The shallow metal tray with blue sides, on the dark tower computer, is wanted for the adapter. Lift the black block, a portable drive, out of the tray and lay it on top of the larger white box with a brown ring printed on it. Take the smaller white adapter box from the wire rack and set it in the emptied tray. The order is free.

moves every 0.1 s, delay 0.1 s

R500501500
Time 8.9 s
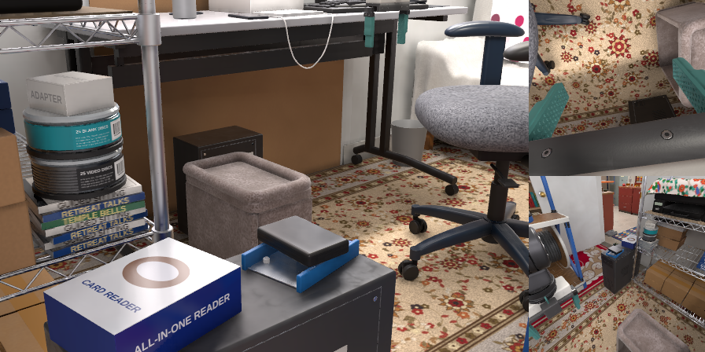C519 R576540626500600500420500440110

R499502495
R496503488
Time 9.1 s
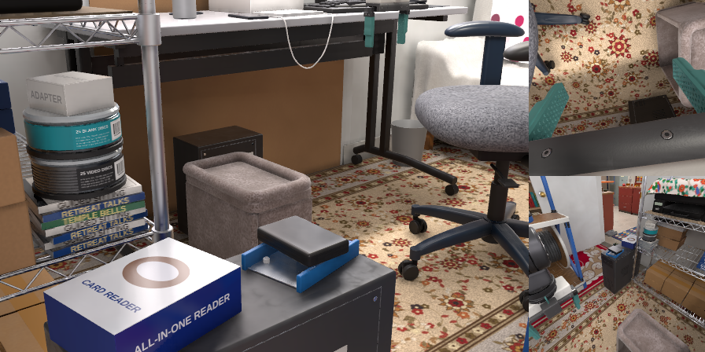C519 R576541626500600500420500440110

R492504478501500501500
R489506468502500501500
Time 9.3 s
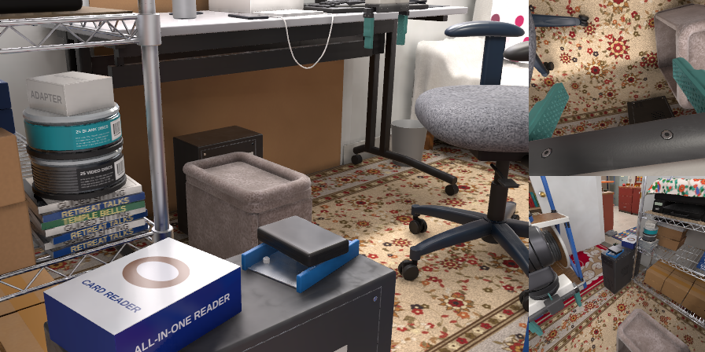C519 R575541623500600500420500440110

R486506460502500501500
R484508455502500502500
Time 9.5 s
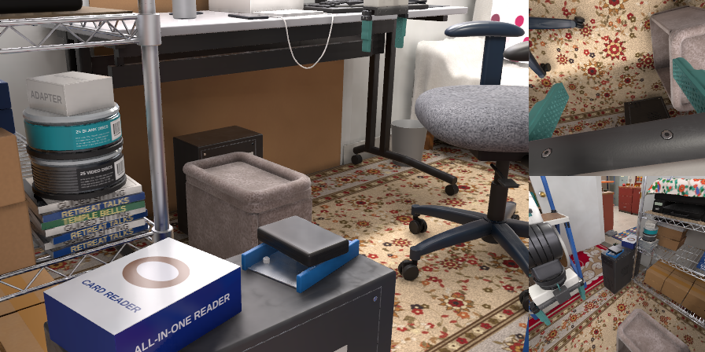C519 R572542615499600502420500440110

R483508452502500502500
R483508451502500502500
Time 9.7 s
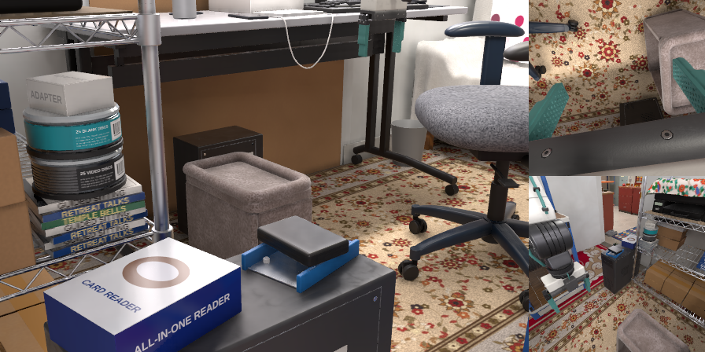C519 R568544605498600504420500440110

R483508451502500502500
R484508452502500502500
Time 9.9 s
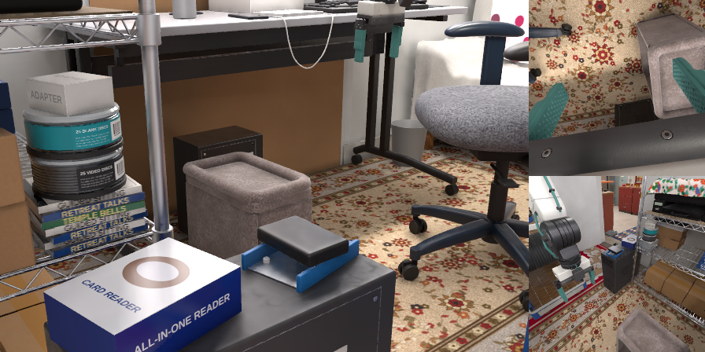C519 R564546594496600506420500440110

R483509452
R483508452501500502500
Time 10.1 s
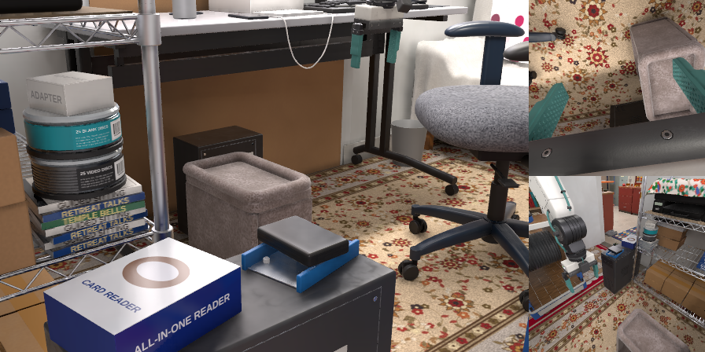C519 R560547583495600507420500440110

R483508451502500502500
R483508451502500502500
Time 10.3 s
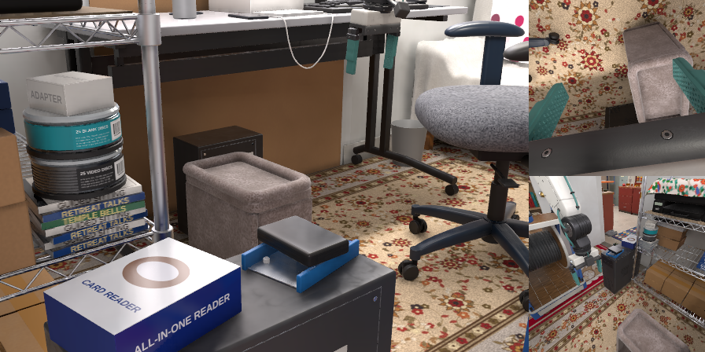C519 R556549573494599508420500440110

R483509451502500502500
R484508452
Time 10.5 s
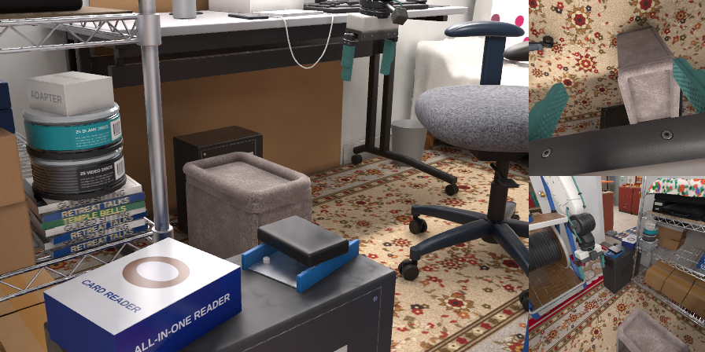C519 R552551562492599510420500440110

R483508452502500501500
R483509452502500502500
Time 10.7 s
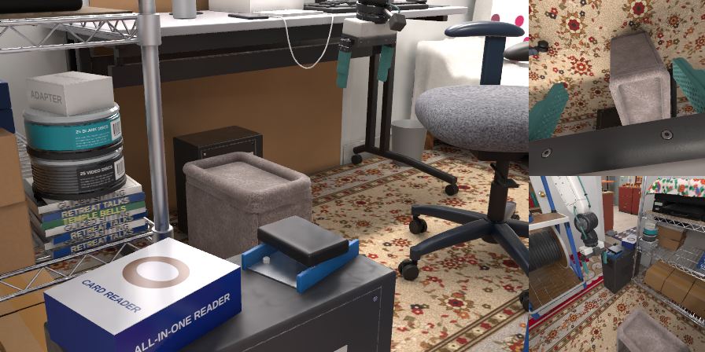C519 R548552552492599512420500440110

R484509451502500502500
R483508451502500502500
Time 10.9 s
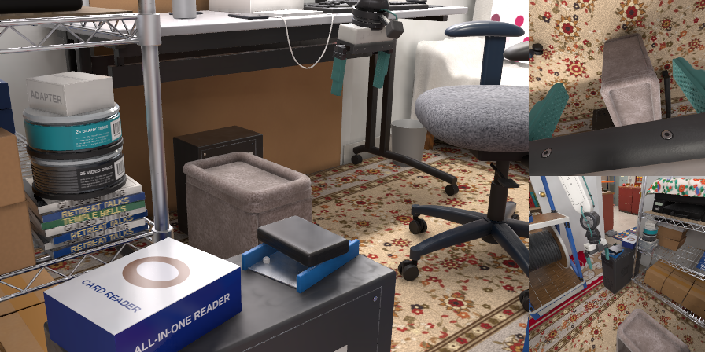C519 R544554541490599514420500440110

R483508451502500502500
R484509452501500502500
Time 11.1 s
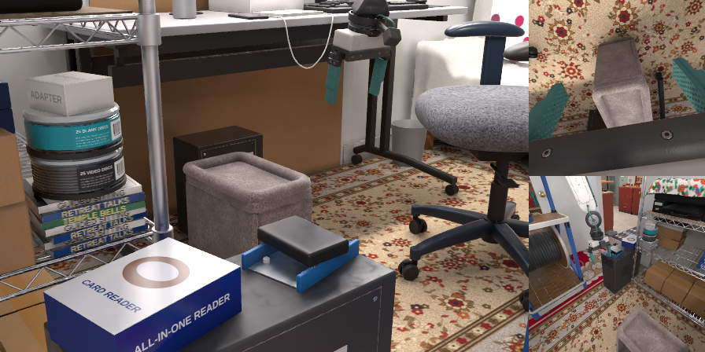C519 R540555530489598516420501440110

R484509451501500502500
R483509452502500502500
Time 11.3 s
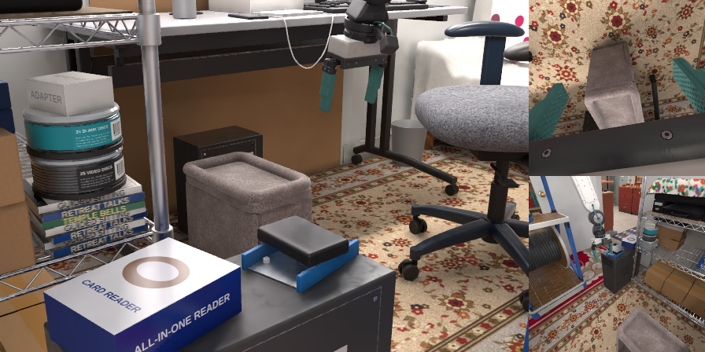C519 R536557520488598517420500440110

R483509451502500502500
R484508452502501502500
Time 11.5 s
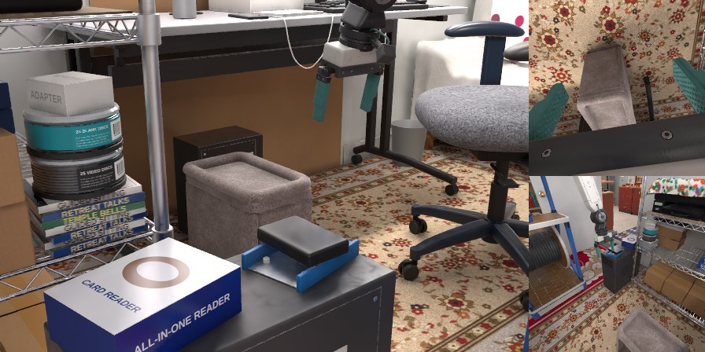C519 R532559509487597519420500440110

R483508452502500502500
R483509451502500502500
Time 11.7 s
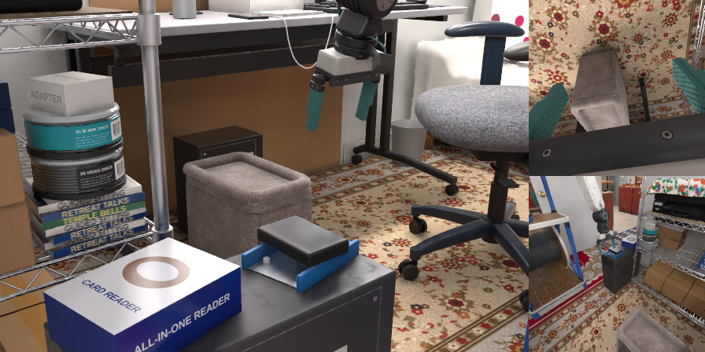C519 R528560498485597520420500441110

R484509451
R484508452501500502500
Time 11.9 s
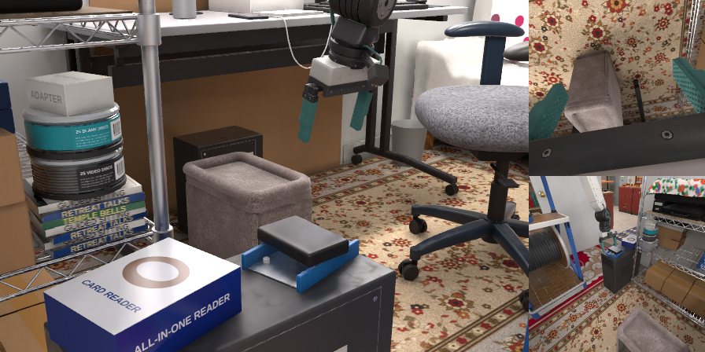C519 R524562488484596522420500441110

R483508452502500502500
R483508451502500502500
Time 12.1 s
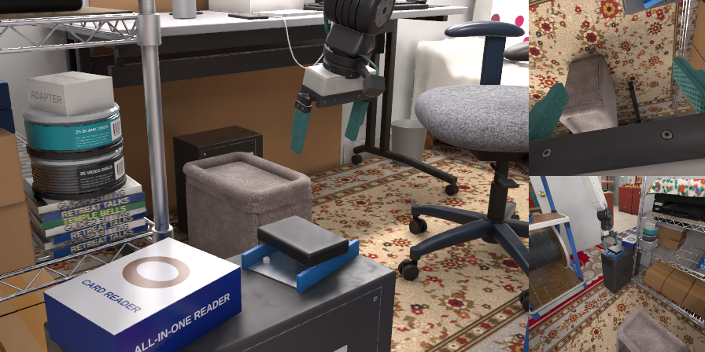C519 R520564477483596523420500441110

R484509452502500502500
R483510452502500502500
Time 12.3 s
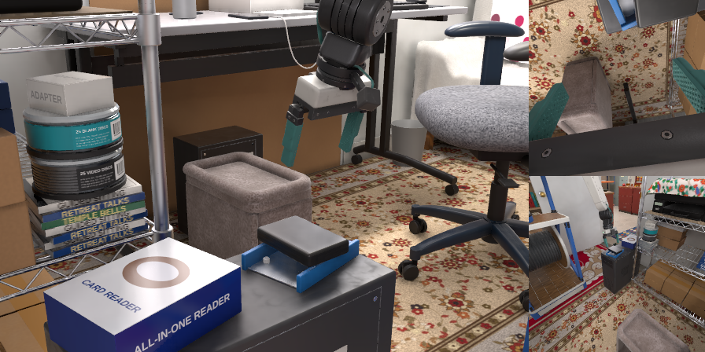C519 R516565466482595525419500441110

R485516456
R488522464501500501500
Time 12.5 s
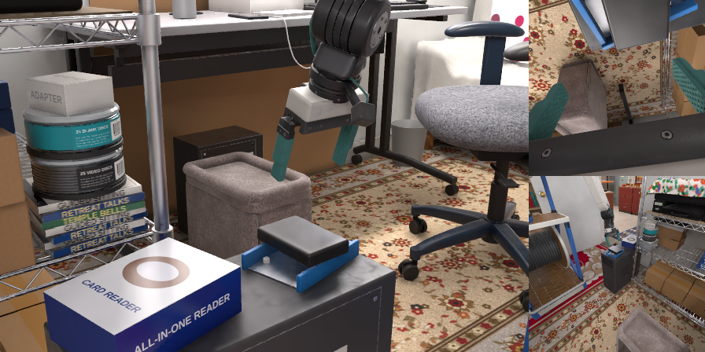C519 R512568456481595527419500441110

R491523476
R495520488500499501500
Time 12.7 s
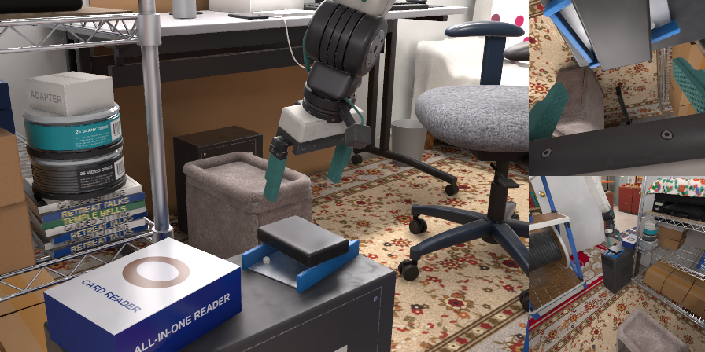C519 R510573449481594527419501441110

R498513497
R500506499
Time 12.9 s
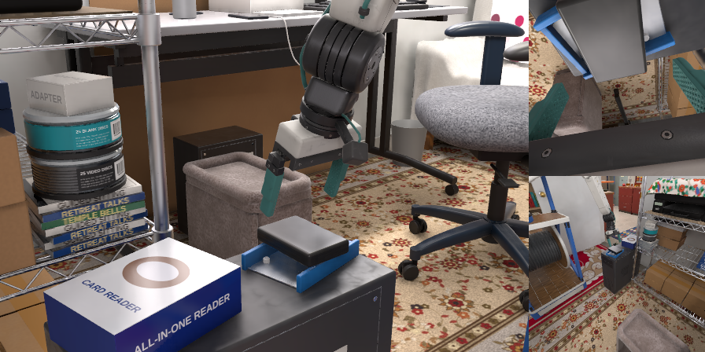C519 R509576447480594527420500441110

hold
hold
R501502500
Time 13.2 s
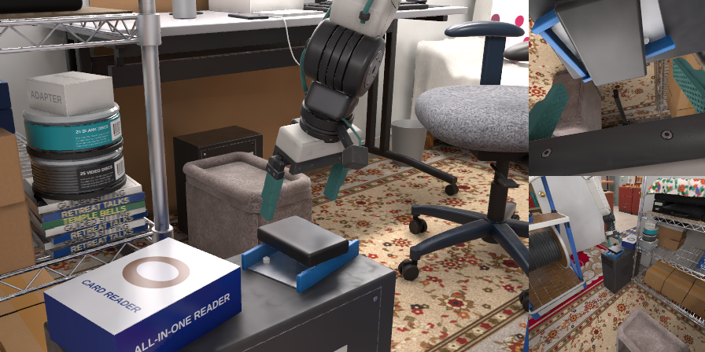C519 R509577447480594527420500440110

R501508500
R501516500
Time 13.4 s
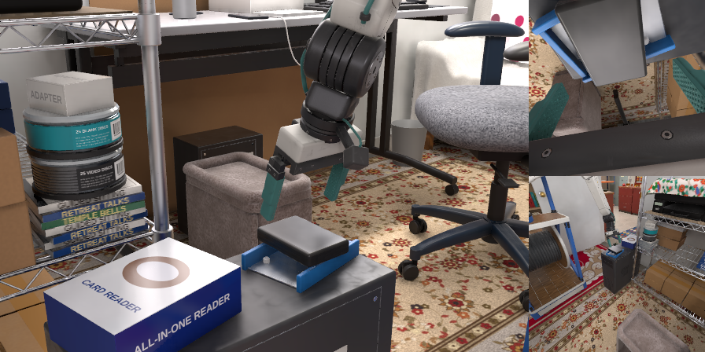C519 R509577447480594527420500440110

R502525500
R502528500
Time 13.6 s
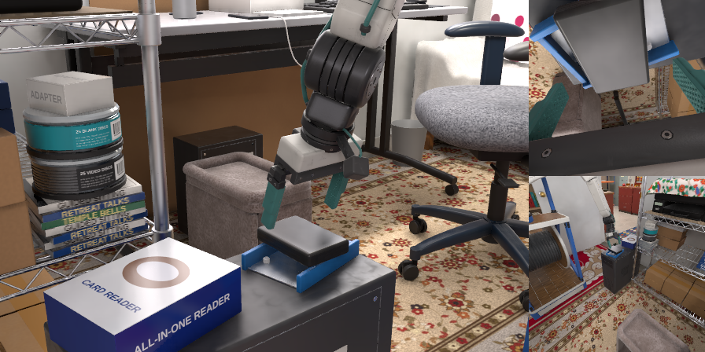C519 R509582447480594527420500440110

R502524500
R500517500500500500460
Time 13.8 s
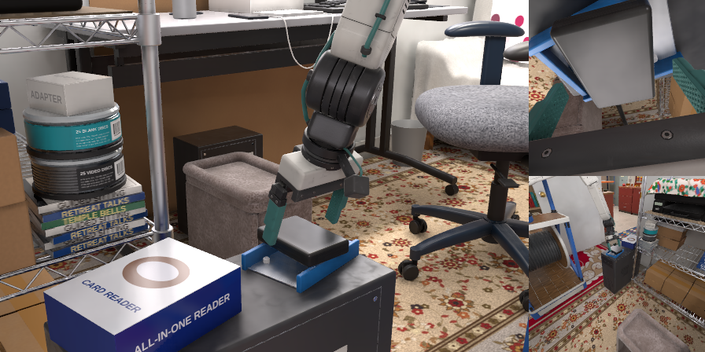C519 R510588447480594527420500441110

R500510500500500500460
R500505500500500500460
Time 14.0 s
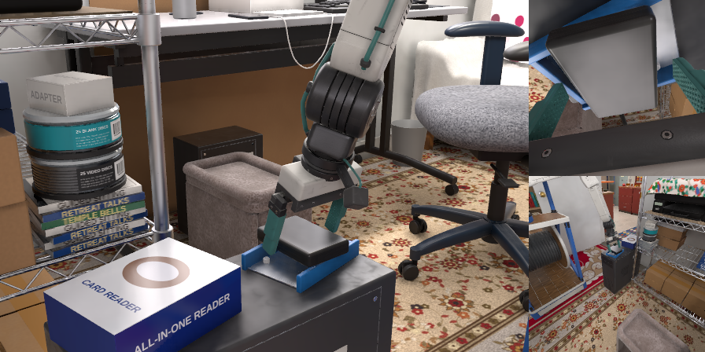C519 R510591447480594527420500441110

hold
R500501500500500500460
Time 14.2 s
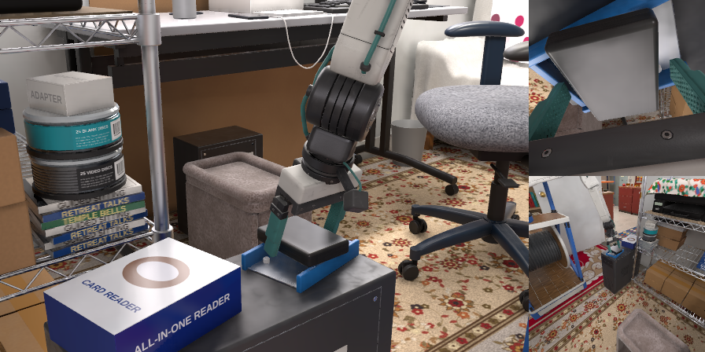C519 R510591447480594527420500441089

R500501500500500501460
R500501500500500501490
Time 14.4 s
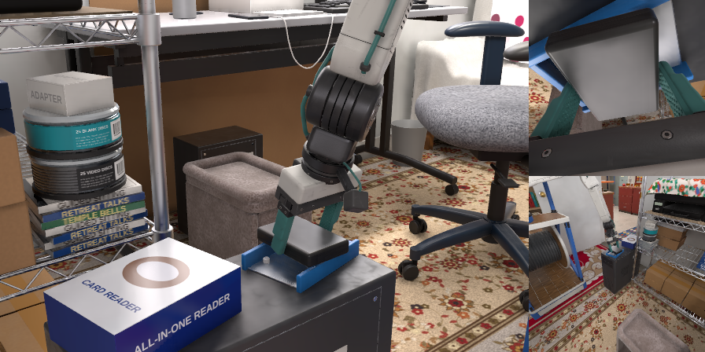C519 R510591447480594527420500441079

R500501500500500500490
R500501500500500500490
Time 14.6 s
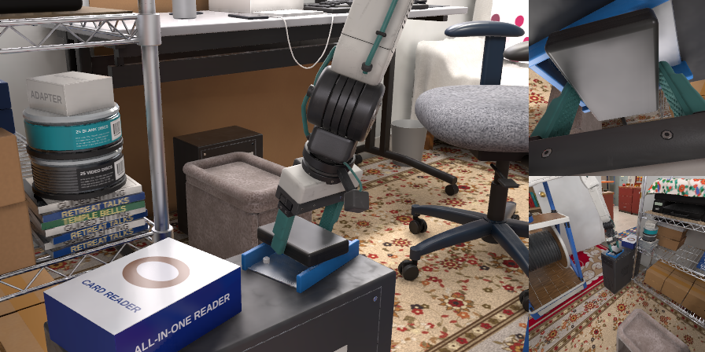C519 R510591447480594527420500441079

hold
hold
hold
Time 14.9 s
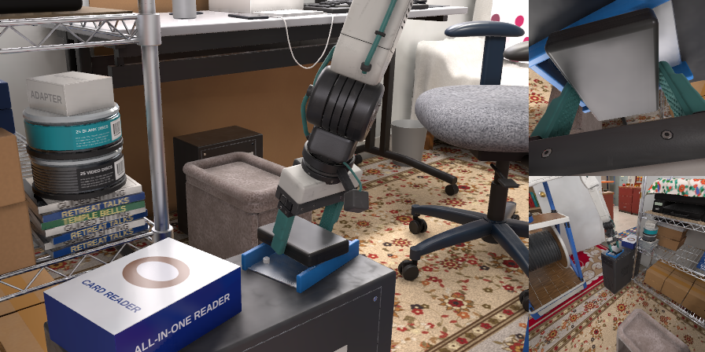C519 R510591447480594527420500441079

hold
hold
R500502500
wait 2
R499495499
R496487497500499500500
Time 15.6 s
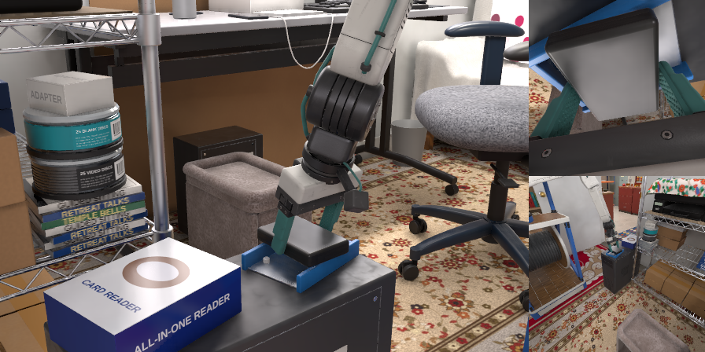C519 R510591447480594527420500441079

R489478491500494500500
R481474485500490500500
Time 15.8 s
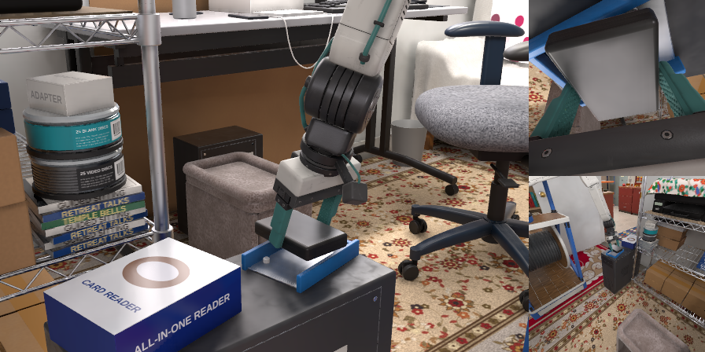C519 R509587446479594527421500439079

R474472480500484500500
R471474478500479500500
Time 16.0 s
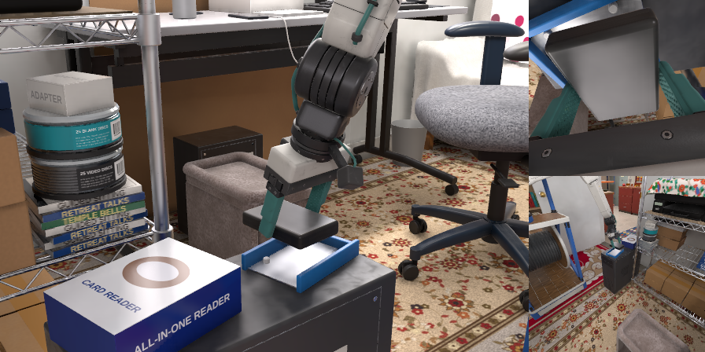C519 R504581442477594525427500432079

R472480478500476500500
R474487479500475500500
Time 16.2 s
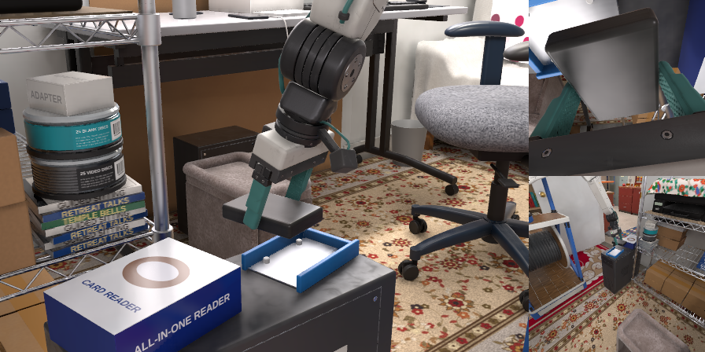C519 R497575437473594520440500420079

R477492481500474501500
R479495482500474501500
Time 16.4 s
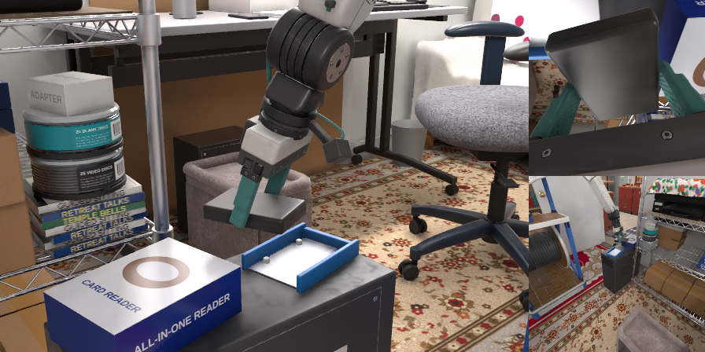C519 R491573433470594515457500410079

R480498483500474500500
R481499484500474500500
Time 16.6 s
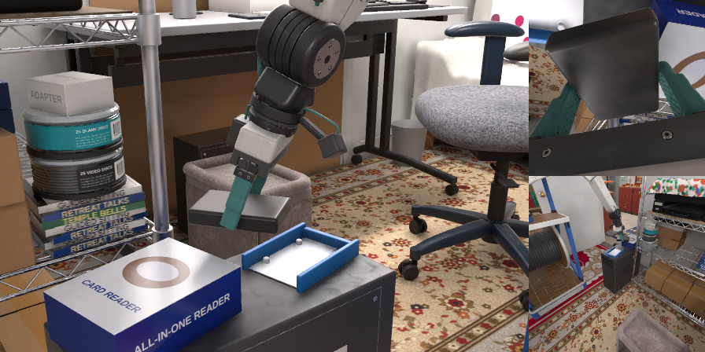C519 R487572429467594509475500403079

R482500485500474500500
R482500484500474500500
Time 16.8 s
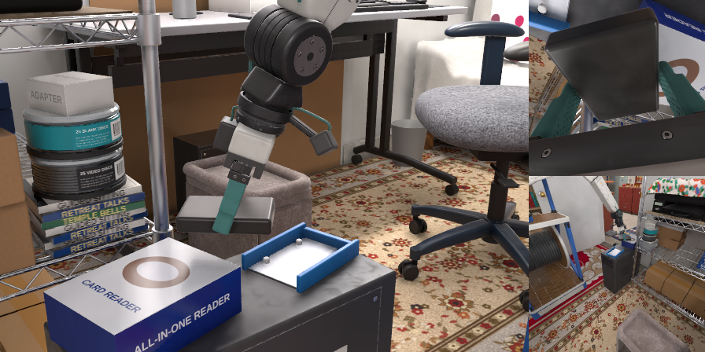C519 R482572426466594502495500400079

R482500484500474500500
R482500484500474501500
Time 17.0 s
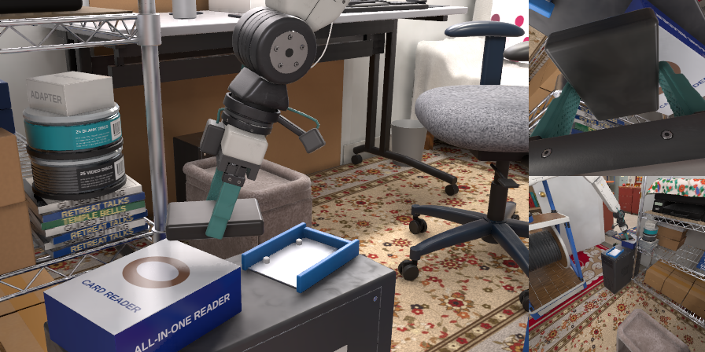C519 R478572422467594495514500401079

R483500484500474501500
R483500484500474500500
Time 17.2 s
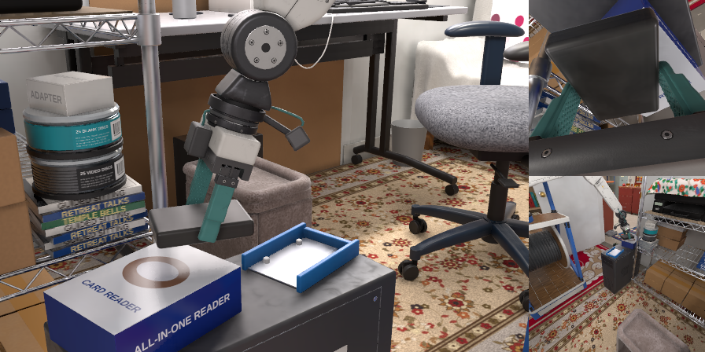C519 R475572419468594489533500406079

R483501484500474500500
R483502484499475500500
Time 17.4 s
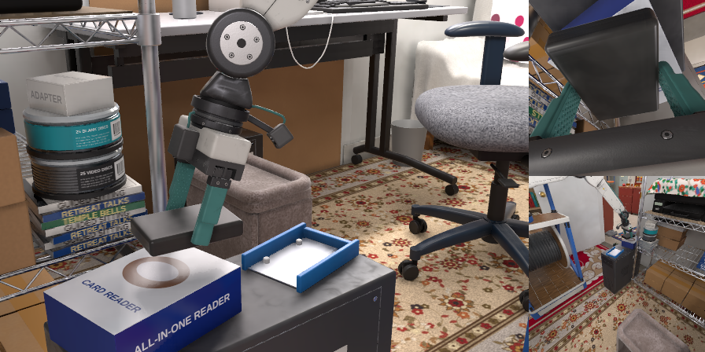C519 R471572415471594483551500414079

R481505483499478500500
R479509482500483501500
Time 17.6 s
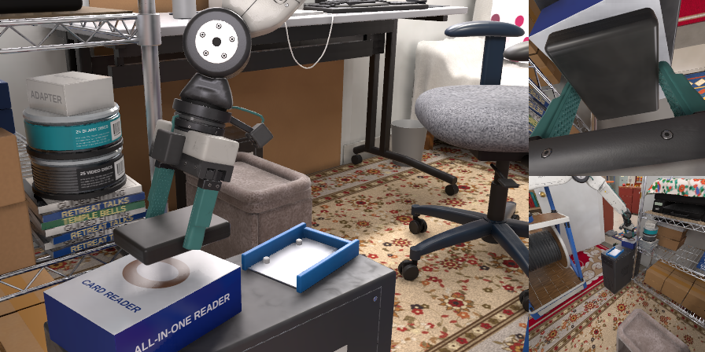C519 R467572412475594477566500425079

R483511485500490501500
R488509491
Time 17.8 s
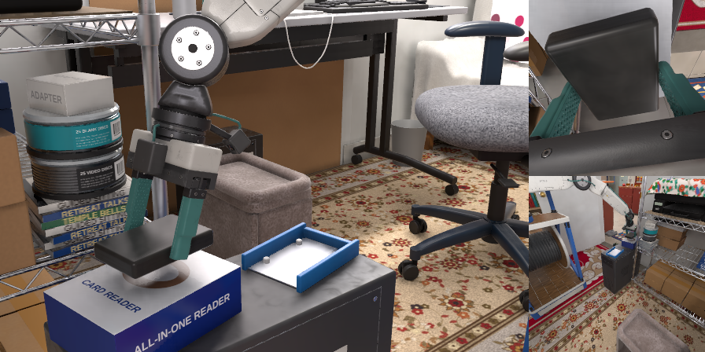C519 R462575408477594475574500433079

R494505496500499500500
hold
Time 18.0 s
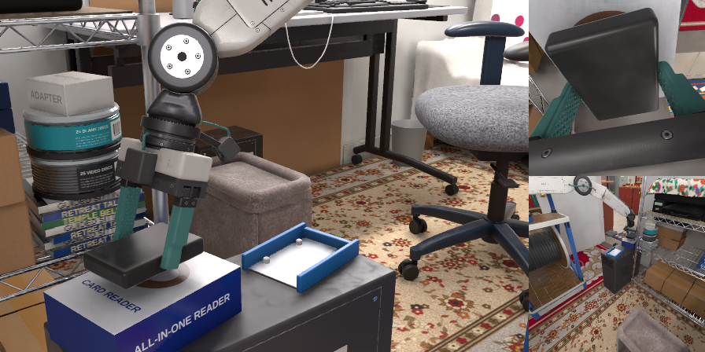C519 R460577407478594474575500434079

hold
hold
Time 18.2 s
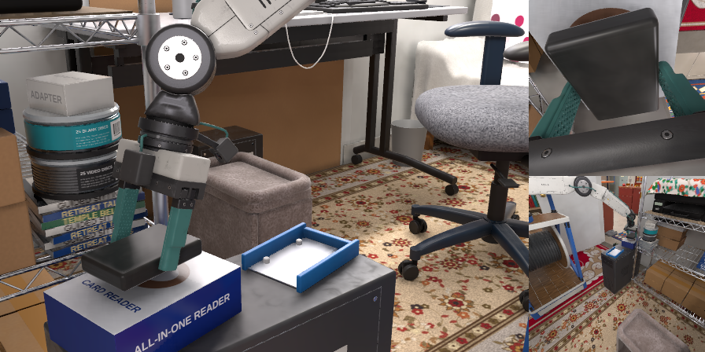C519 R460576406478594474575500434079

R500506499500501500500
R500511499500502500500
R501513499
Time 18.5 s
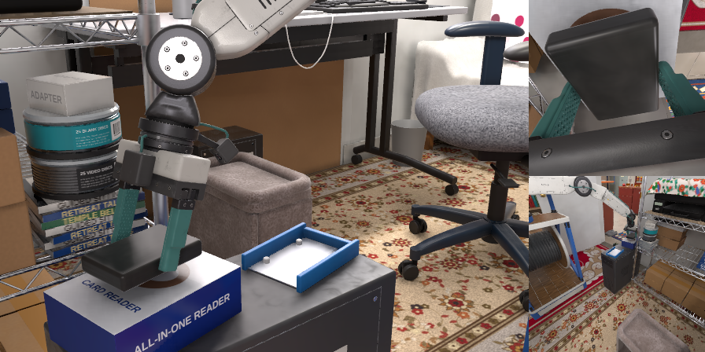C519 R460577406478594474575500434079

R500510499500501501515
R500507500
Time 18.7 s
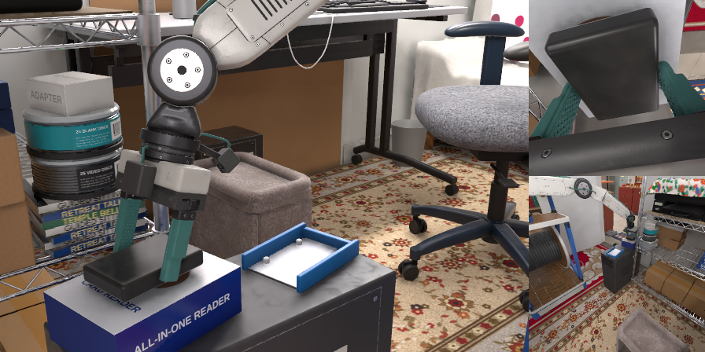C519 R460580406477594475574500433079

R500503500
R500502500
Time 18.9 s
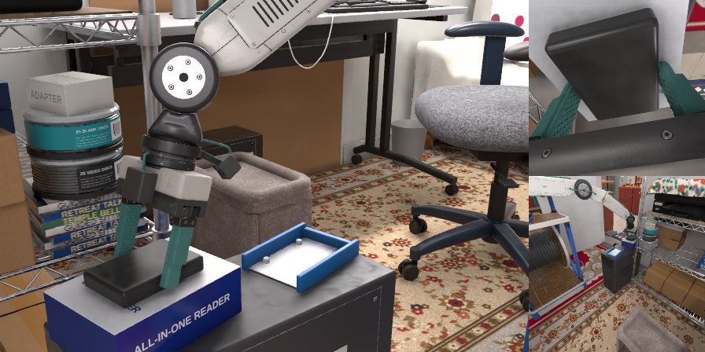C519 R460581406477594475574500433085

hold
hold
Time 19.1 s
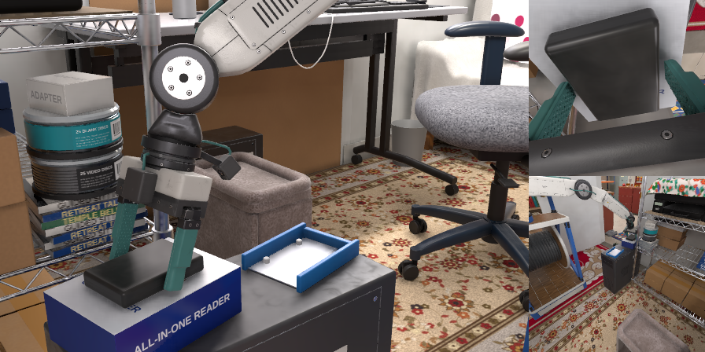C519 R460582406477594475574500433094

hold
R500494500
R500486500500499500500
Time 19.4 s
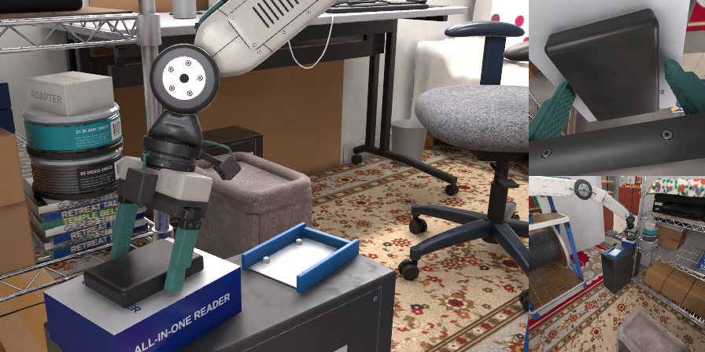C519 R460582406477594475574500433094

R499478502503496503500
R499475504508493507500
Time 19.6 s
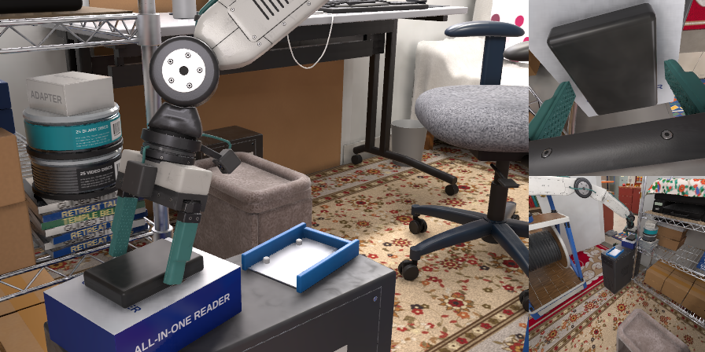C519 R460579406477594475574500433094

R498475506514488512500
R497479509519483515500
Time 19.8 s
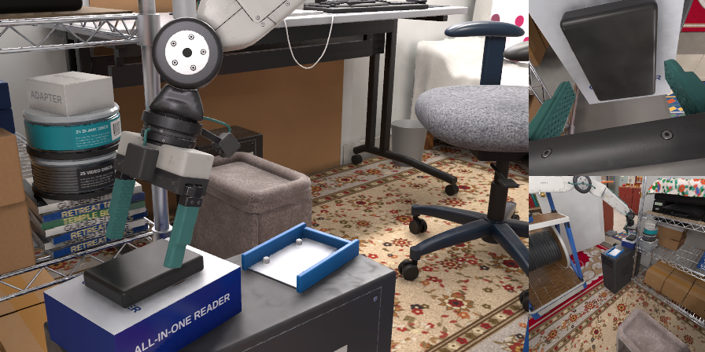C519 R460573407473594479577508437094

R497480509523480516500
R497480510526480515500
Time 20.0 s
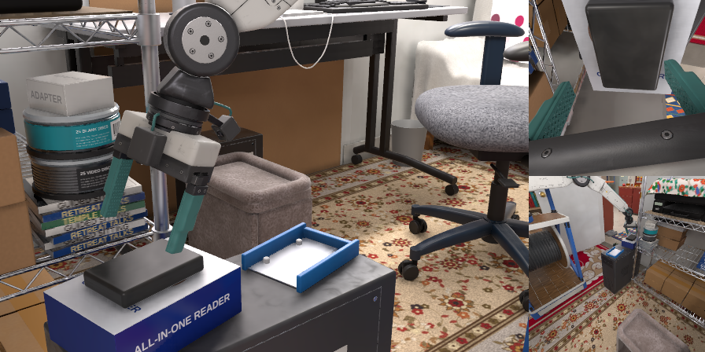C519 R459568409465593488583525450094

R498479510527481513500
R498479510529482512500
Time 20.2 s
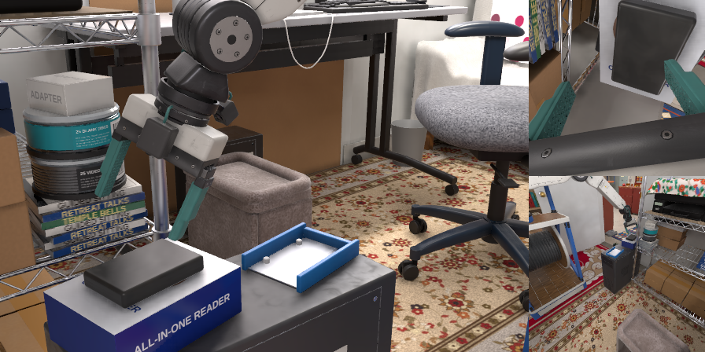C519 R459563411455590500585542470094

R497478510531483511500
R497478510532483509500
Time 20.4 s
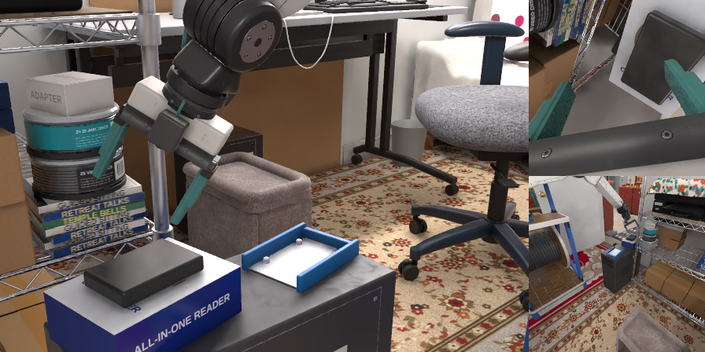C519 R458559413447584511584554492094

R498477511533484507500
R498477511535486506500
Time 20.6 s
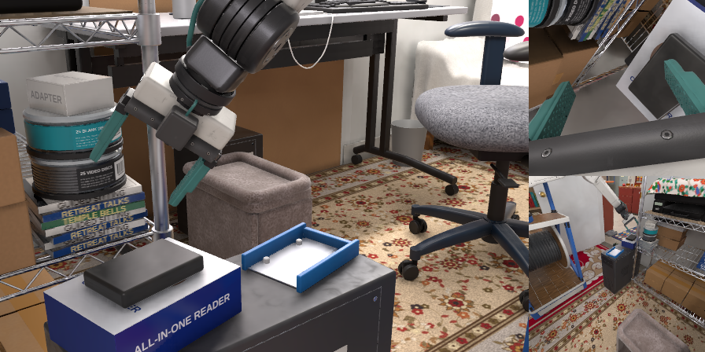C519 R458553415440576523580558517094

R498476511536488504500
R498476511536490503500
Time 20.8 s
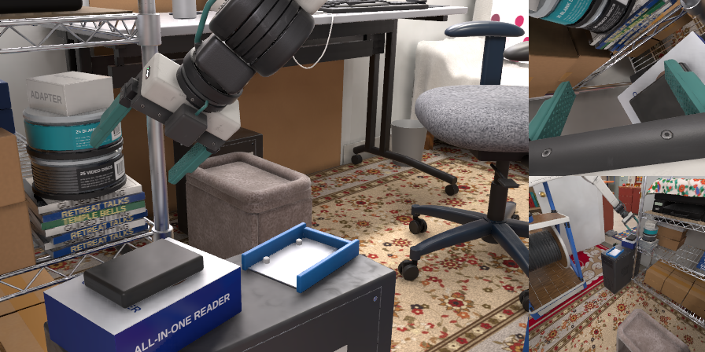C519 R457548418434566535574553540094

R496476513536492501500
R494477514537493499500
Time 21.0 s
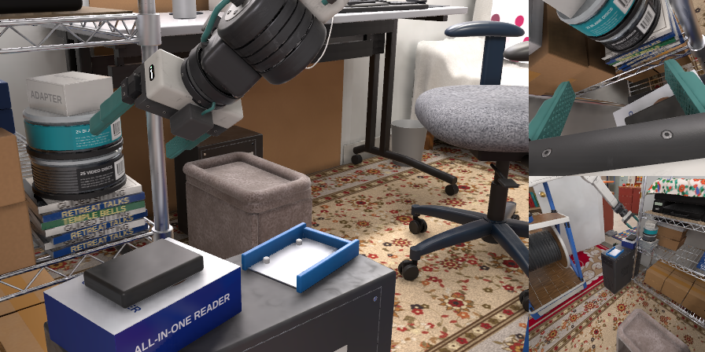C519 R457543420430555545570541559094

R490480517533495499500
R484483520526498499500
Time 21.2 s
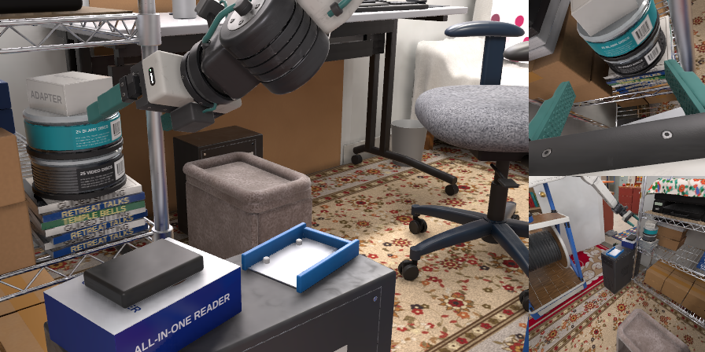C519 R456537423427542555566521572094

R483490519516500499500
R486497514507500500500
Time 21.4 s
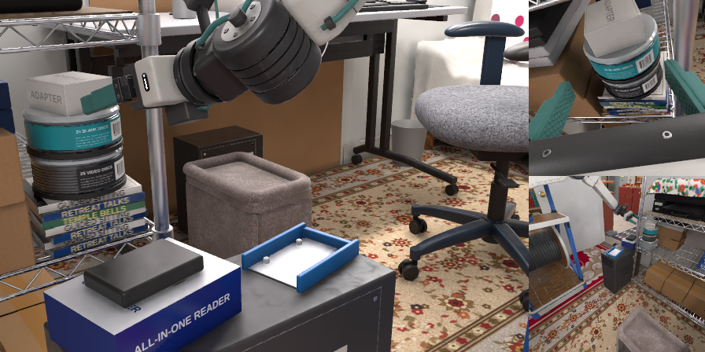C519 R452533428427531560565505576094

R492501507
R497501503
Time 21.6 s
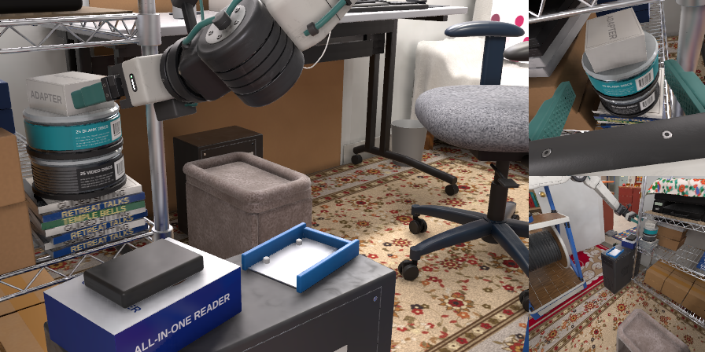C519 R449532431427528562565500576094

R500501501500500500500
hold
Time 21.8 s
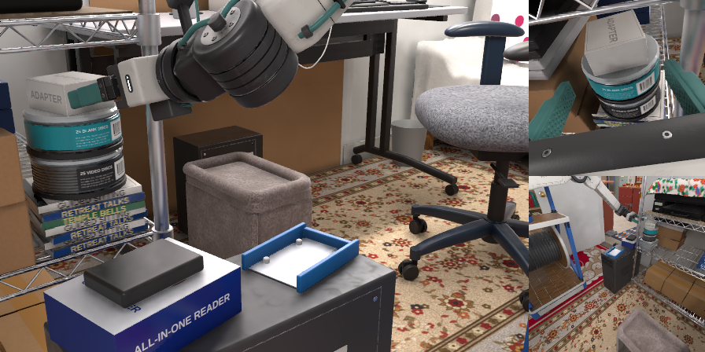C519 R449532431427528562565500576094

R500501500
R495501503
R489502508
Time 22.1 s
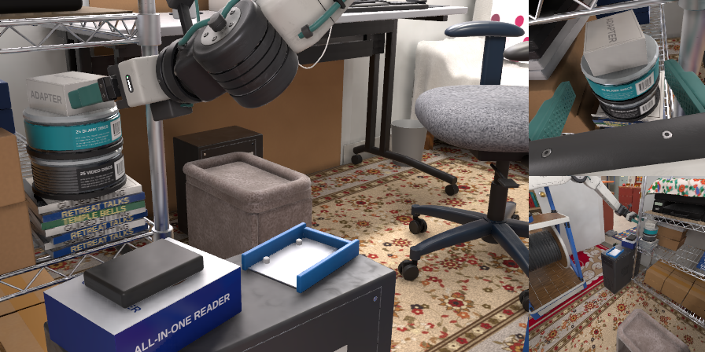C519 R449532432427528562565500576094

R481504516
R475504521
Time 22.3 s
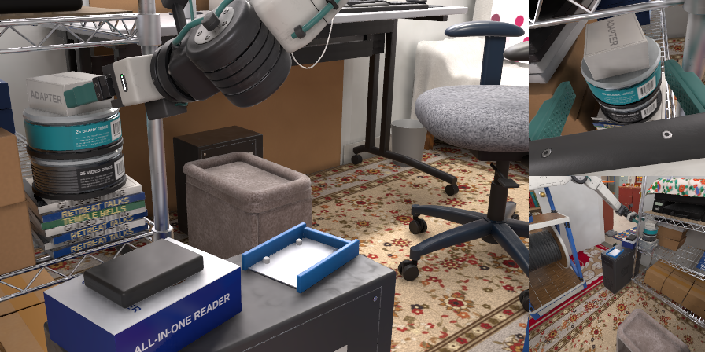C519 R446532433427528562565500576094

R472503523
R473502522
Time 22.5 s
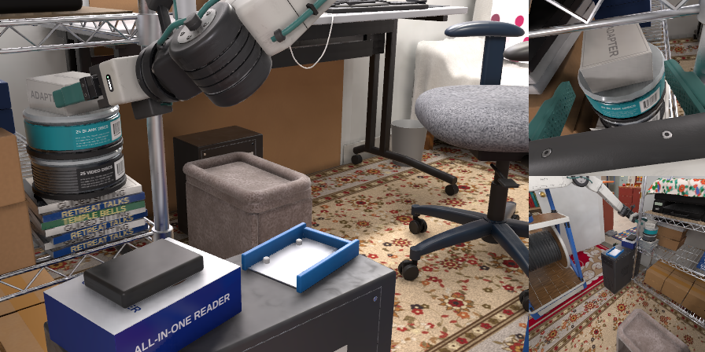C519 R441533438427528562565500576094

R479502517
R486501511500500500460
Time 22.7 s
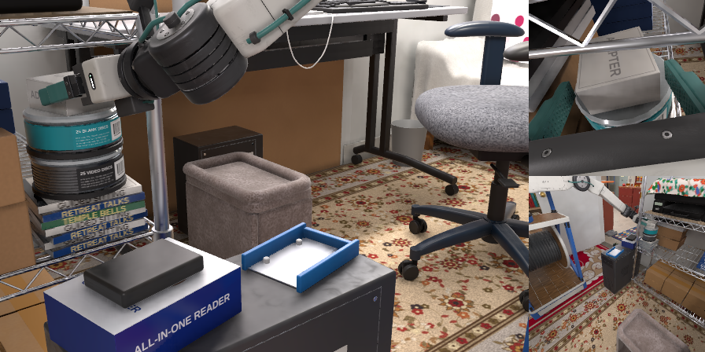C519 R435533443427528562565500576094

R493501506500500500460
R496501503500500501460
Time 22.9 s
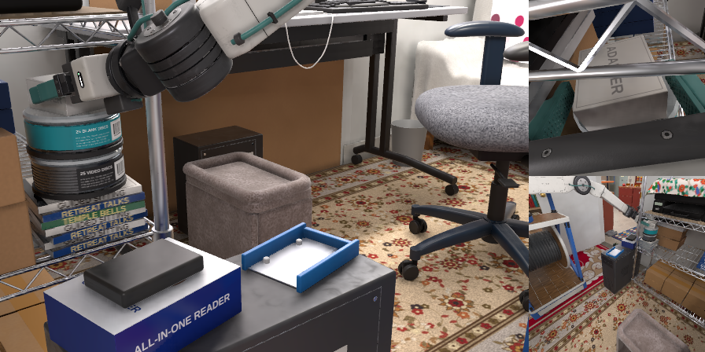C519 R432533446427528563565500576094

R498501500500499501460
R500502500500499500490
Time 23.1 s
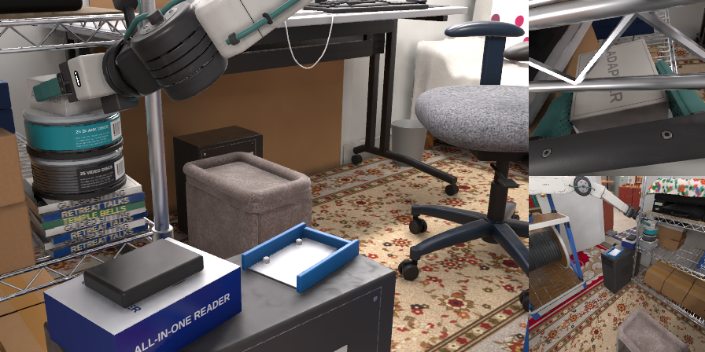C519 R431533447427528563565500576073

R500502500500500500490
R500502500500500500490
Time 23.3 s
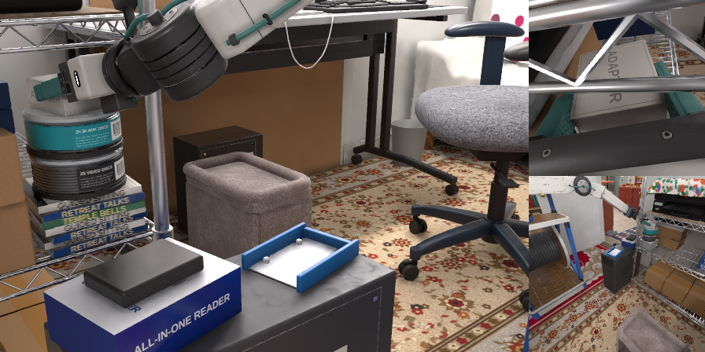C519 R431533447427527562565500576073

hold
hold
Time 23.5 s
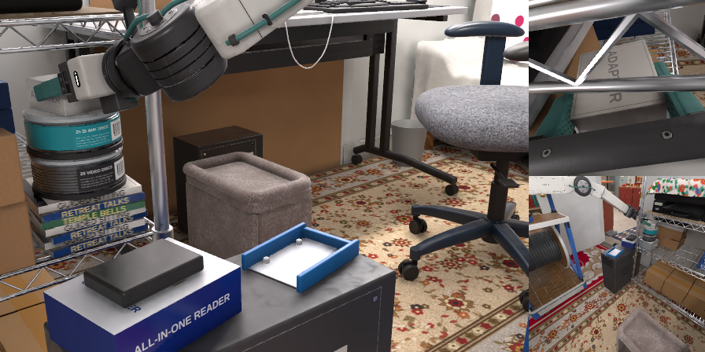C519 R431533447427527562565500576073

hold
hold
R504499497
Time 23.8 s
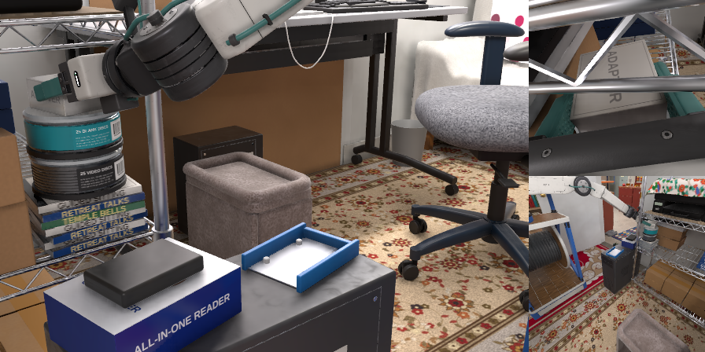C519 R431533447427527562565500576073

R508497494
R513496489
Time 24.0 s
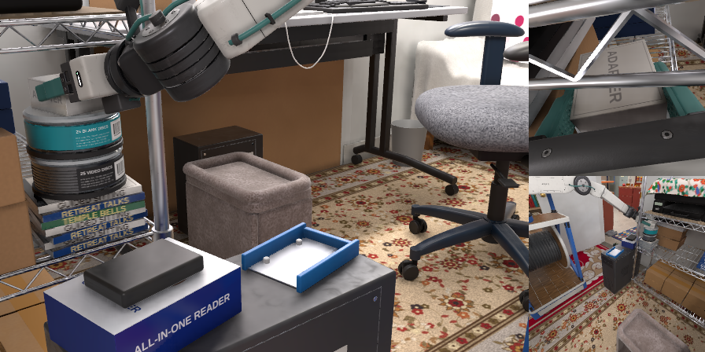C519 R432533446426527562564500576073

R518497485
R525497480
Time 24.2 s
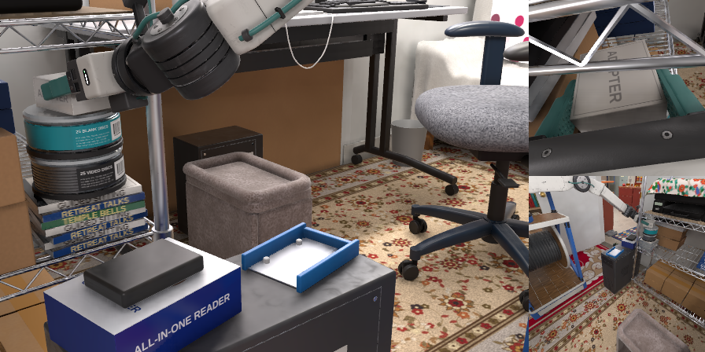C519 R435532443426527562564500577073

R530498476
R534498472
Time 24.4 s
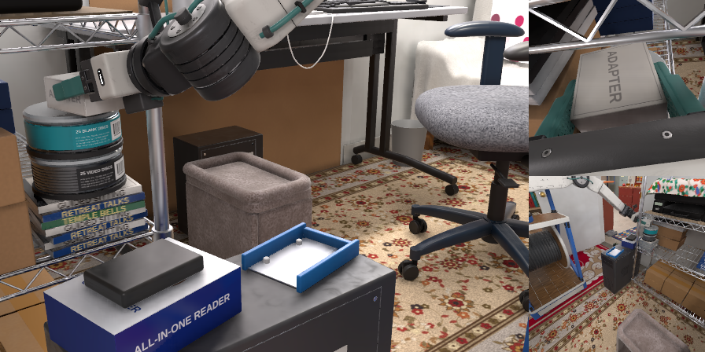C519 R441532438426527562564500577073

R538500470
R540503475
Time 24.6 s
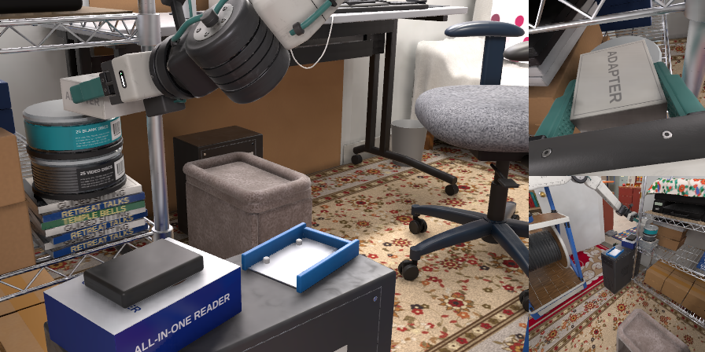C519 R448531431426527562564500577073

R541508485
R540516499
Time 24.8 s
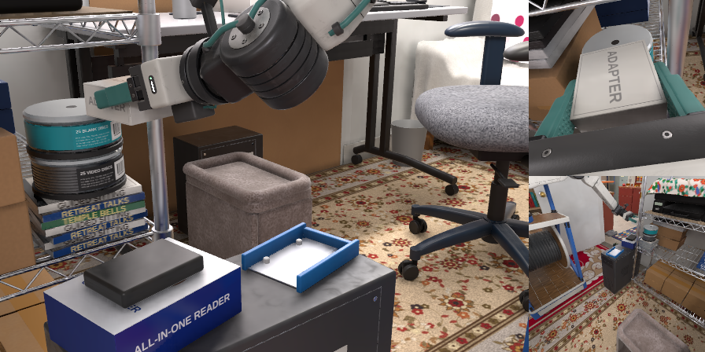C519 R457532426426527562564500577073

R540523511
R540527519
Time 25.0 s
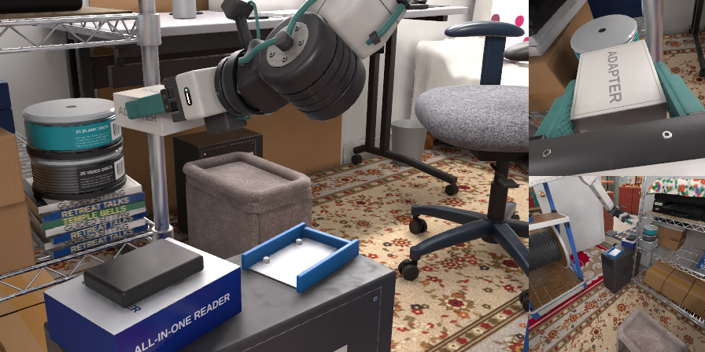C519 R466536427426527562564500577073

R539527520500501500500
R538527521
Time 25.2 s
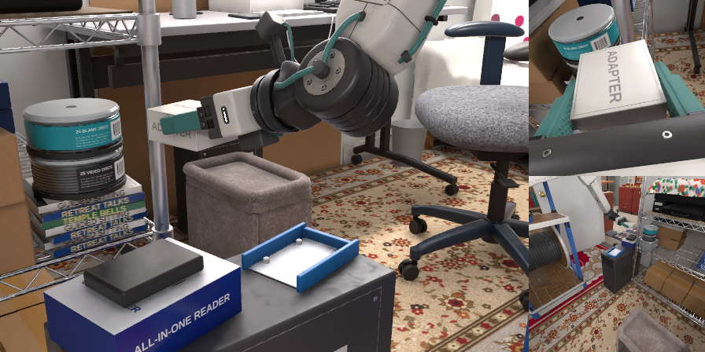C519 R475542431426527562564500577073

R539528521
R539528521
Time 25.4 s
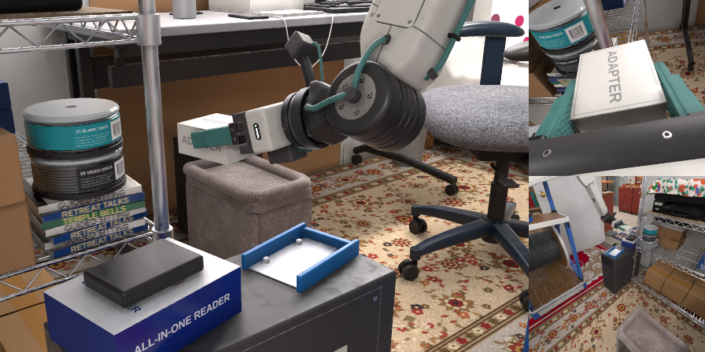C519 R484548435426527562565501576073

R539528520
R536530519
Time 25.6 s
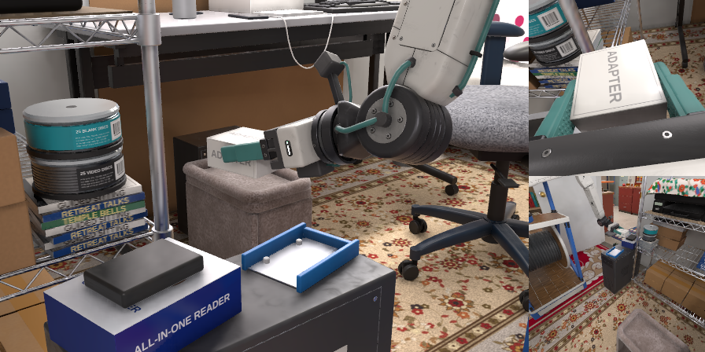C519 R492554440427527562565501576073

R533532517501501500500
R527536514
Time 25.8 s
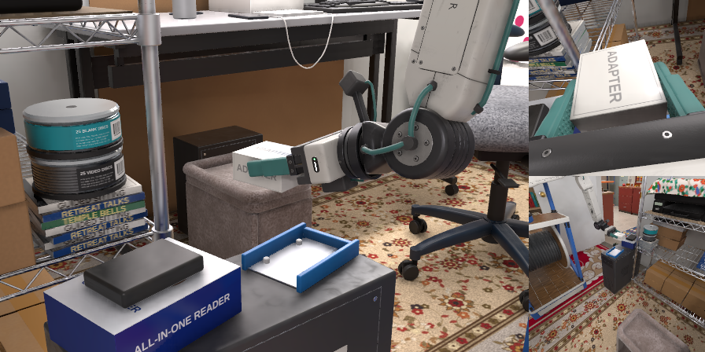C519 R500560443427527562565500576073

R521538511
R514539508
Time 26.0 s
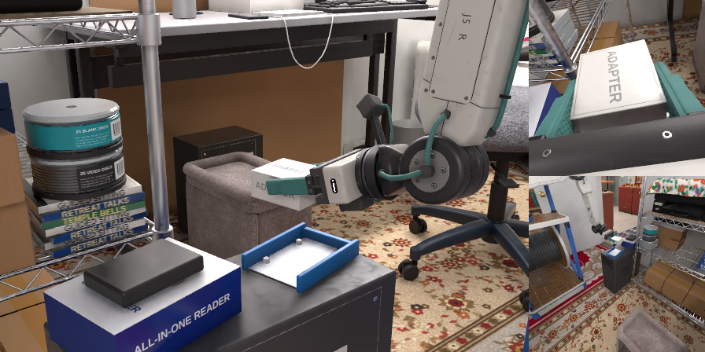C519 R506568446427527563565500576073

R508537504
R504530502
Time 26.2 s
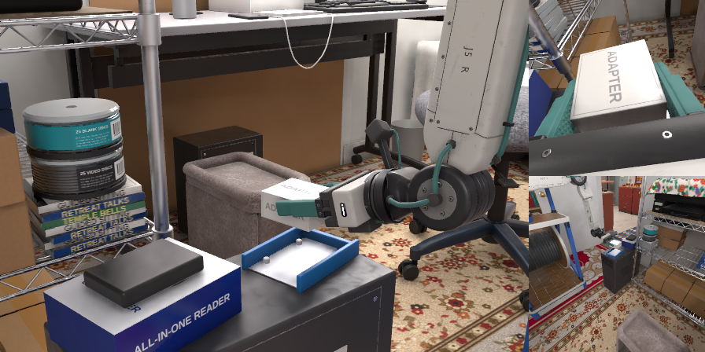C519 R508576448427527563565500576073

R502520501
R500510500
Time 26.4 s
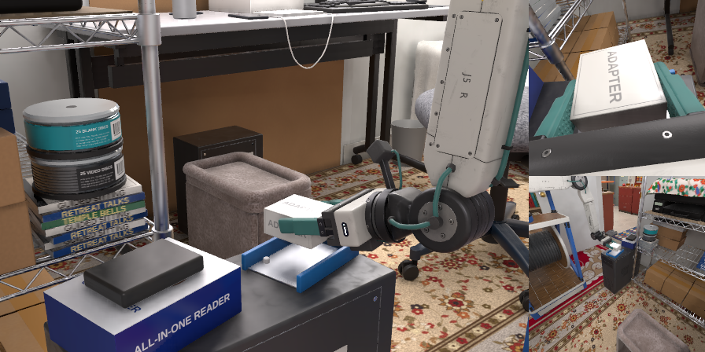C519 R509582448427527563565500576073

hold
hold
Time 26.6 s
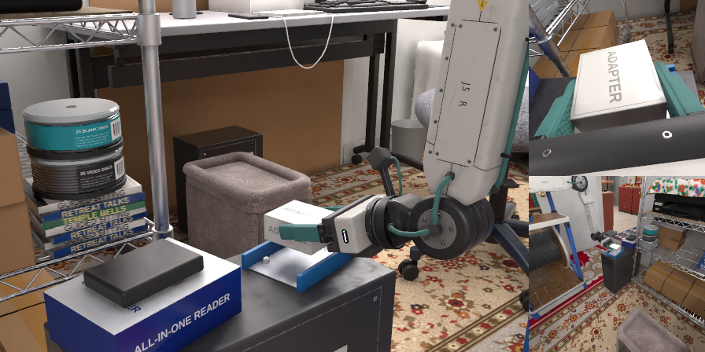C519 R509584448427527563565500576073

hold
R500505500500501500500
R500510499
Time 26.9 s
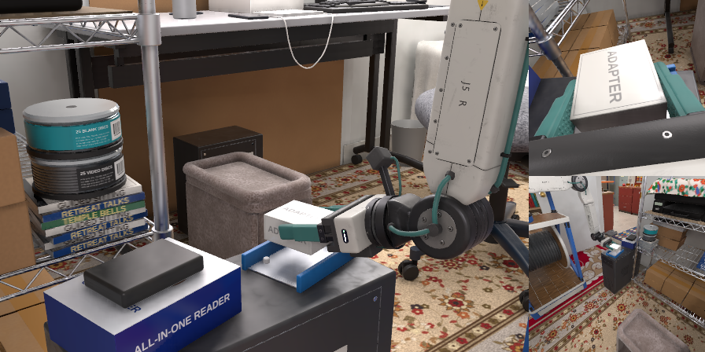C519 R509584448427527563565500576073

R500511499
R500511500
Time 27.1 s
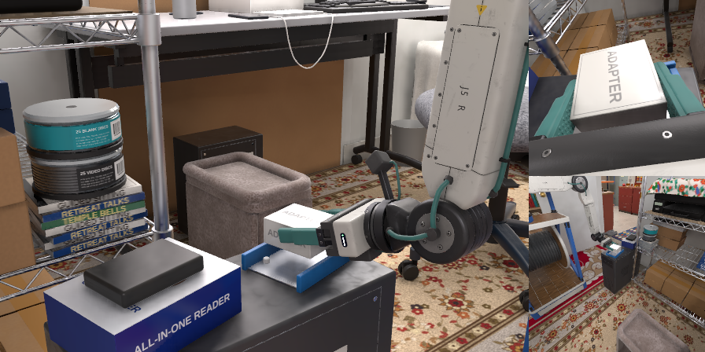C519 R509586448428527564566500575073

R500511500
R500511500
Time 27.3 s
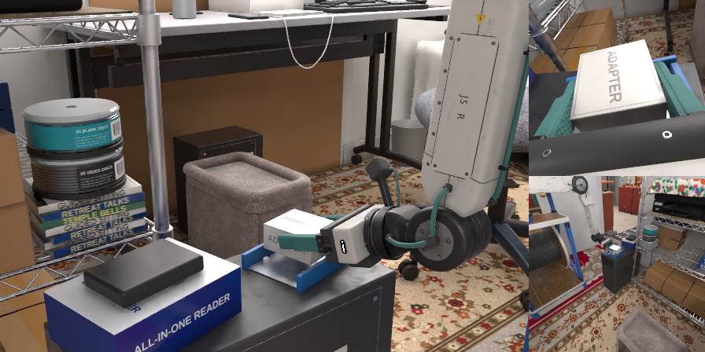C519 R509588448428527564566500575073

R500510500
R500509500
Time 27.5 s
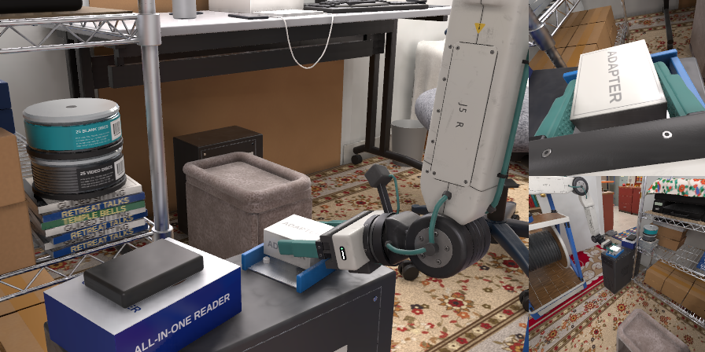C519 R509590448428527564566500575073

hold
hold
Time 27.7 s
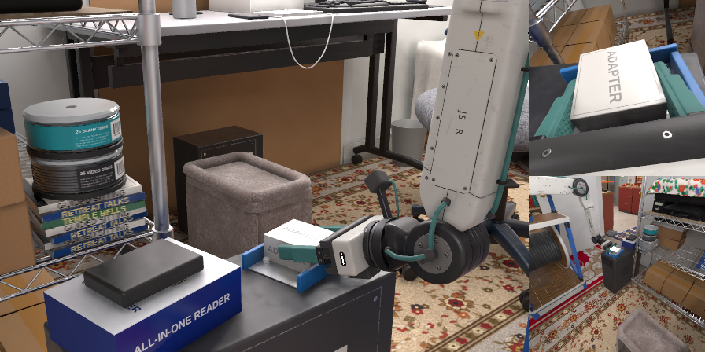C519 R509592448428527564566500575073

hold
R500501500500500500520
hold
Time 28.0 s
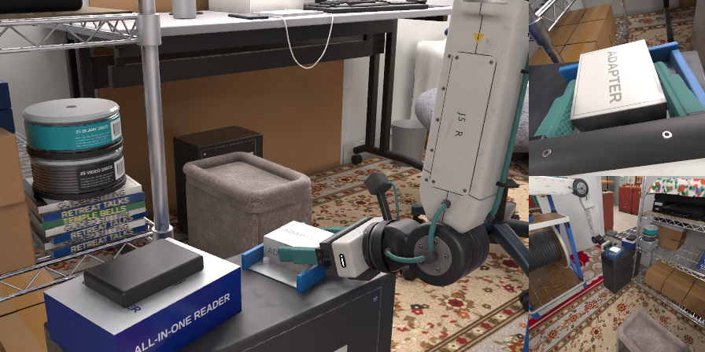C519 R509592448428527564566500575073

hold
hold
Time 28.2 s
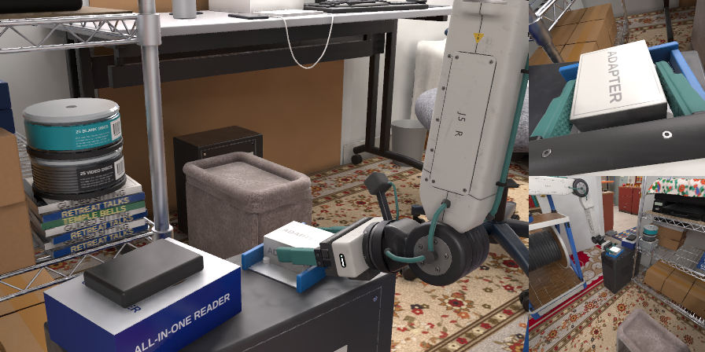C519 R509592448428527563566500575092

hold
hold
R501499500
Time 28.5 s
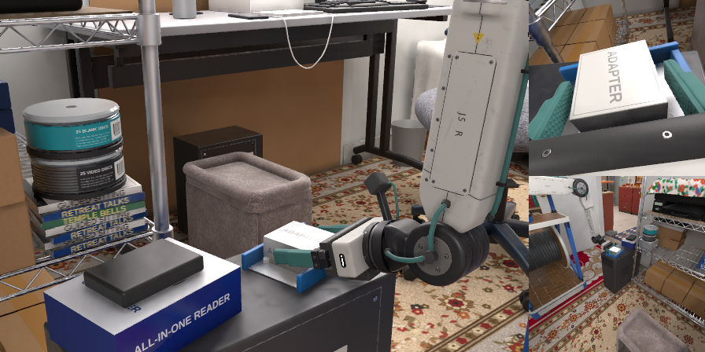C519 R509592448428527564566500575093

R502494499
R505486496
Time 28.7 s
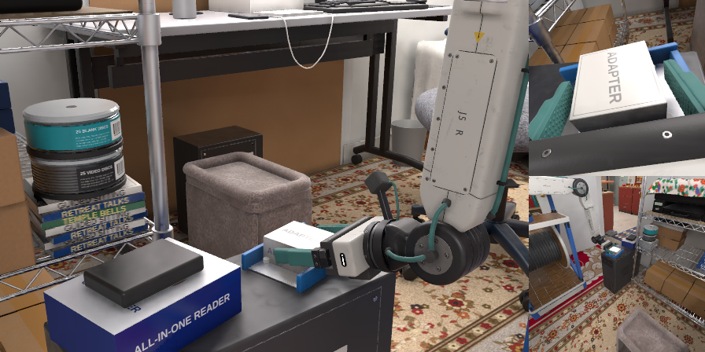C519 R509592448428527564566500575093

R508478493
R511471490
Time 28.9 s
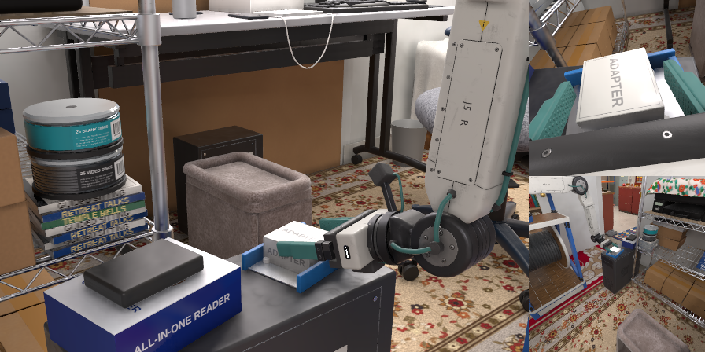C519 R511588446428527563566500575093

R514467487
R516468487500500500517
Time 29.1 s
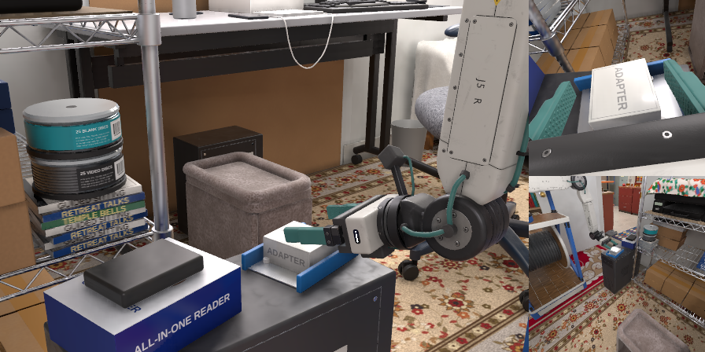C519 R513581444428527563566500575093

R515472487
R512478490500501500500
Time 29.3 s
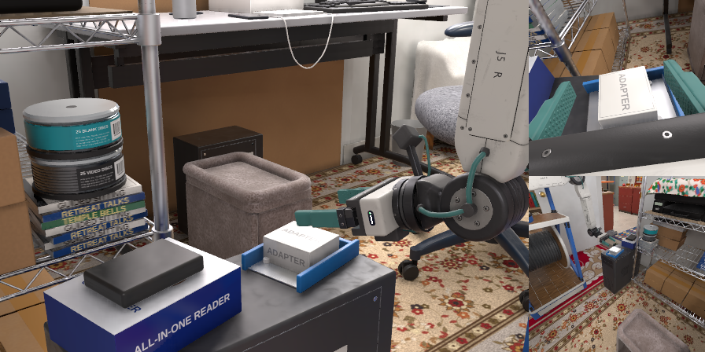C519 R517573441427527563565500576093

R509485493
R505492497
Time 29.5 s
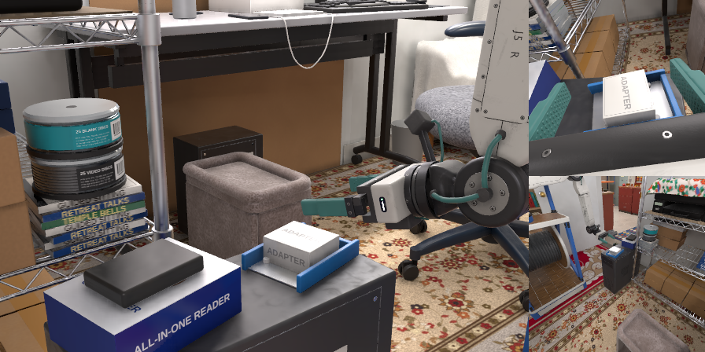C519 R519569439428527563566500575110

hold
hold
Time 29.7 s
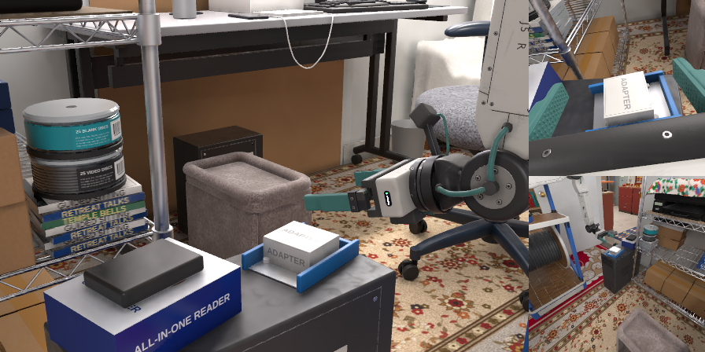C519 R520567438428527564566500575110

hold
hold
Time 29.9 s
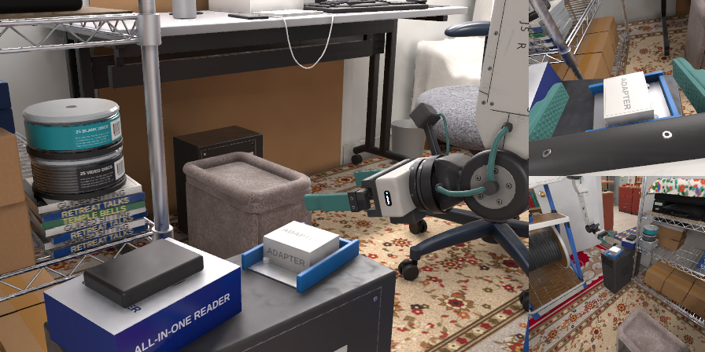C519 R520567438428527564566500575110

hold
hold
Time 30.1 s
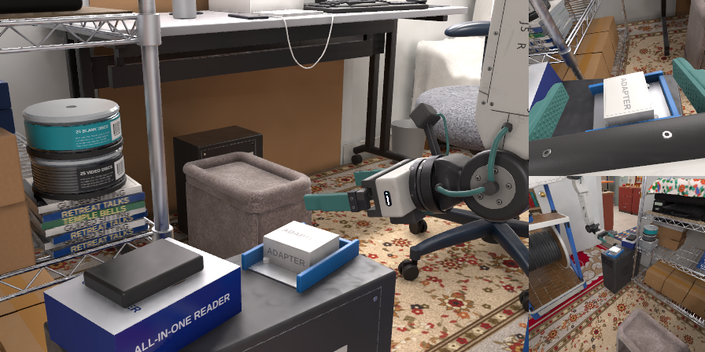C519 R520567438428527564566500575110

hold
hold
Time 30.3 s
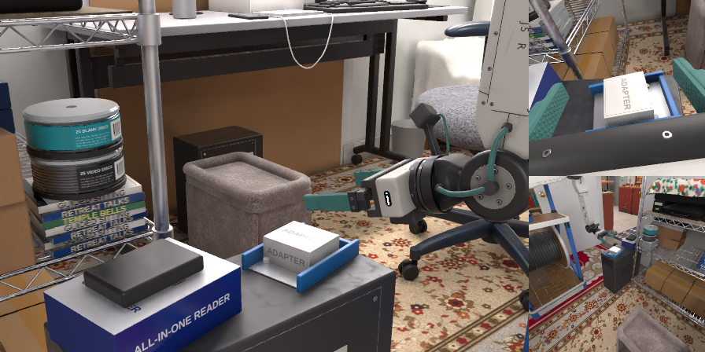C519 R520567438428527564566500575110

hold
hold
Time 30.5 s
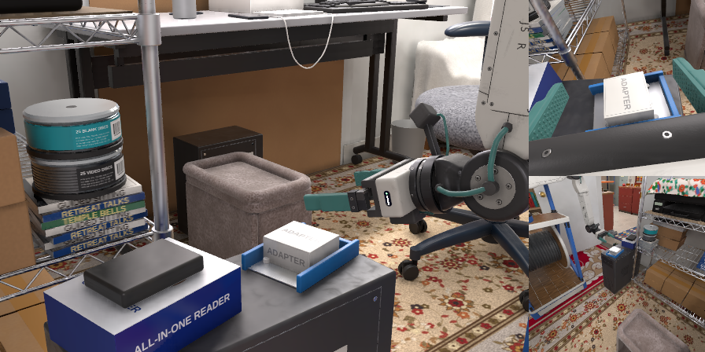C519 R520567438428527564566500575110

done
